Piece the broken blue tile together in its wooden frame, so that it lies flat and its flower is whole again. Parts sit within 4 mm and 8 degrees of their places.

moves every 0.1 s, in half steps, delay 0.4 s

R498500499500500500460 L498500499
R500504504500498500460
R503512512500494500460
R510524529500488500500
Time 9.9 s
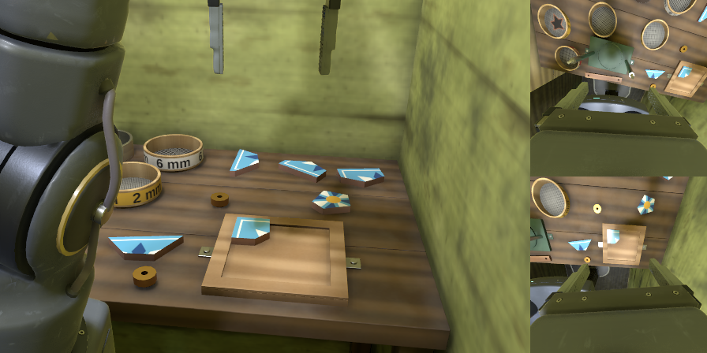C526 R504538399500600500600500505110e489457326 L417525405500600500600500505110e361457351

R514536549500480500460
R521552568500474500471
R524562580500468500500
R526568588501466498500
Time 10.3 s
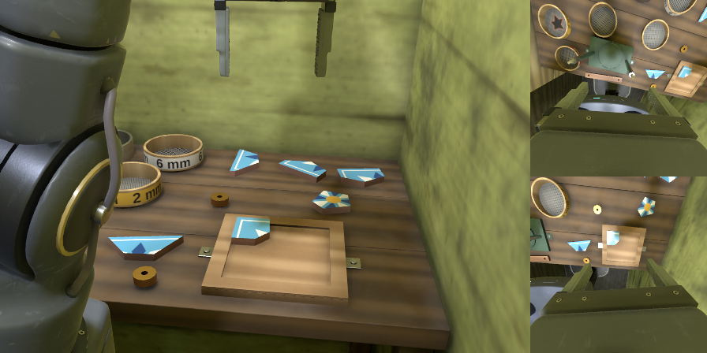C526 R505540401500600500600500508093e489457328 L417525405500600500600500505110e361457351

R526568588503464499500
R526566588502464501500
R528566589502464501500
R526568588501464498500
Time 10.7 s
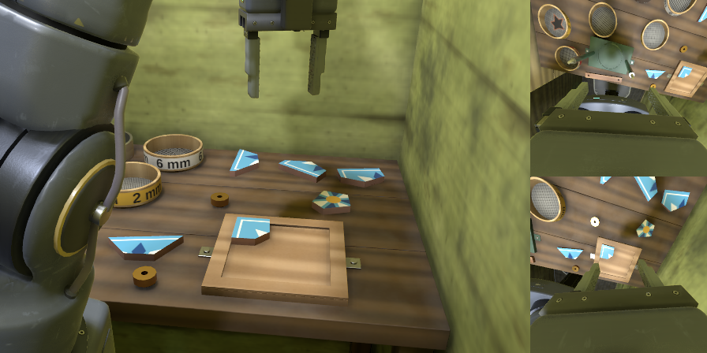C526 R509551416500600499596501528063e493460344 L417525405500600500600500505110e361457351

R526568588501464498500
R525568587503466499500
R525568581503468499500
R521570568503474499500
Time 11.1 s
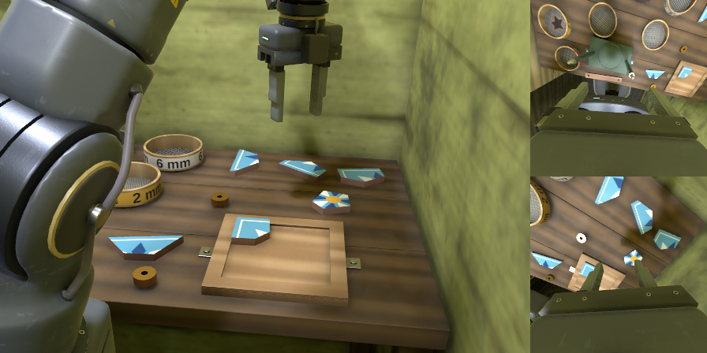C526 R515566435499600499585501552057e499471365 L417525405500600500600500505110e361457351

R515568547503482499500
R509558527501488498500
R504542511
R499520502
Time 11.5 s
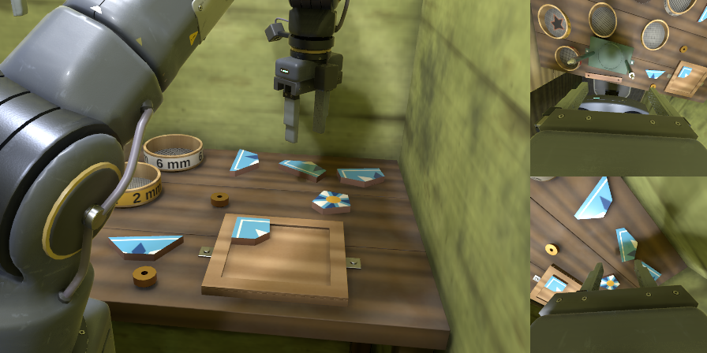C526 R520580453500600499570501571057e503487382 L417525405500600500600500505110e361457351

R498508499502500501500
hold
hold
R499498497
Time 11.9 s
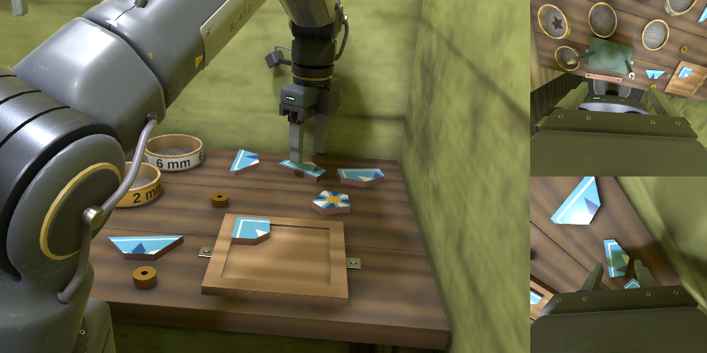C526 R522591458500600499565500576057e504499390 L417525405500600500600500505110e361457351

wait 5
R499498497
hold
hold
hold
R498504499
R498512499
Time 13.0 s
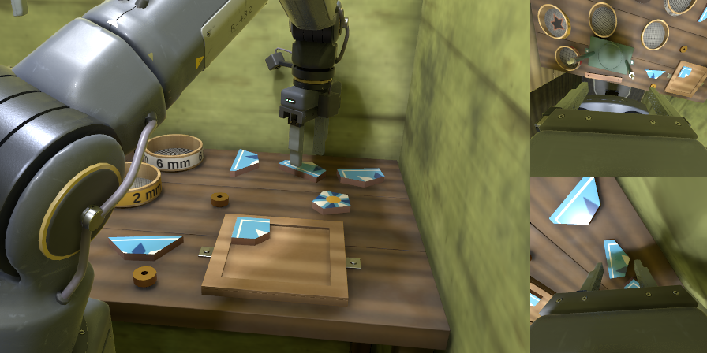C526 R522592458500600500565500576057e504499390 L417525405500600500600500505110e361457351

R499518497
R499522497
R499516497
R499510497500500500475
hold
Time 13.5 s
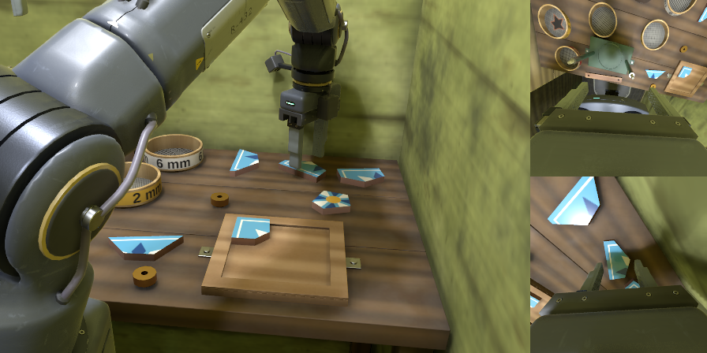C526 R522593458500600500565500576057e504500390 L417525405500600500600500505110e361457351

hold
R498500499
hold
hold
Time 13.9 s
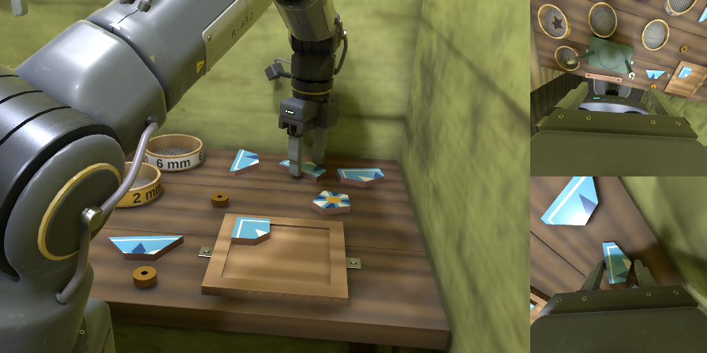C526 R522597458500600500565500576057e505501391 L417525405500600500600500505110e361457351

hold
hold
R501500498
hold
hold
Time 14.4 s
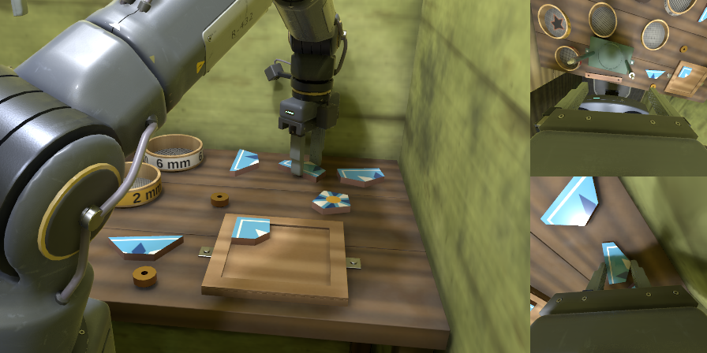C526 R522597458500600500565500576043e504501391 L417525405500600500600500505110e361457351

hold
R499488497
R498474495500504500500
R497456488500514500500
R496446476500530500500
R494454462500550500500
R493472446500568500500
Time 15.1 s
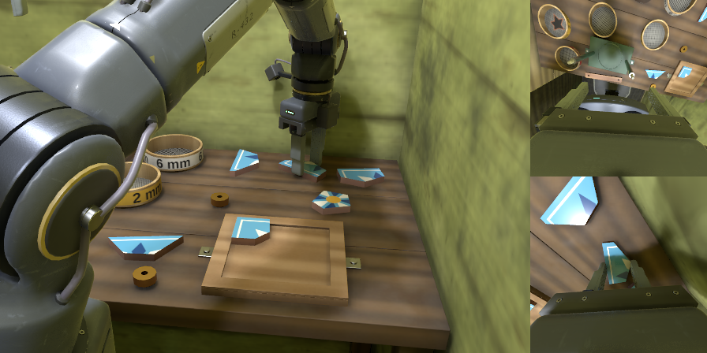C526 R522596458500600500565500576043e505501391 L417525405500600500600500505110e361457351

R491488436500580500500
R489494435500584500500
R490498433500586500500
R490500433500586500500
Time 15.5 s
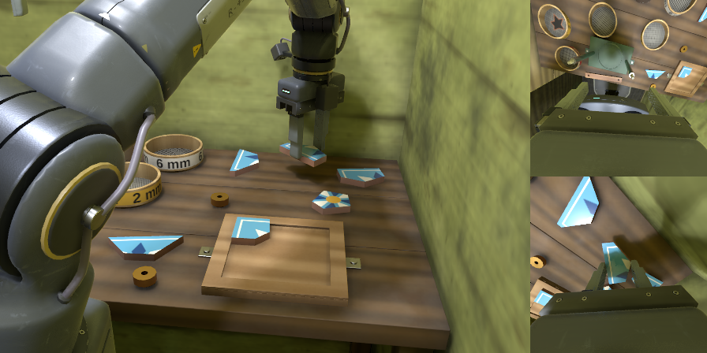C526 R521587454500600500579500561045e503492386 L417525405500600500600500505110e361457351

R491500431499588502500
R491500431499588502500
R491500431500588500500
R490498433498586499500
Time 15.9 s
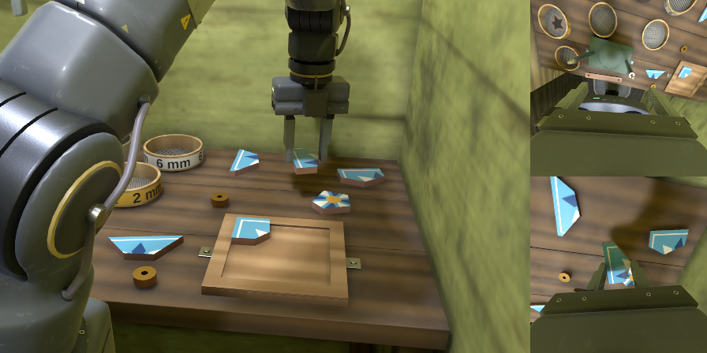C526 R519585440500600501600500505043e500482379 L417525405500600500600500505110e361457351

R490498433500586500500
R492500434500586500500
R492502434499584502500
R491504436499584502500
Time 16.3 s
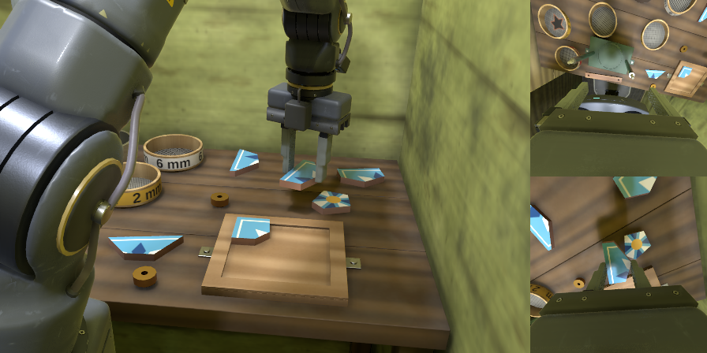C526 R517585424500600501578500438043e494472371 L417525405500600500600500505110e361457351

R491510445500572500500
R493518454498560499500
R496524471498536499500
R496524485500518500500
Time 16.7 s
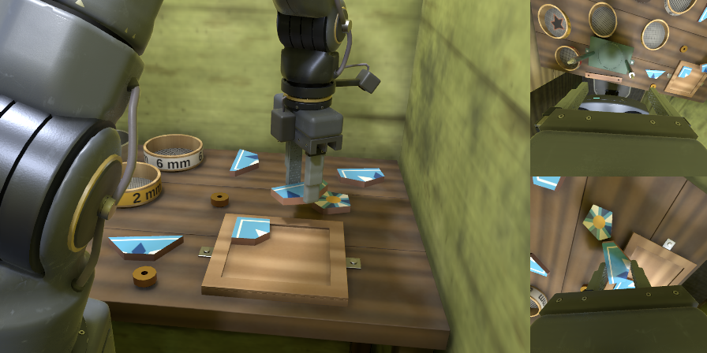C526 R516585412500600500534500406043e492468366 L417525405500600500600500505110e361457351

R498516495
hold
hold
hold
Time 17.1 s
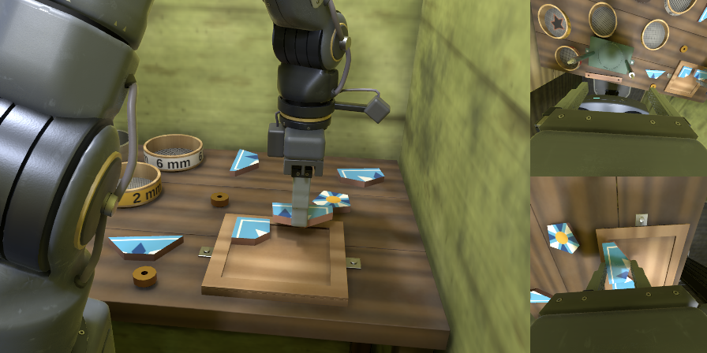C526 R515589403500600500492500400043e489466365 L417525405500600500600500505110e361457351

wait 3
R499504497
R497508496
R496510498
R496508498
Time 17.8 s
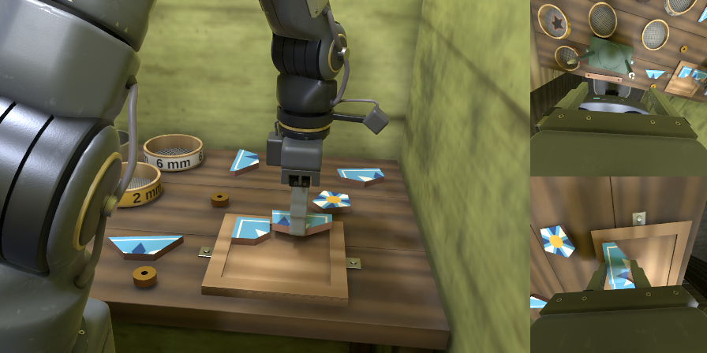C526 R515591402500600500489500401043e490467366 L417525405500600500600500505110e361457351

R496506498
R496504498
hold
R498504499
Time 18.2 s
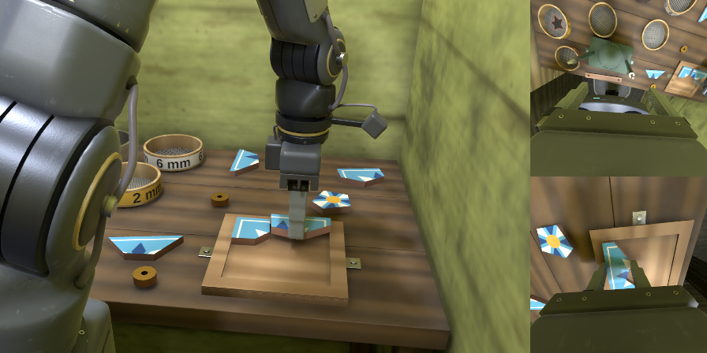C526 R514592402500600500489500401043e490468367 L417525405500600500600500505110e361457351

R498506499
R498506499
R500504500
R500504500
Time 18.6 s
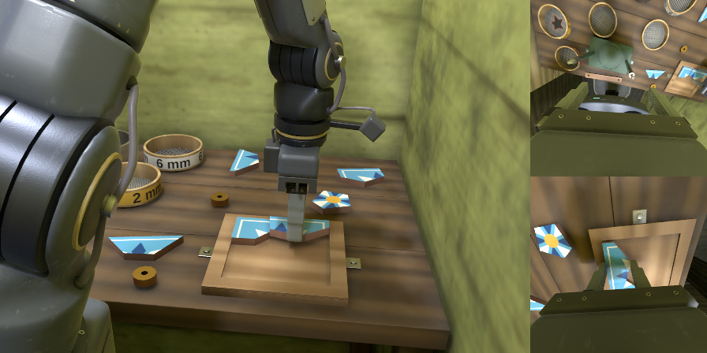C526 R514593402500600500489500401043e490468368 L417525405500600500600500505110e361457351

hold
hold
R501500498500500500510
R501500498500500500505
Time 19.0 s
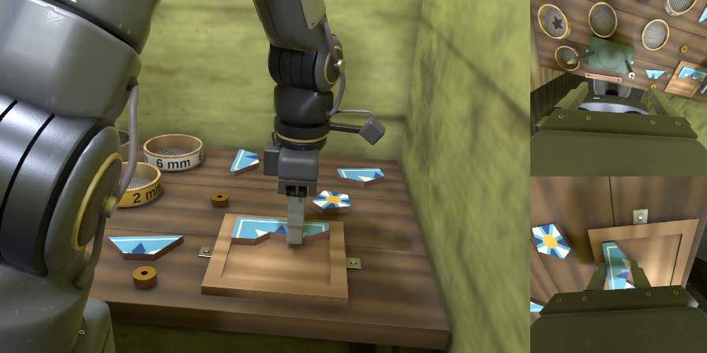C526 R514594402500600500489500401043e490469369 L417525405500600500600500505110e361457351

hold
R498500499
hold
hold
hold
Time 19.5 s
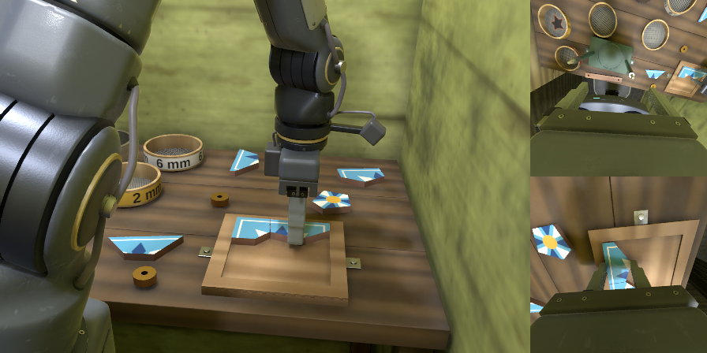C526 R514594402500600500489500401049e490469369 L417525405500600500600500505110e361457351

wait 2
R500488500
R504476506
R517466528500496500500
R534466554501494498515
R549476579500490500500
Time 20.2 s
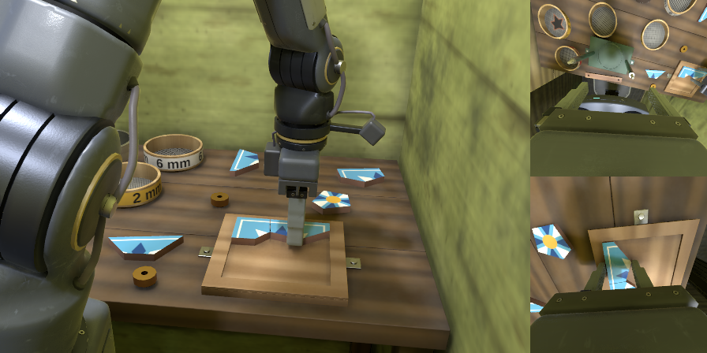C526 R514594402500600500489500401048e490469369 L417525405500600500600500505110e361457351

R558492592500490500500
R562500601500490500500
R562500601500488500500
R562500601501488498500
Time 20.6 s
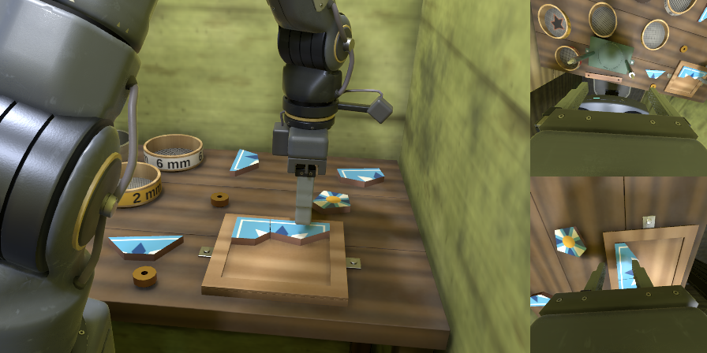C526 R518588408500600500492500400048e490468368 L417525405500600500600500505110e361457351

R561502600503488499500
R556510591503490499500
R547518574503492499500
R529524545
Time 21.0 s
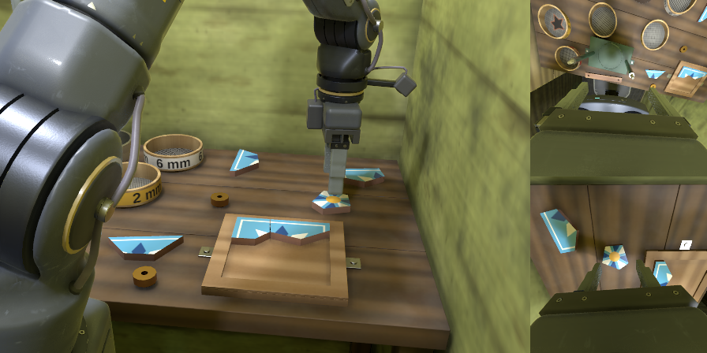C526 R530587429500600499500499400063e494479380 L417525405500600500600500505110e361457351

R513524519 L499500497
R502514505
R500504500
R499498497500500500500
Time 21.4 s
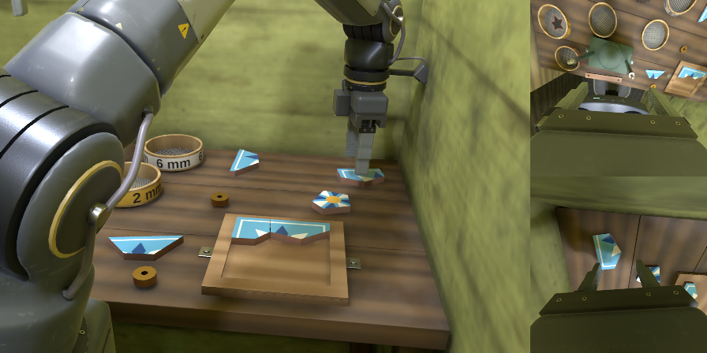C526 R542589448500600500507500400063e500497391 L417525405500600500600500505110e361457351

R501498498
hold
hold
hold
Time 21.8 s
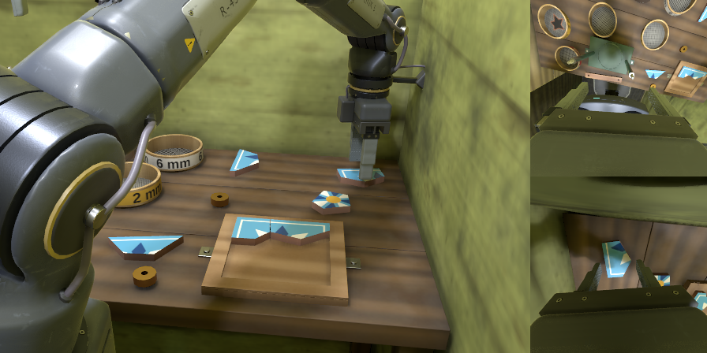C526 R544593451500600500508500400063e501501393 L417525405500600500600500505110e361457351

R498512499
R500524500
R500524500
R500510500500498500475
R499504497
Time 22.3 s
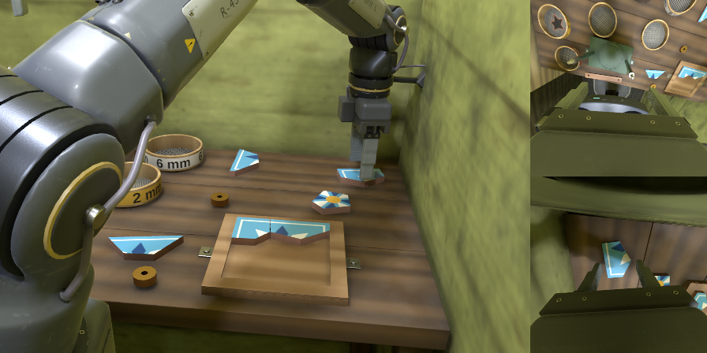C526 R544592451500600500508500400063e501502393 L417525405500600500600500505110e361457351

R499502497
hold
hold
hold
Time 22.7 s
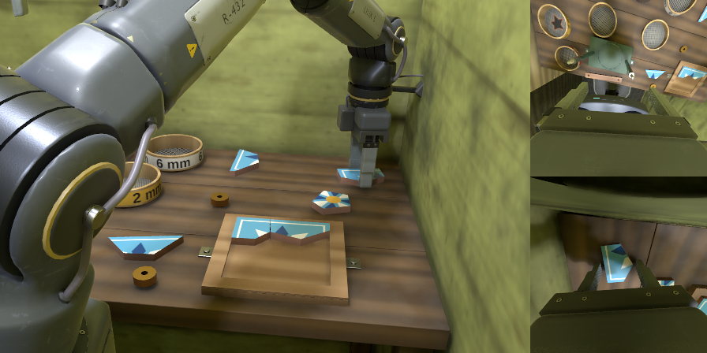C526 R544596451500600500508500400063e502504394 L417525405500600500600500505110e361457351

hold
R499488497
R496472494501498498500
R485452480501490498500
R472442462500478500500
R454454434500462500500
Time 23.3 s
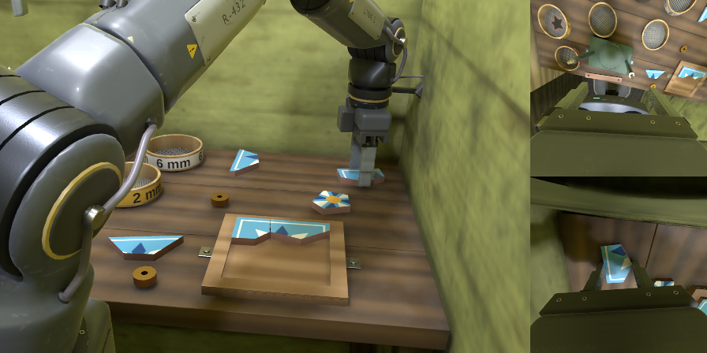C526 R544597451500600500509500400050e502504394 L417525405500600500600500505110e361457351

R440476413500448500500
R429490399499440502500
R427496398497440501500
R426500396497438501500
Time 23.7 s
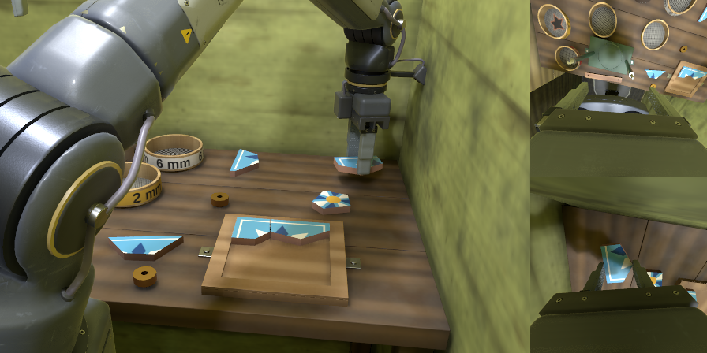C526 R541588447501600500516500401050e500495390 L417525405500600500600500505110e361457351

R428500396500438500500
R426500396500438500500
R426500396497440501500
R429502399497440501500
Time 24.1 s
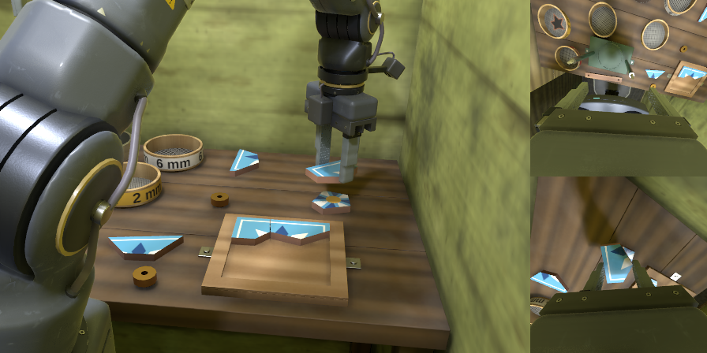C526 R526585425501600500559500419050e496473372 L417525405500600500600500505110e361457351

R431504400497440501500
R439512411500448500500
R448520424500456500500
R467526453497474501500
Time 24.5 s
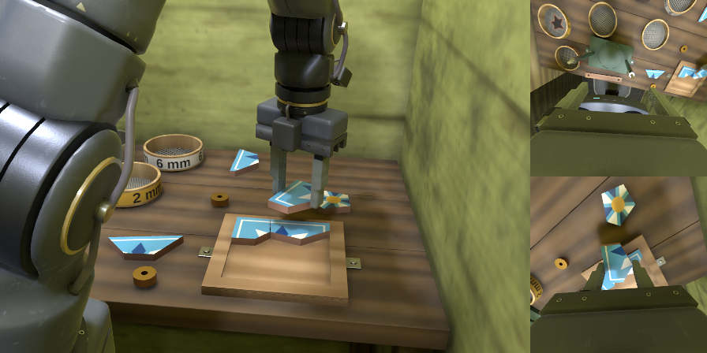C526 R512585406500600501585500448050e494466360 L417525405500600500600500505110e361457351

R484526477497488501500
R495518493
hold
hold
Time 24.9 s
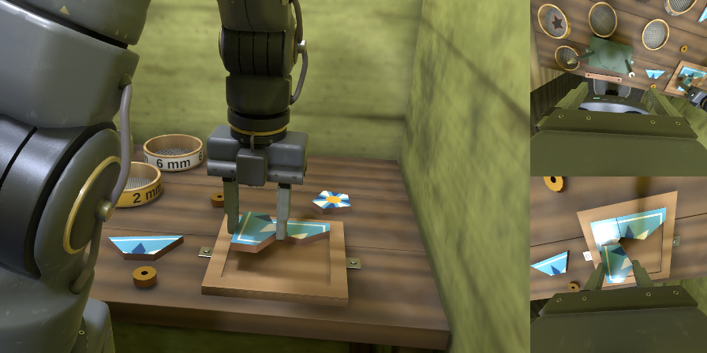C526 R500587388500600501599500485050e492461349 L417525405500600500600500505110e361457351

hold
hold
hold
hold
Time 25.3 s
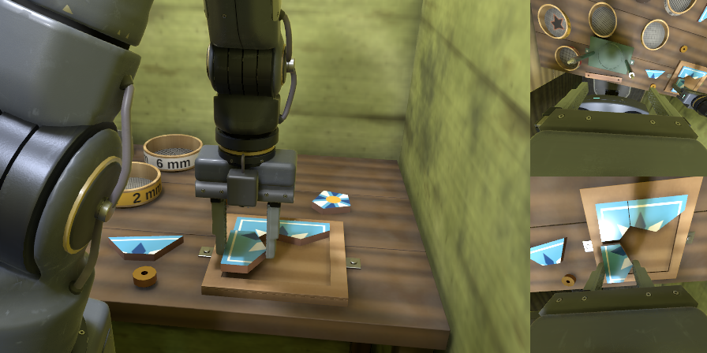C526 R497591385500600500600500490050e493462351 L417525405500600500600500505110e361457351

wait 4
R502504501
R502508501500498500500
R502510501
R501510503
hold
R499504502
R500504500
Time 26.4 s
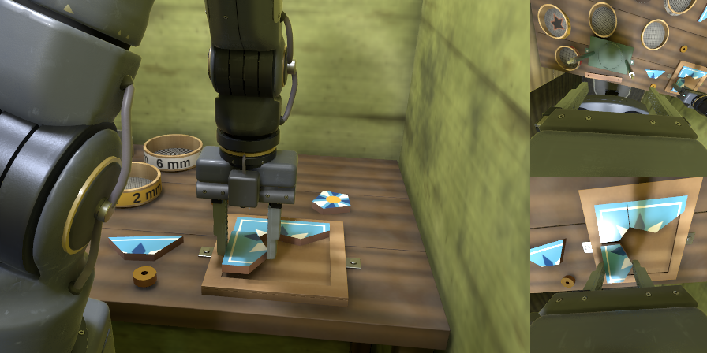C526 R498592385500600500600500490050e493462352 L417525405500600500600500505110e361457351

R500504500
R498504499
R498506499
R498506499
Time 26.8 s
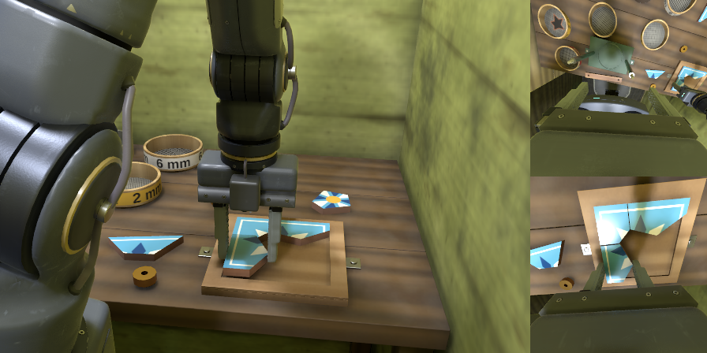C526 R498593386500600500600500491050e493463354 L417525405500600500600500505110e361457351

R499504497
hold
hold
R498502499500500500510
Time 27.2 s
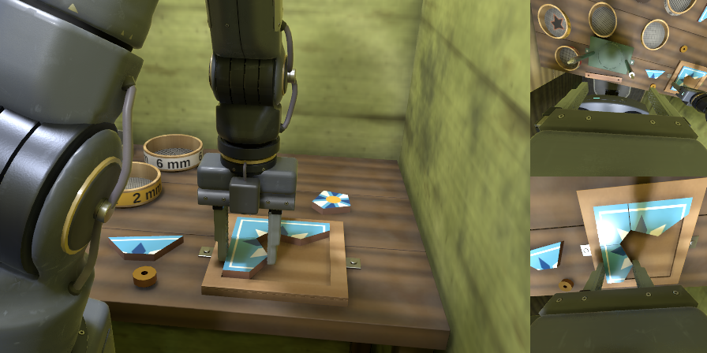C526 R498594386500600500600500491050e493464355 L417525405500600500600500505110e361457351

R498502499500500500505
hold
hold
hold
hold
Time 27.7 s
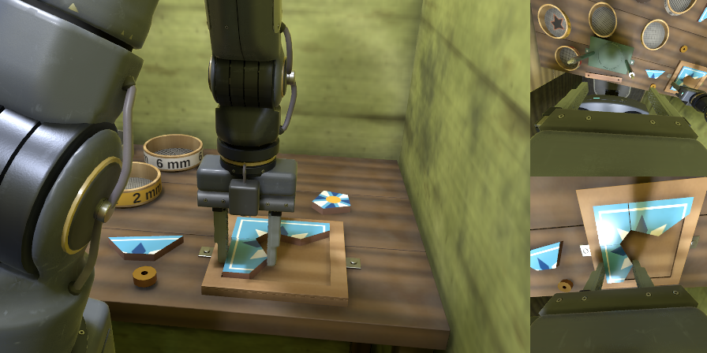C526 R498594386500600500600500491050e493464356 L417525405500600500600500505110e361457351

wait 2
R500490500
R503478504
R515466520
R531462542500498500514
R550472566500496500500
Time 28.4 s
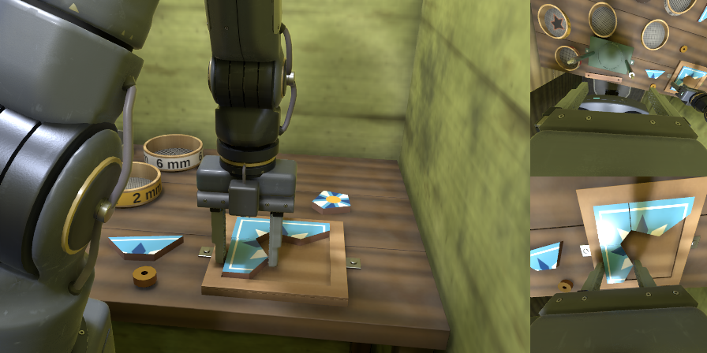C526 R498595386500600500600500491055e493464356 L417525405500600500600500505110e361457351

R562488583500496500500
R568498593500496500500
R567502592501496498500
R568502593503494499500
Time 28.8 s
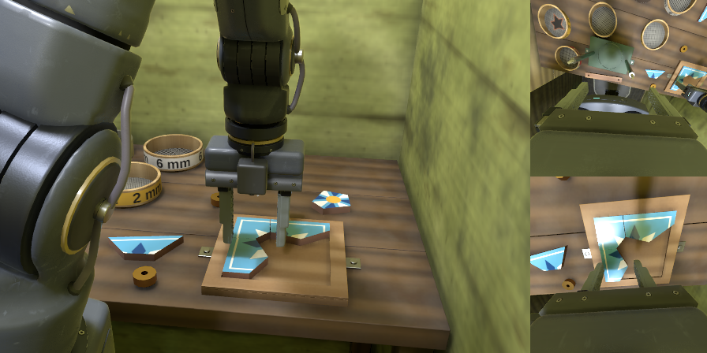C526 R501588390500600500600500491055e493462352 L417525405500600500600500505110e361457351

R566502589
R558510579500496500500
R546520562e526548543
R528526538
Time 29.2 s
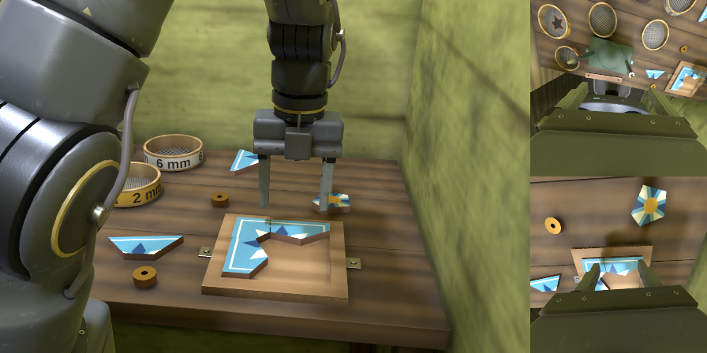C526 R515587409500600499600500494069e497469362 L417525405500600500600500505110e361457351

R513524515
R503514504
hold
hold
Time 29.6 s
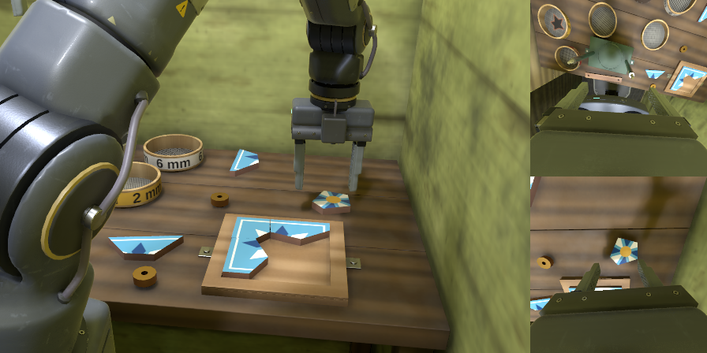C526 R527589426500600499600500498069e503479373 L417525405500600500600500505110e361457351

hold
R498500499
hold
hold
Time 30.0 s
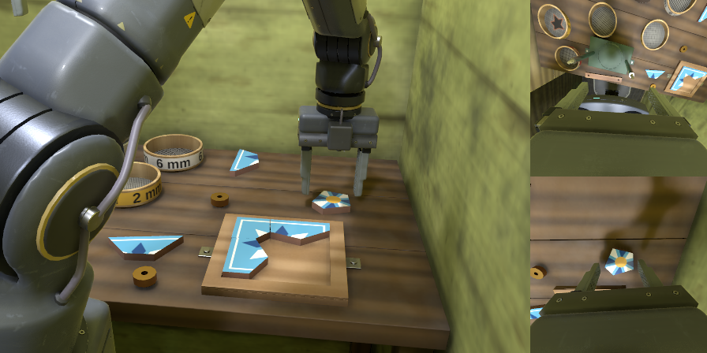C526 R529592428500600500600500498069e504482375 L417525405500600500600500505110e361457351

hold
R499512497500498500500
R499522497
R498522499
hold
R498502499
R499500497503500499475
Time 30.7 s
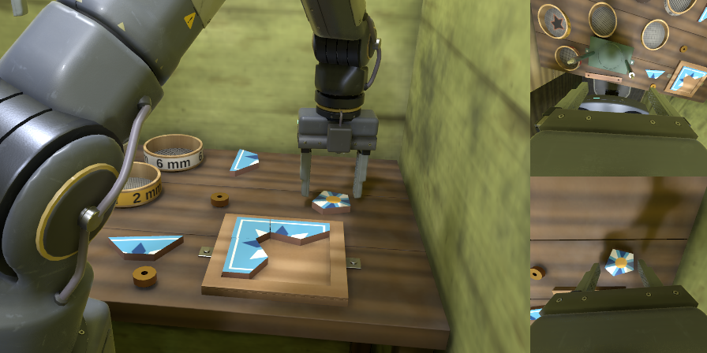C526 R529594428500600499600500498069e504482376 L417525405500600500600500505110e361457351

hold
R499500497500500500500
hold
hold
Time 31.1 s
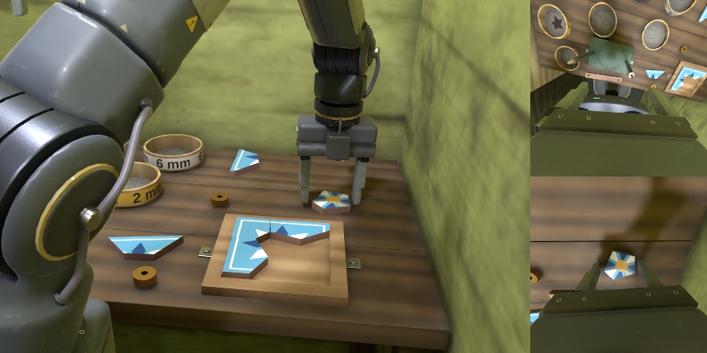C526 R529596428500600500600500498069e505484377 L417525405500600500600500505110e361457351

hold
hold
hold
R500488500
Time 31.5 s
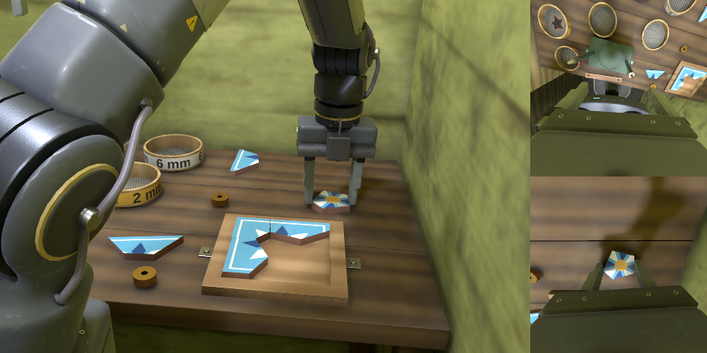C526 R529596428500600500600500498056e505483376 L417525405500600500600500505110e361457351

R499476497500502500500
R494458490500510500500
R488448479501520503500
R480456464501538503500
R471472449501558503500
R464488436501572503500
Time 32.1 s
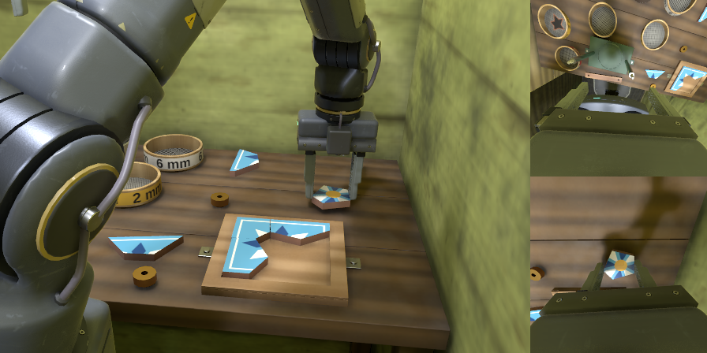C526 R529593428500600500600500497056e504482376 L417525405500600500600500505110e361457351

R461496428501578503500
R460500427503580504500
R460502427503582504500
R460500427503582504500
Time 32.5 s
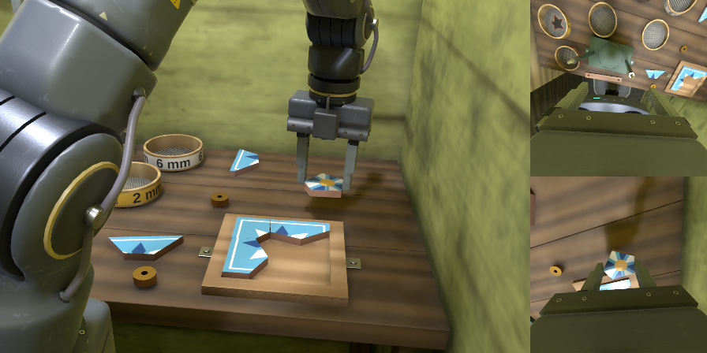C526 R524585420499600501594502465056e500474368 L417525405500600500600500505110e361457351

R460502430501578503500
R465508439502568501500
R472516451502554501500
R483520470502532501500
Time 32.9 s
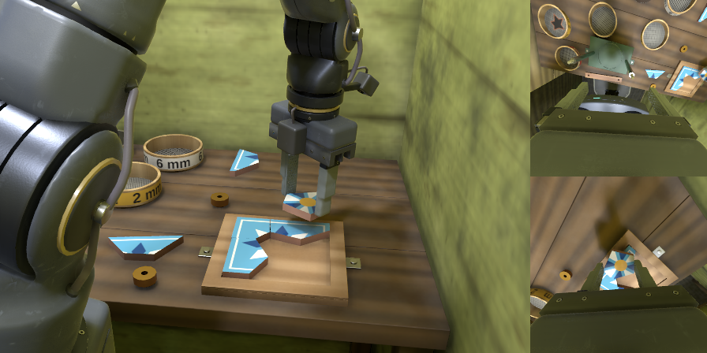C526 R516585404498600504558505419056e495466360 L417525405500600500600500505110e361457351

R492522485502516501500
R498514495
hold
hold
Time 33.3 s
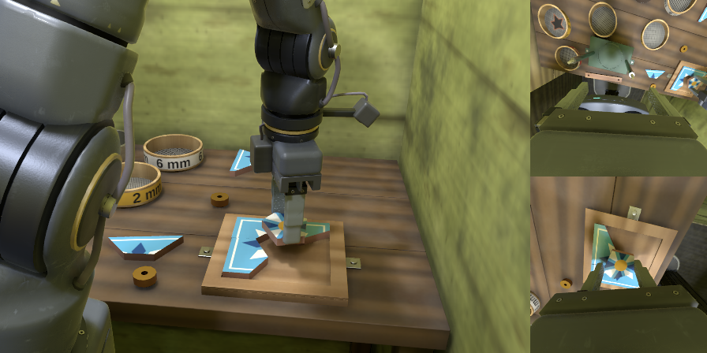C526 R509587393499600507517507402056e491462353 L417525405500600500600500505110e361457351

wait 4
R500506500
R499512502500502500500
R497514501
R496514503
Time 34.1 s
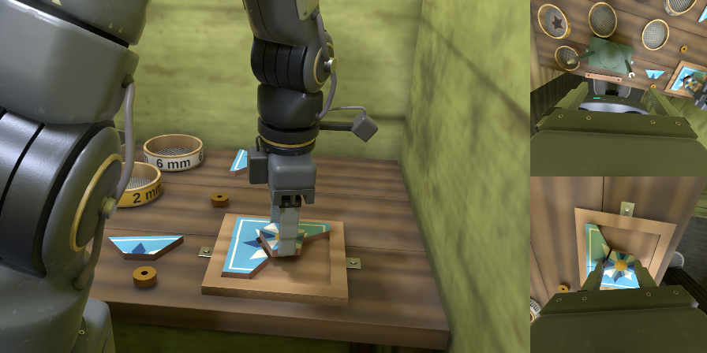C526 R509590392499600507513507401056e491463355 L417525405500600500600500505110e361457351

R494512504
R493508505
hold
R497502501
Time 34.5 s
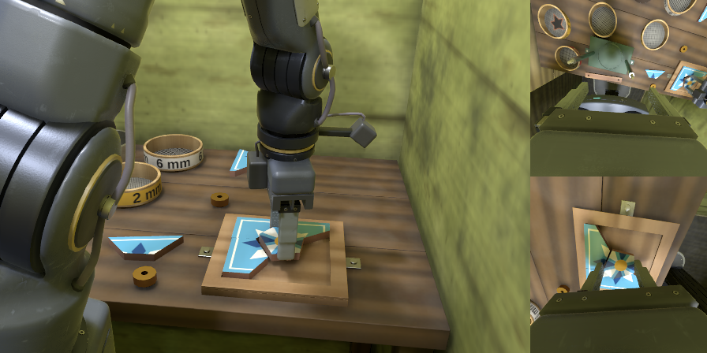C526 R509592392499600507512507401056e492464357 L417525405500600500600500505110e361457351

hold
hold
R498502499503500499510
R498502499503500499505
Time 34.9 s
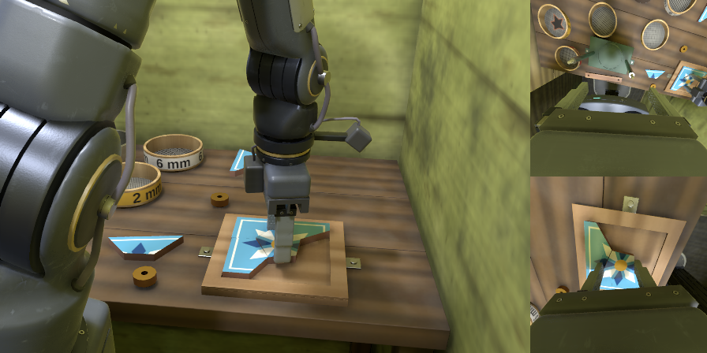C526 R508593393499600507512507401056e492464359 L417525405500600500600500505110e361457351

R498502499500500500500
hold
hold
hold
hold
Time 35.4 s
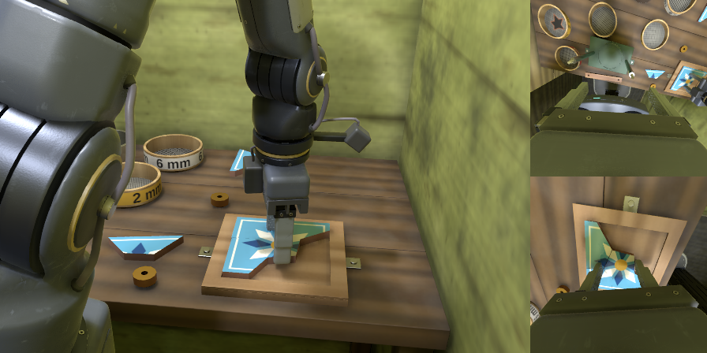C526 R507593393500600508512508401065e492464359 L417525405500600500600500505110e361457351

hold
R499488502
R498476508500494500500
R492468534500480500500
R489470564498464499495
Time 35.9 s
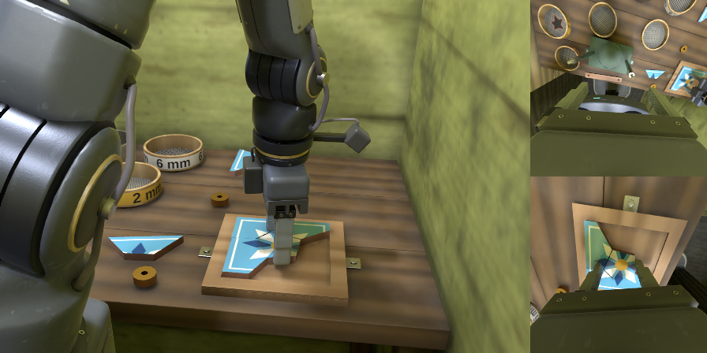C526 R507594393500600507512507401061e492465359 L417525405500600500600500505110e361457351

R483480592496450498500
R480492610496440498500
R479500618498436499500
R478500620498434499500
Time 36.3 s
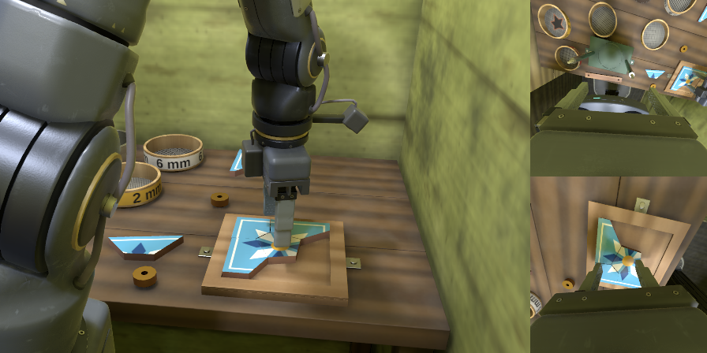C526 R507589398499600507521507403061e491463357 L417525405500600500600500505110e361457351

R478500616499434497500
R478500620499434497500
R479500618499436497500
R480502615501438498500
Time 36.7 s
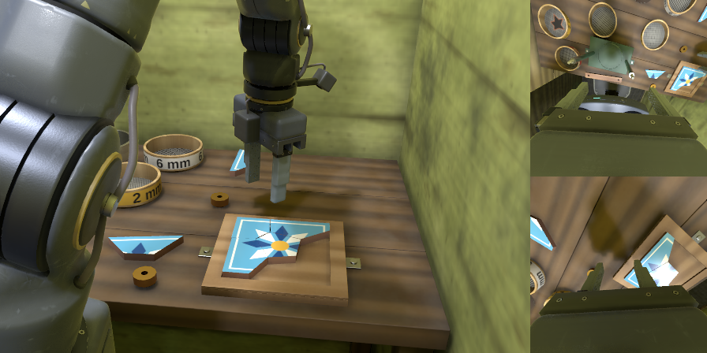C526 R503587421497600504561504421056e490468368 L417525405500600500600500505110e361457351

R482510602501444498500
R486518584501454498500
R490524553502470496500
R495524524502486496500
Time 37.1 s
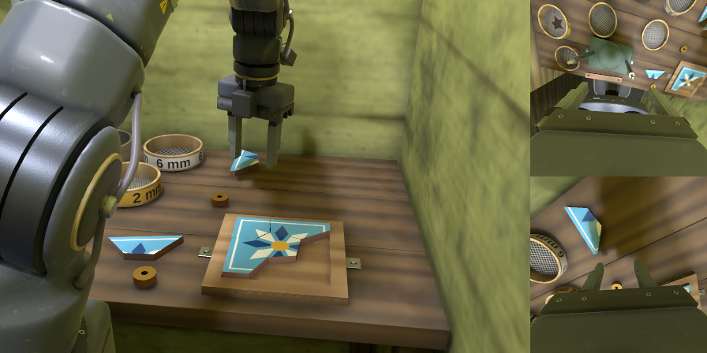C526 R498587447498600501591502458056e489479383 L417525405500600500600500505110e361457351

R499514506
hold
hold
R499500497
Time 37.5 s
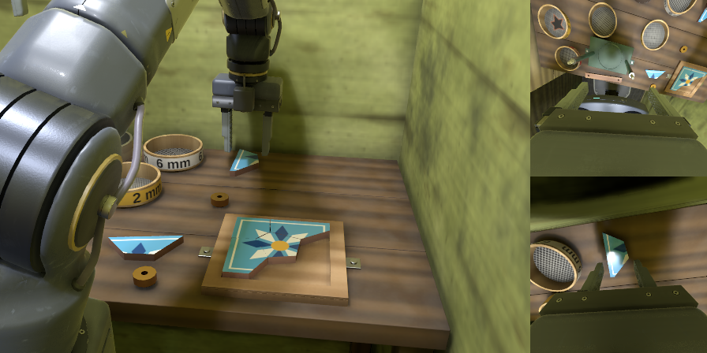C526 R495591462500600500599500486056e488492394 L417525405500600500600500505110e361457351

hold
R499500497
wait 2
R499512497
R499524497
R501522498
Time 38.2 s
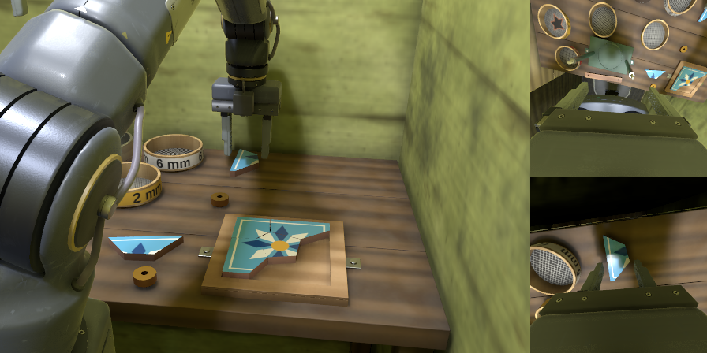C526 R495592462500600500599500486056e487493395 L417525405500600500600500505110e361457351

R501512498
hold
hold
R499498497500500500475
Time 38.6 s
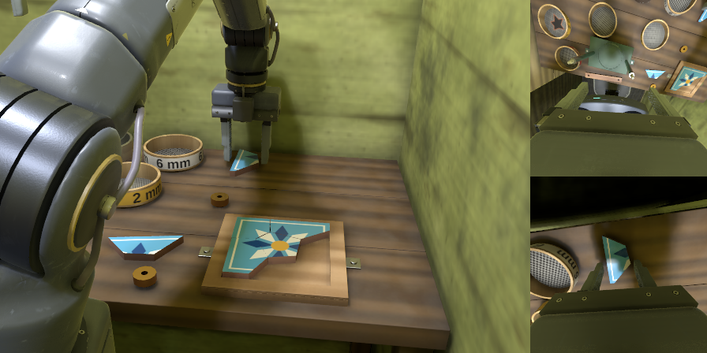C526 R495596462500600500599500486056e488494396 L417525405500600500600500505110e361457351

hold
hold
hold
hold
hold
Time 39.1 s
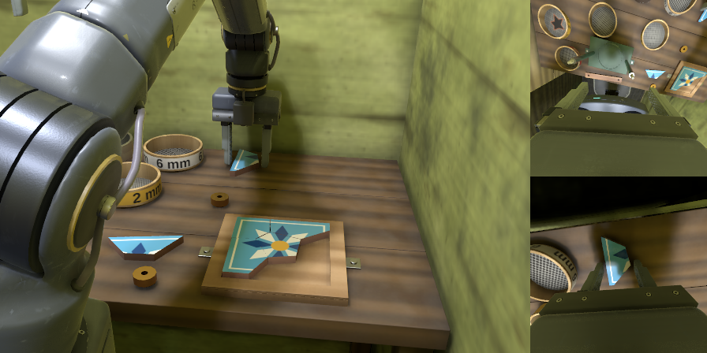C526 R495596462500600500599500486056e488495396 L417525405500600500600500505110e361457351

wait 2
R499488497
R501472494500496500500
R506452474499486497500
R509446449499472497500
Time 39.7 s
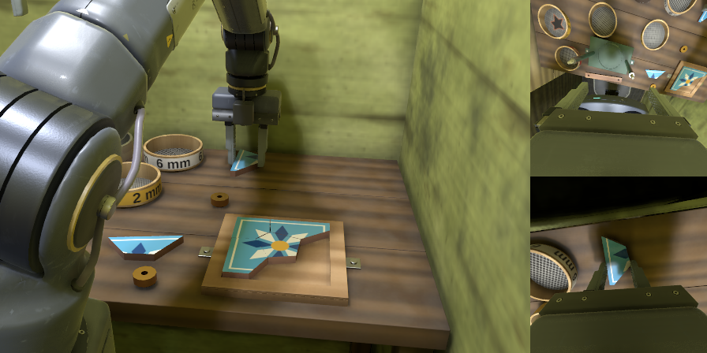C526 R495596462500600500599500486042e488495396 L417525405500600500600500505110e361457351

R516458417500456496500
R523478391500440496500
R527492380501434498500
R527498375501430498500
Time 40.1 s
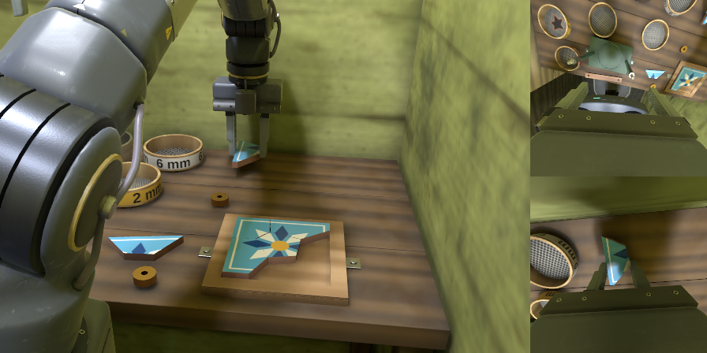C526 R496589459501600500600499493042e488491394 L417525405500600500600500505110e361457351

R525500374500430496500
R525502374500430496500
R527500375501430498500
R526500377501432498500
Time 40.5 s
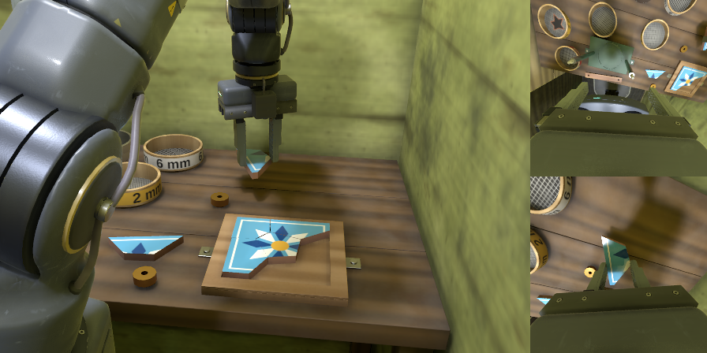C526 R501585436503600502593497535042e494477378 L417525405500600500600500505110e361457351

R525500374501430498500
R526502377501432498500
R523508387503438499500
R520514408503448499500
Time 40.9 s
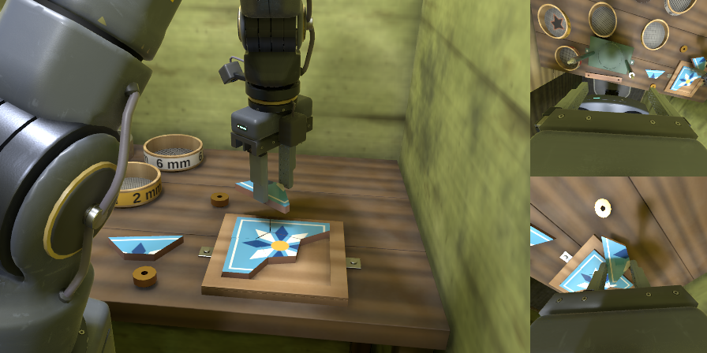C526 R507585410504600505564494577042e499468359 L417525405500600500600500505110e361457351

R513520440503464499500
R507522468503480499500
R501516489
hold
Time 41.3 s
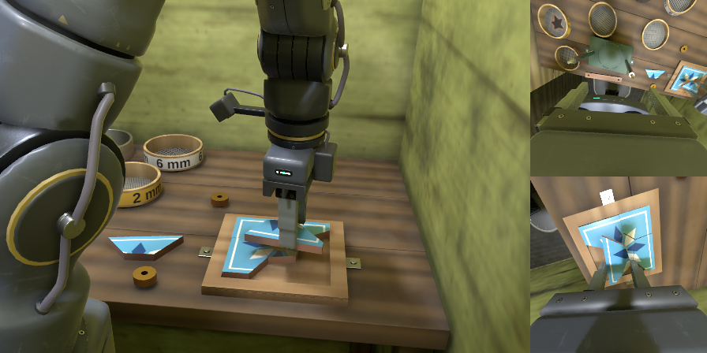C526 R512586386502600508523491597042e499462342 L417525405500600500600500505110e361457351

hold
hold
hold
hold
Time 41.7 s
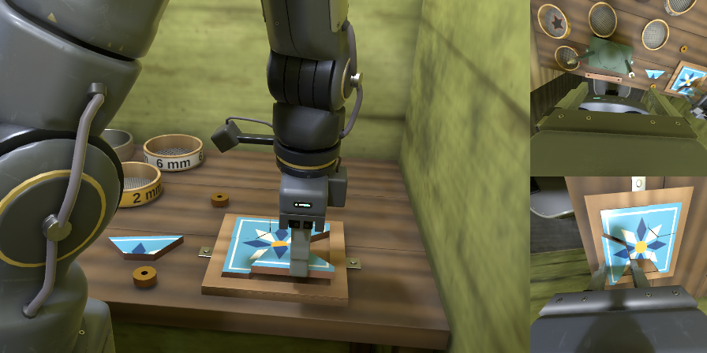C526 R514590380501599510510490599042e499463340 L417525405500600500600500505110e361457351

hold
R498504499
R496510498
R496512498
R498510499
R497506501
R496502503
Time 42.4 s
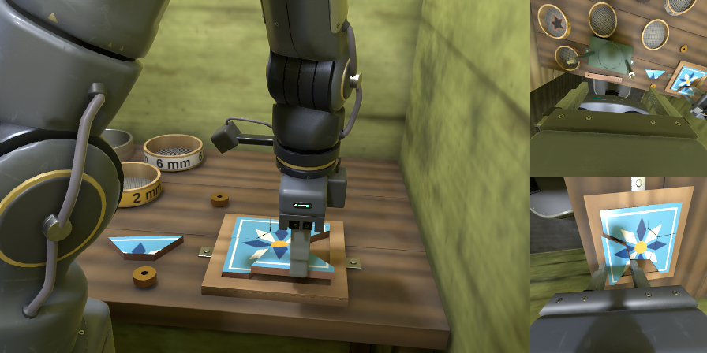C526 R513590380501599510510490599042e500463340 L417525405500600500600500505110e361457351

R498500504
hold
R497502501
R498504499
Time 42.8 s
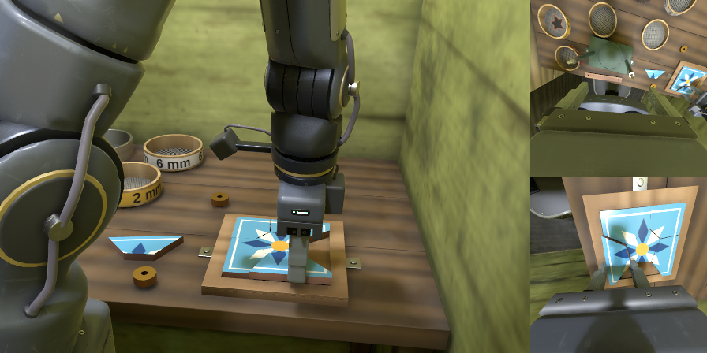C526 R513592380501599510510490599042e501464342 L417525405500600500600500505110e361457351

hold
R501504498
R501506498
hold
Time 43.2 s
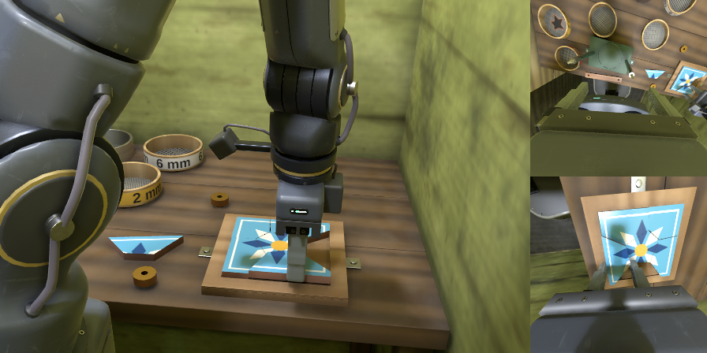C526 R513593381501599510510490599042e501464342 L417525405500600500600500505110e361457351

hold
hold
R499502497500500500510
R498502499500500500505
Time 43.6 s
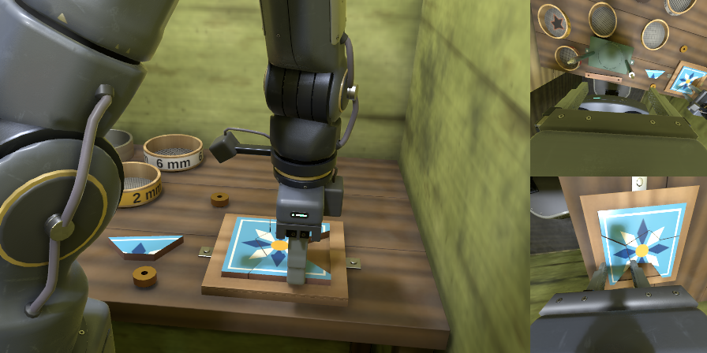C526 R513593381501599510510490599042e502464343 L417525405500600500600500505110e361457351

hold
hold
hold
hold
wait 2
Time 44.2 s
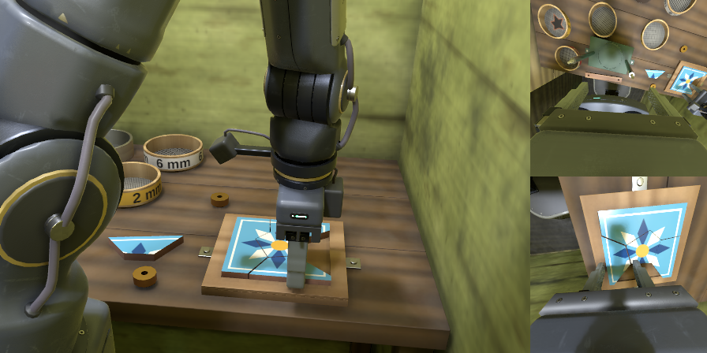C526 R513594381501599510510490599052e502465343 L417525405500600500600500505110e361457351

R498488499
R493478501
R471470506498498499500
R445470513496498500507
R418478523496496500500
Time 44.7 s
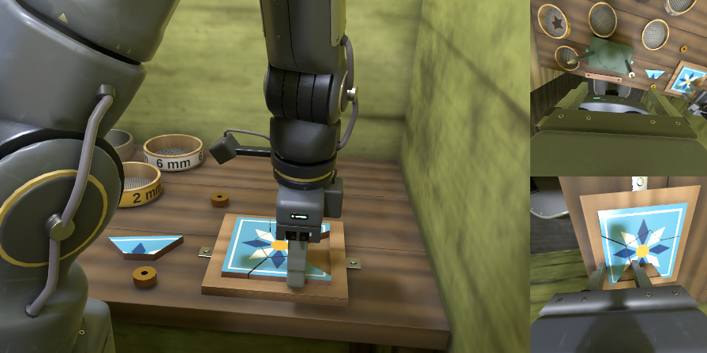C526 R513594381501599510510490599047e502465343 L417525405500600500600500505110e361457351

R399490529496496500500
R390500529496496500500
R391502528496496500500
R390502529497496501500
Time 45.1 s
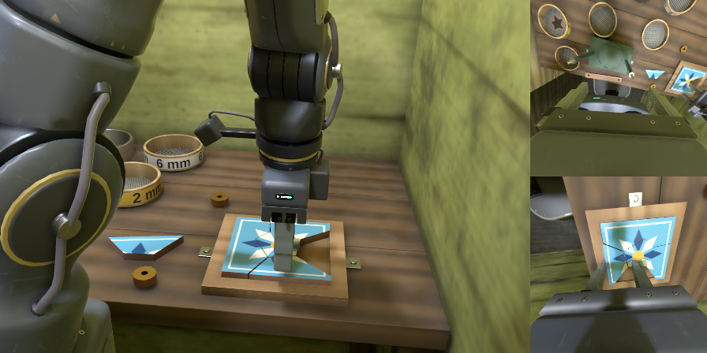C526 R507588382501600509510491599047e498462340 L417525405500600500600500505110e361457351

R390504529496496503500
R406512526495496502500
R426522520
R457526510497498501500
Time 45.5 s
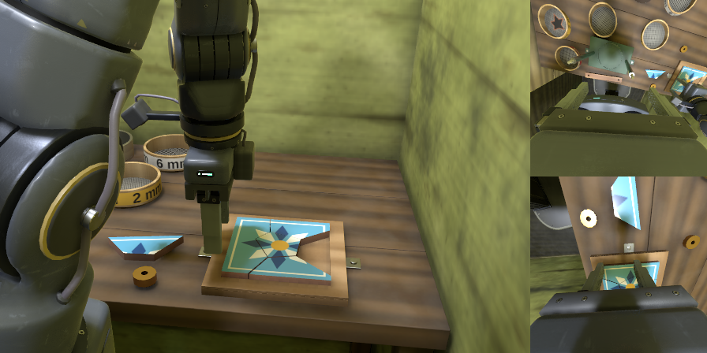C526 R486587388501600505506495600054e495462346 L417525405500600500600500505110e361457351

R480524504496500503500
R496514500497500501500
hold
hold
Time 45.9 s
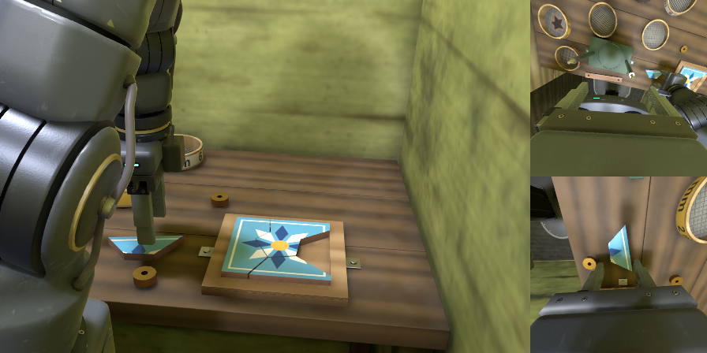C526 R466589394501600502503498600054e491465360 L417525405500600500600500505110e361457351

hold
hold
hold
hold
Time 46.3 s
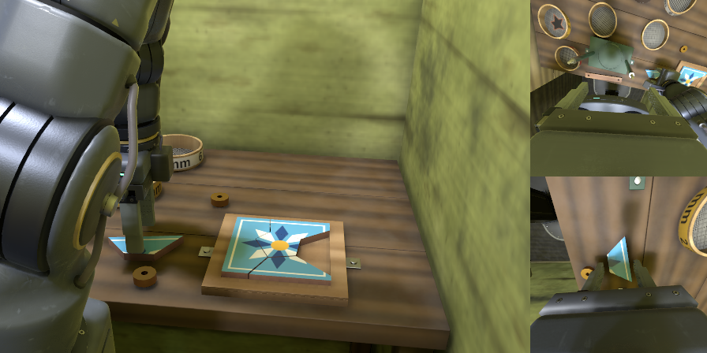C526 R463592395501600500503500600054e490467365 L417525405500600500600500505110e361457351

R500514500e505510513
R501524503500502500500
R502522501
R500510500
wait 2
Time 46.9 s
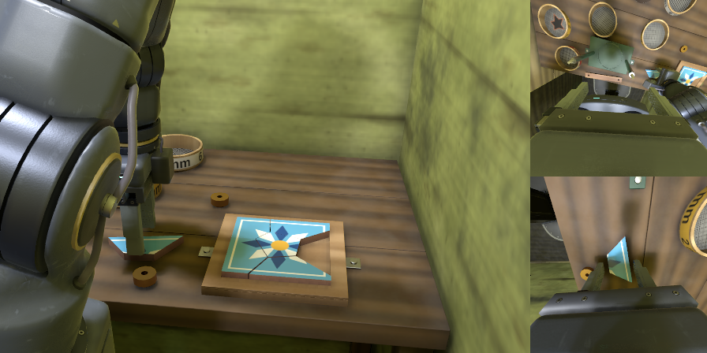C526 R463594395500600500503500600054e490467366 L417525405500600500600500505110e361457351

R498500499500500500474
hold
hold
hold
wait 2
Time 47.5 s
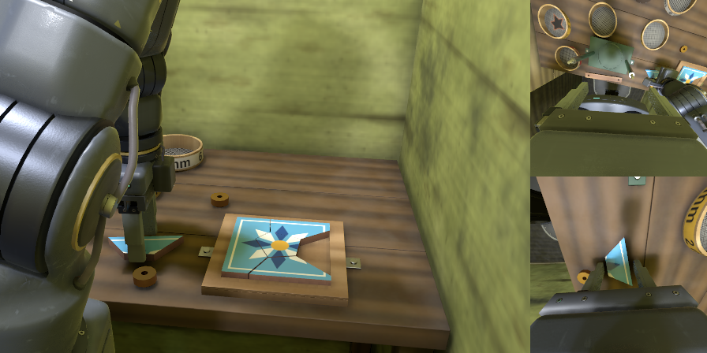C526 R463596395500600500504500600054e490469369 L417525405500600500600500505110e361457351

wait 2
R501488498
R504472497500504500500
R518456495500516500500
R536448495497532501500
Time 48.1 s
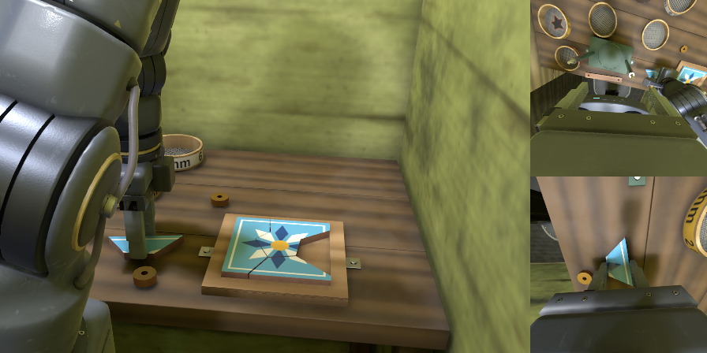C526 R463596395500600500504500600040e490469369 L417525405500600500600500505110e361457351

R565460494497556501500
R586478492497576501500
R598494490497586501500
R603498490496590503500
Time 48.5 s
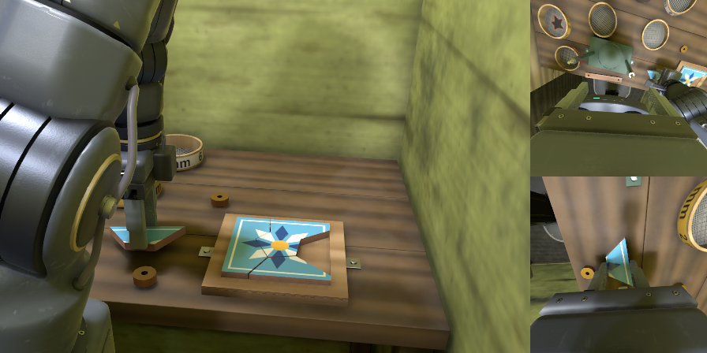C526 R465591395500600500509500600040e491466363 L417525405500600500600500505110e361457351

R605500490496590503500
R605502490497590501500
R601500489499590502500
R601500489499590502500
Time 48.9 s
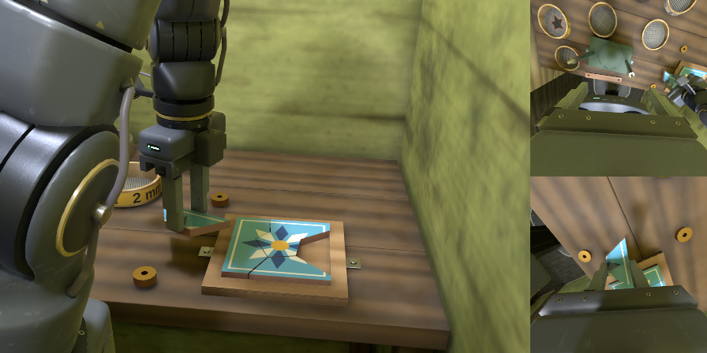C526 R481585393498600498555502583040e495463351 L417525405500600500600500505110e361457351

R591506491499580502500
R577514493499568502500
R551520496501544503500
R526524497501522503500
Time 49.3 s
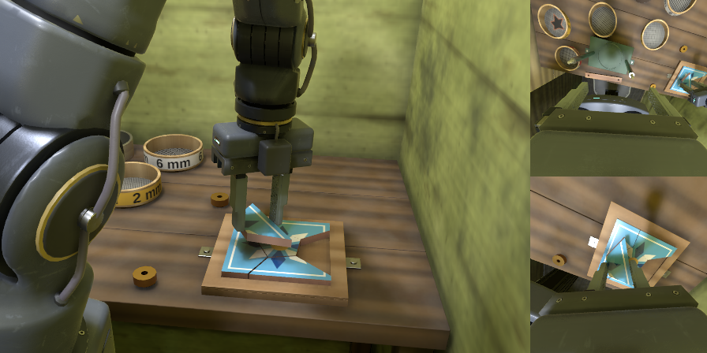C526 R503585392495600499595505531040e497463347 L417525405500600500600500505110e361457351

R507516499502508501500
R501506498500502500500
hold
hold
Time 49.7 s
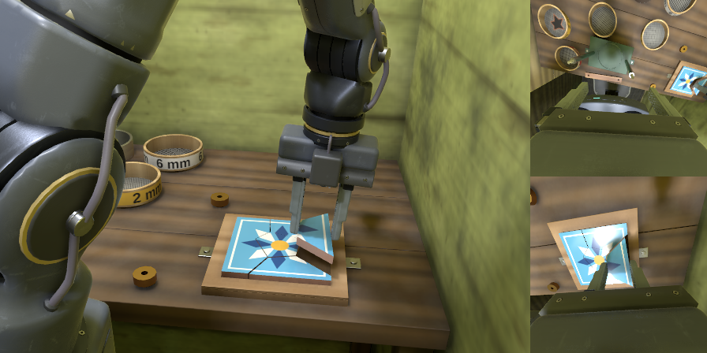C526 R520588390492600501598508483040e501466349 L417525405500600500600500505110e361457351

hold
hold
hold
R496504500
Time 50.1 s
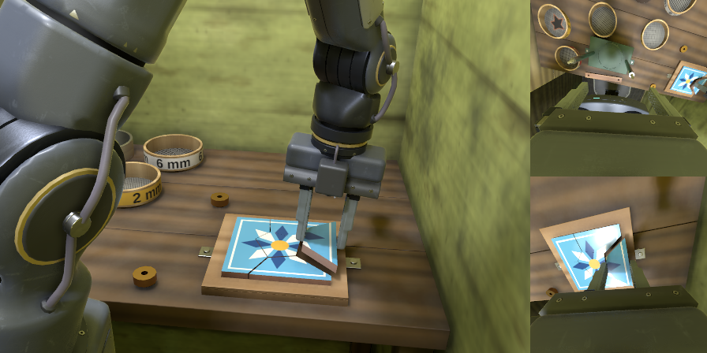C526 R521590390492600502597508479040e502467351 L417525405500600500600500505110e361457351

R494510499
R496512500
R498510499
R496506498
R494502499
R493500501
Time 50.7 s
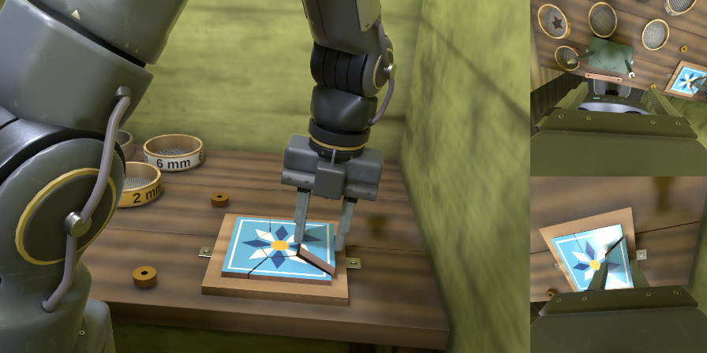C526 R520591390492600502598508479040e503467351 L417525405500600500600500505110e361457351

hold
R496502498
hold
R498504499
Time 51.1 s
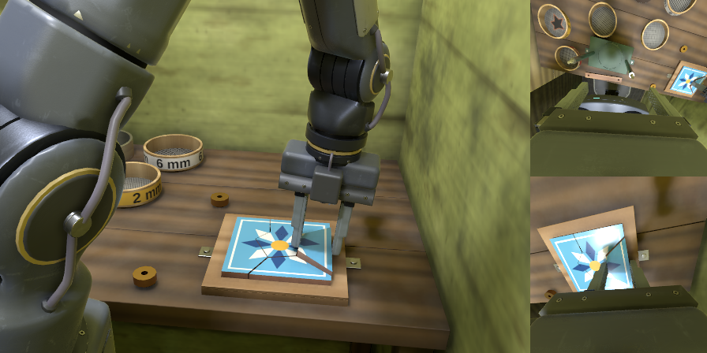C526 R519592390492600501598508479040e503468352 L417525405500600500600500505110e361457351

R500506500
hold
R501504498
hold
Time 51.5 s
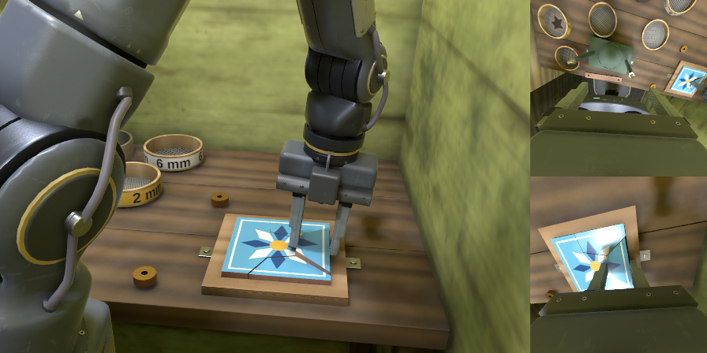C526 R519592390492600502598508479040e503468353 L417525405500600500600500505110e361457351

hold
hold
R498500499502500501510
R498500499502500501505
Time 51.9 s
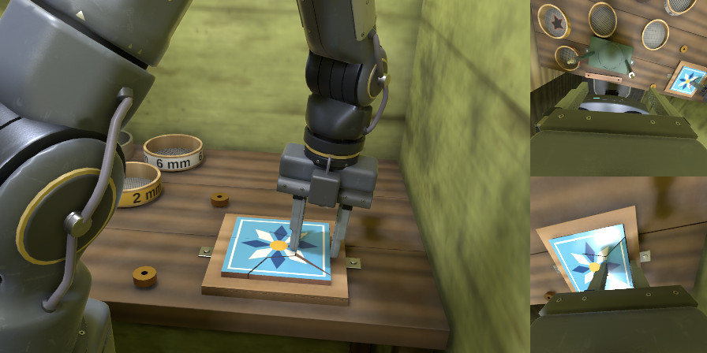C526 R519593390492600501597508479040e503468353 L417525405500600500600500505110e361457351

hold
hold
hold
hold
hold
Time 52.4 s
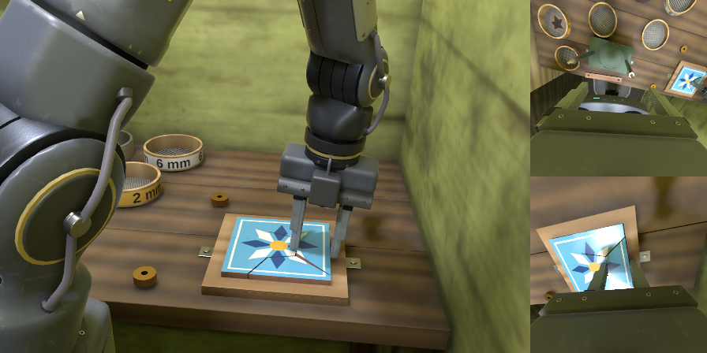C526 R519593390492600502597509479040e504468353 L417525405500600500600500505110e361457351

hold
R500488500498500495500
R501474498498500490500
R500450496497500488500
R503430490499500488540
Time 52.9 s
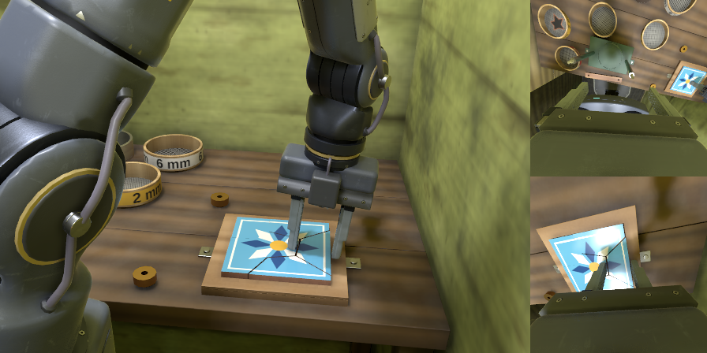C526 R519593390491600502597509479045e504469353 L417525405500600500600500505110e361457351

R509412482499500493540
R514408471499500497540
R517414468500500500540
R516422466500500500540
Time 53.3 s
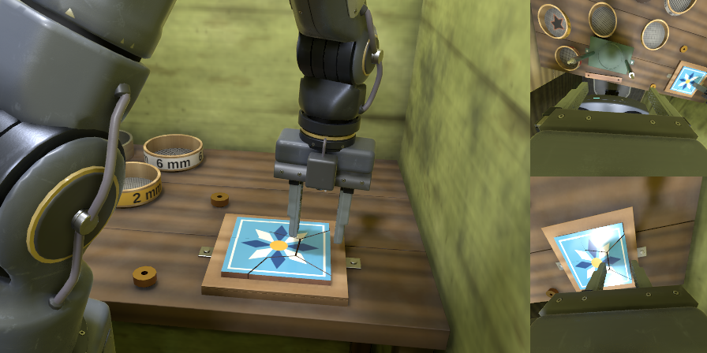C526 R519586390498600500598502479045e500465350 L417525405500600500600500505110e361457351

R512448475499500502540
R508466484500500500538
R503486493
R500496496498500499500
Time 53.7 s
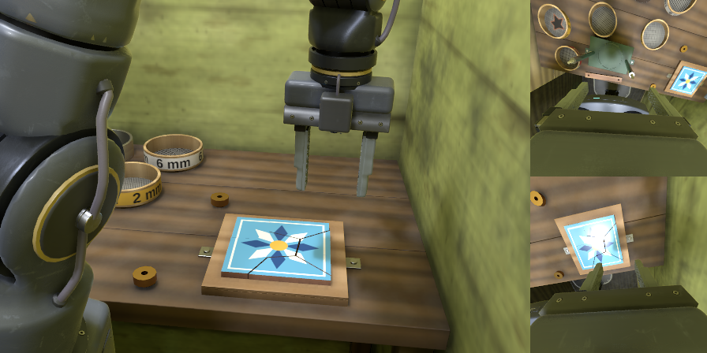C526 R522567384500600501598500479065e492458334 L417525405500600500600500505110e361457351

hold
hold
hold
hold
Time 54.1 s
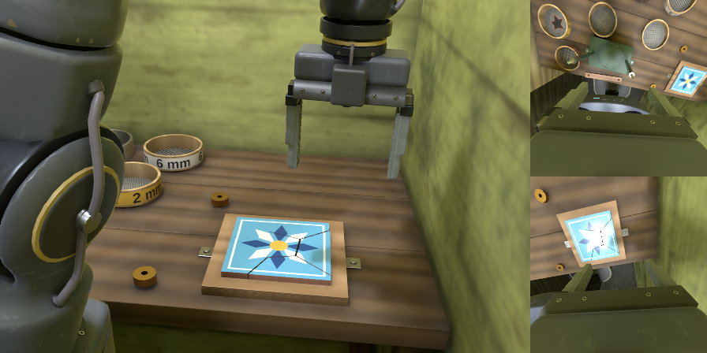C526 R524561381500600501598500479105e489457327 L417525405500600500600500505110e361457351

hold
hold
hold
hold
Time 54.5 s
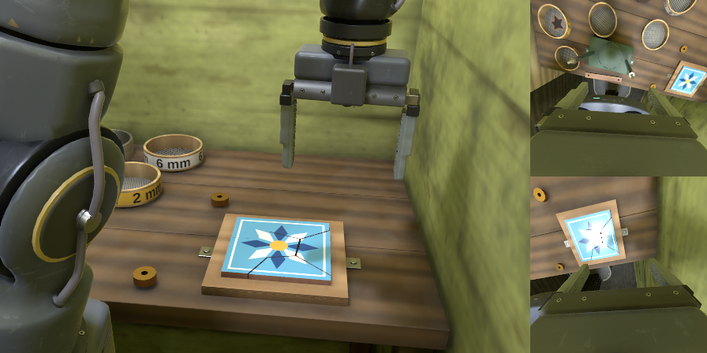C526 R524561381500600500598500479110e489457328 L417525405500600500600500505110e361457351

hold
hold
hold
hold
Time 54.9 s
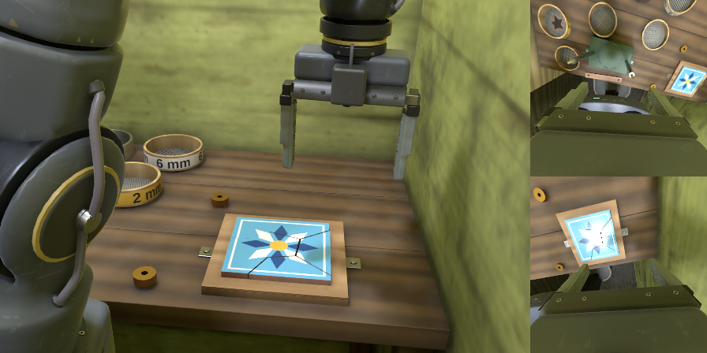C526 R524561381500600500598500479110e489457328 L417525405500600500600500505110e361457351

done
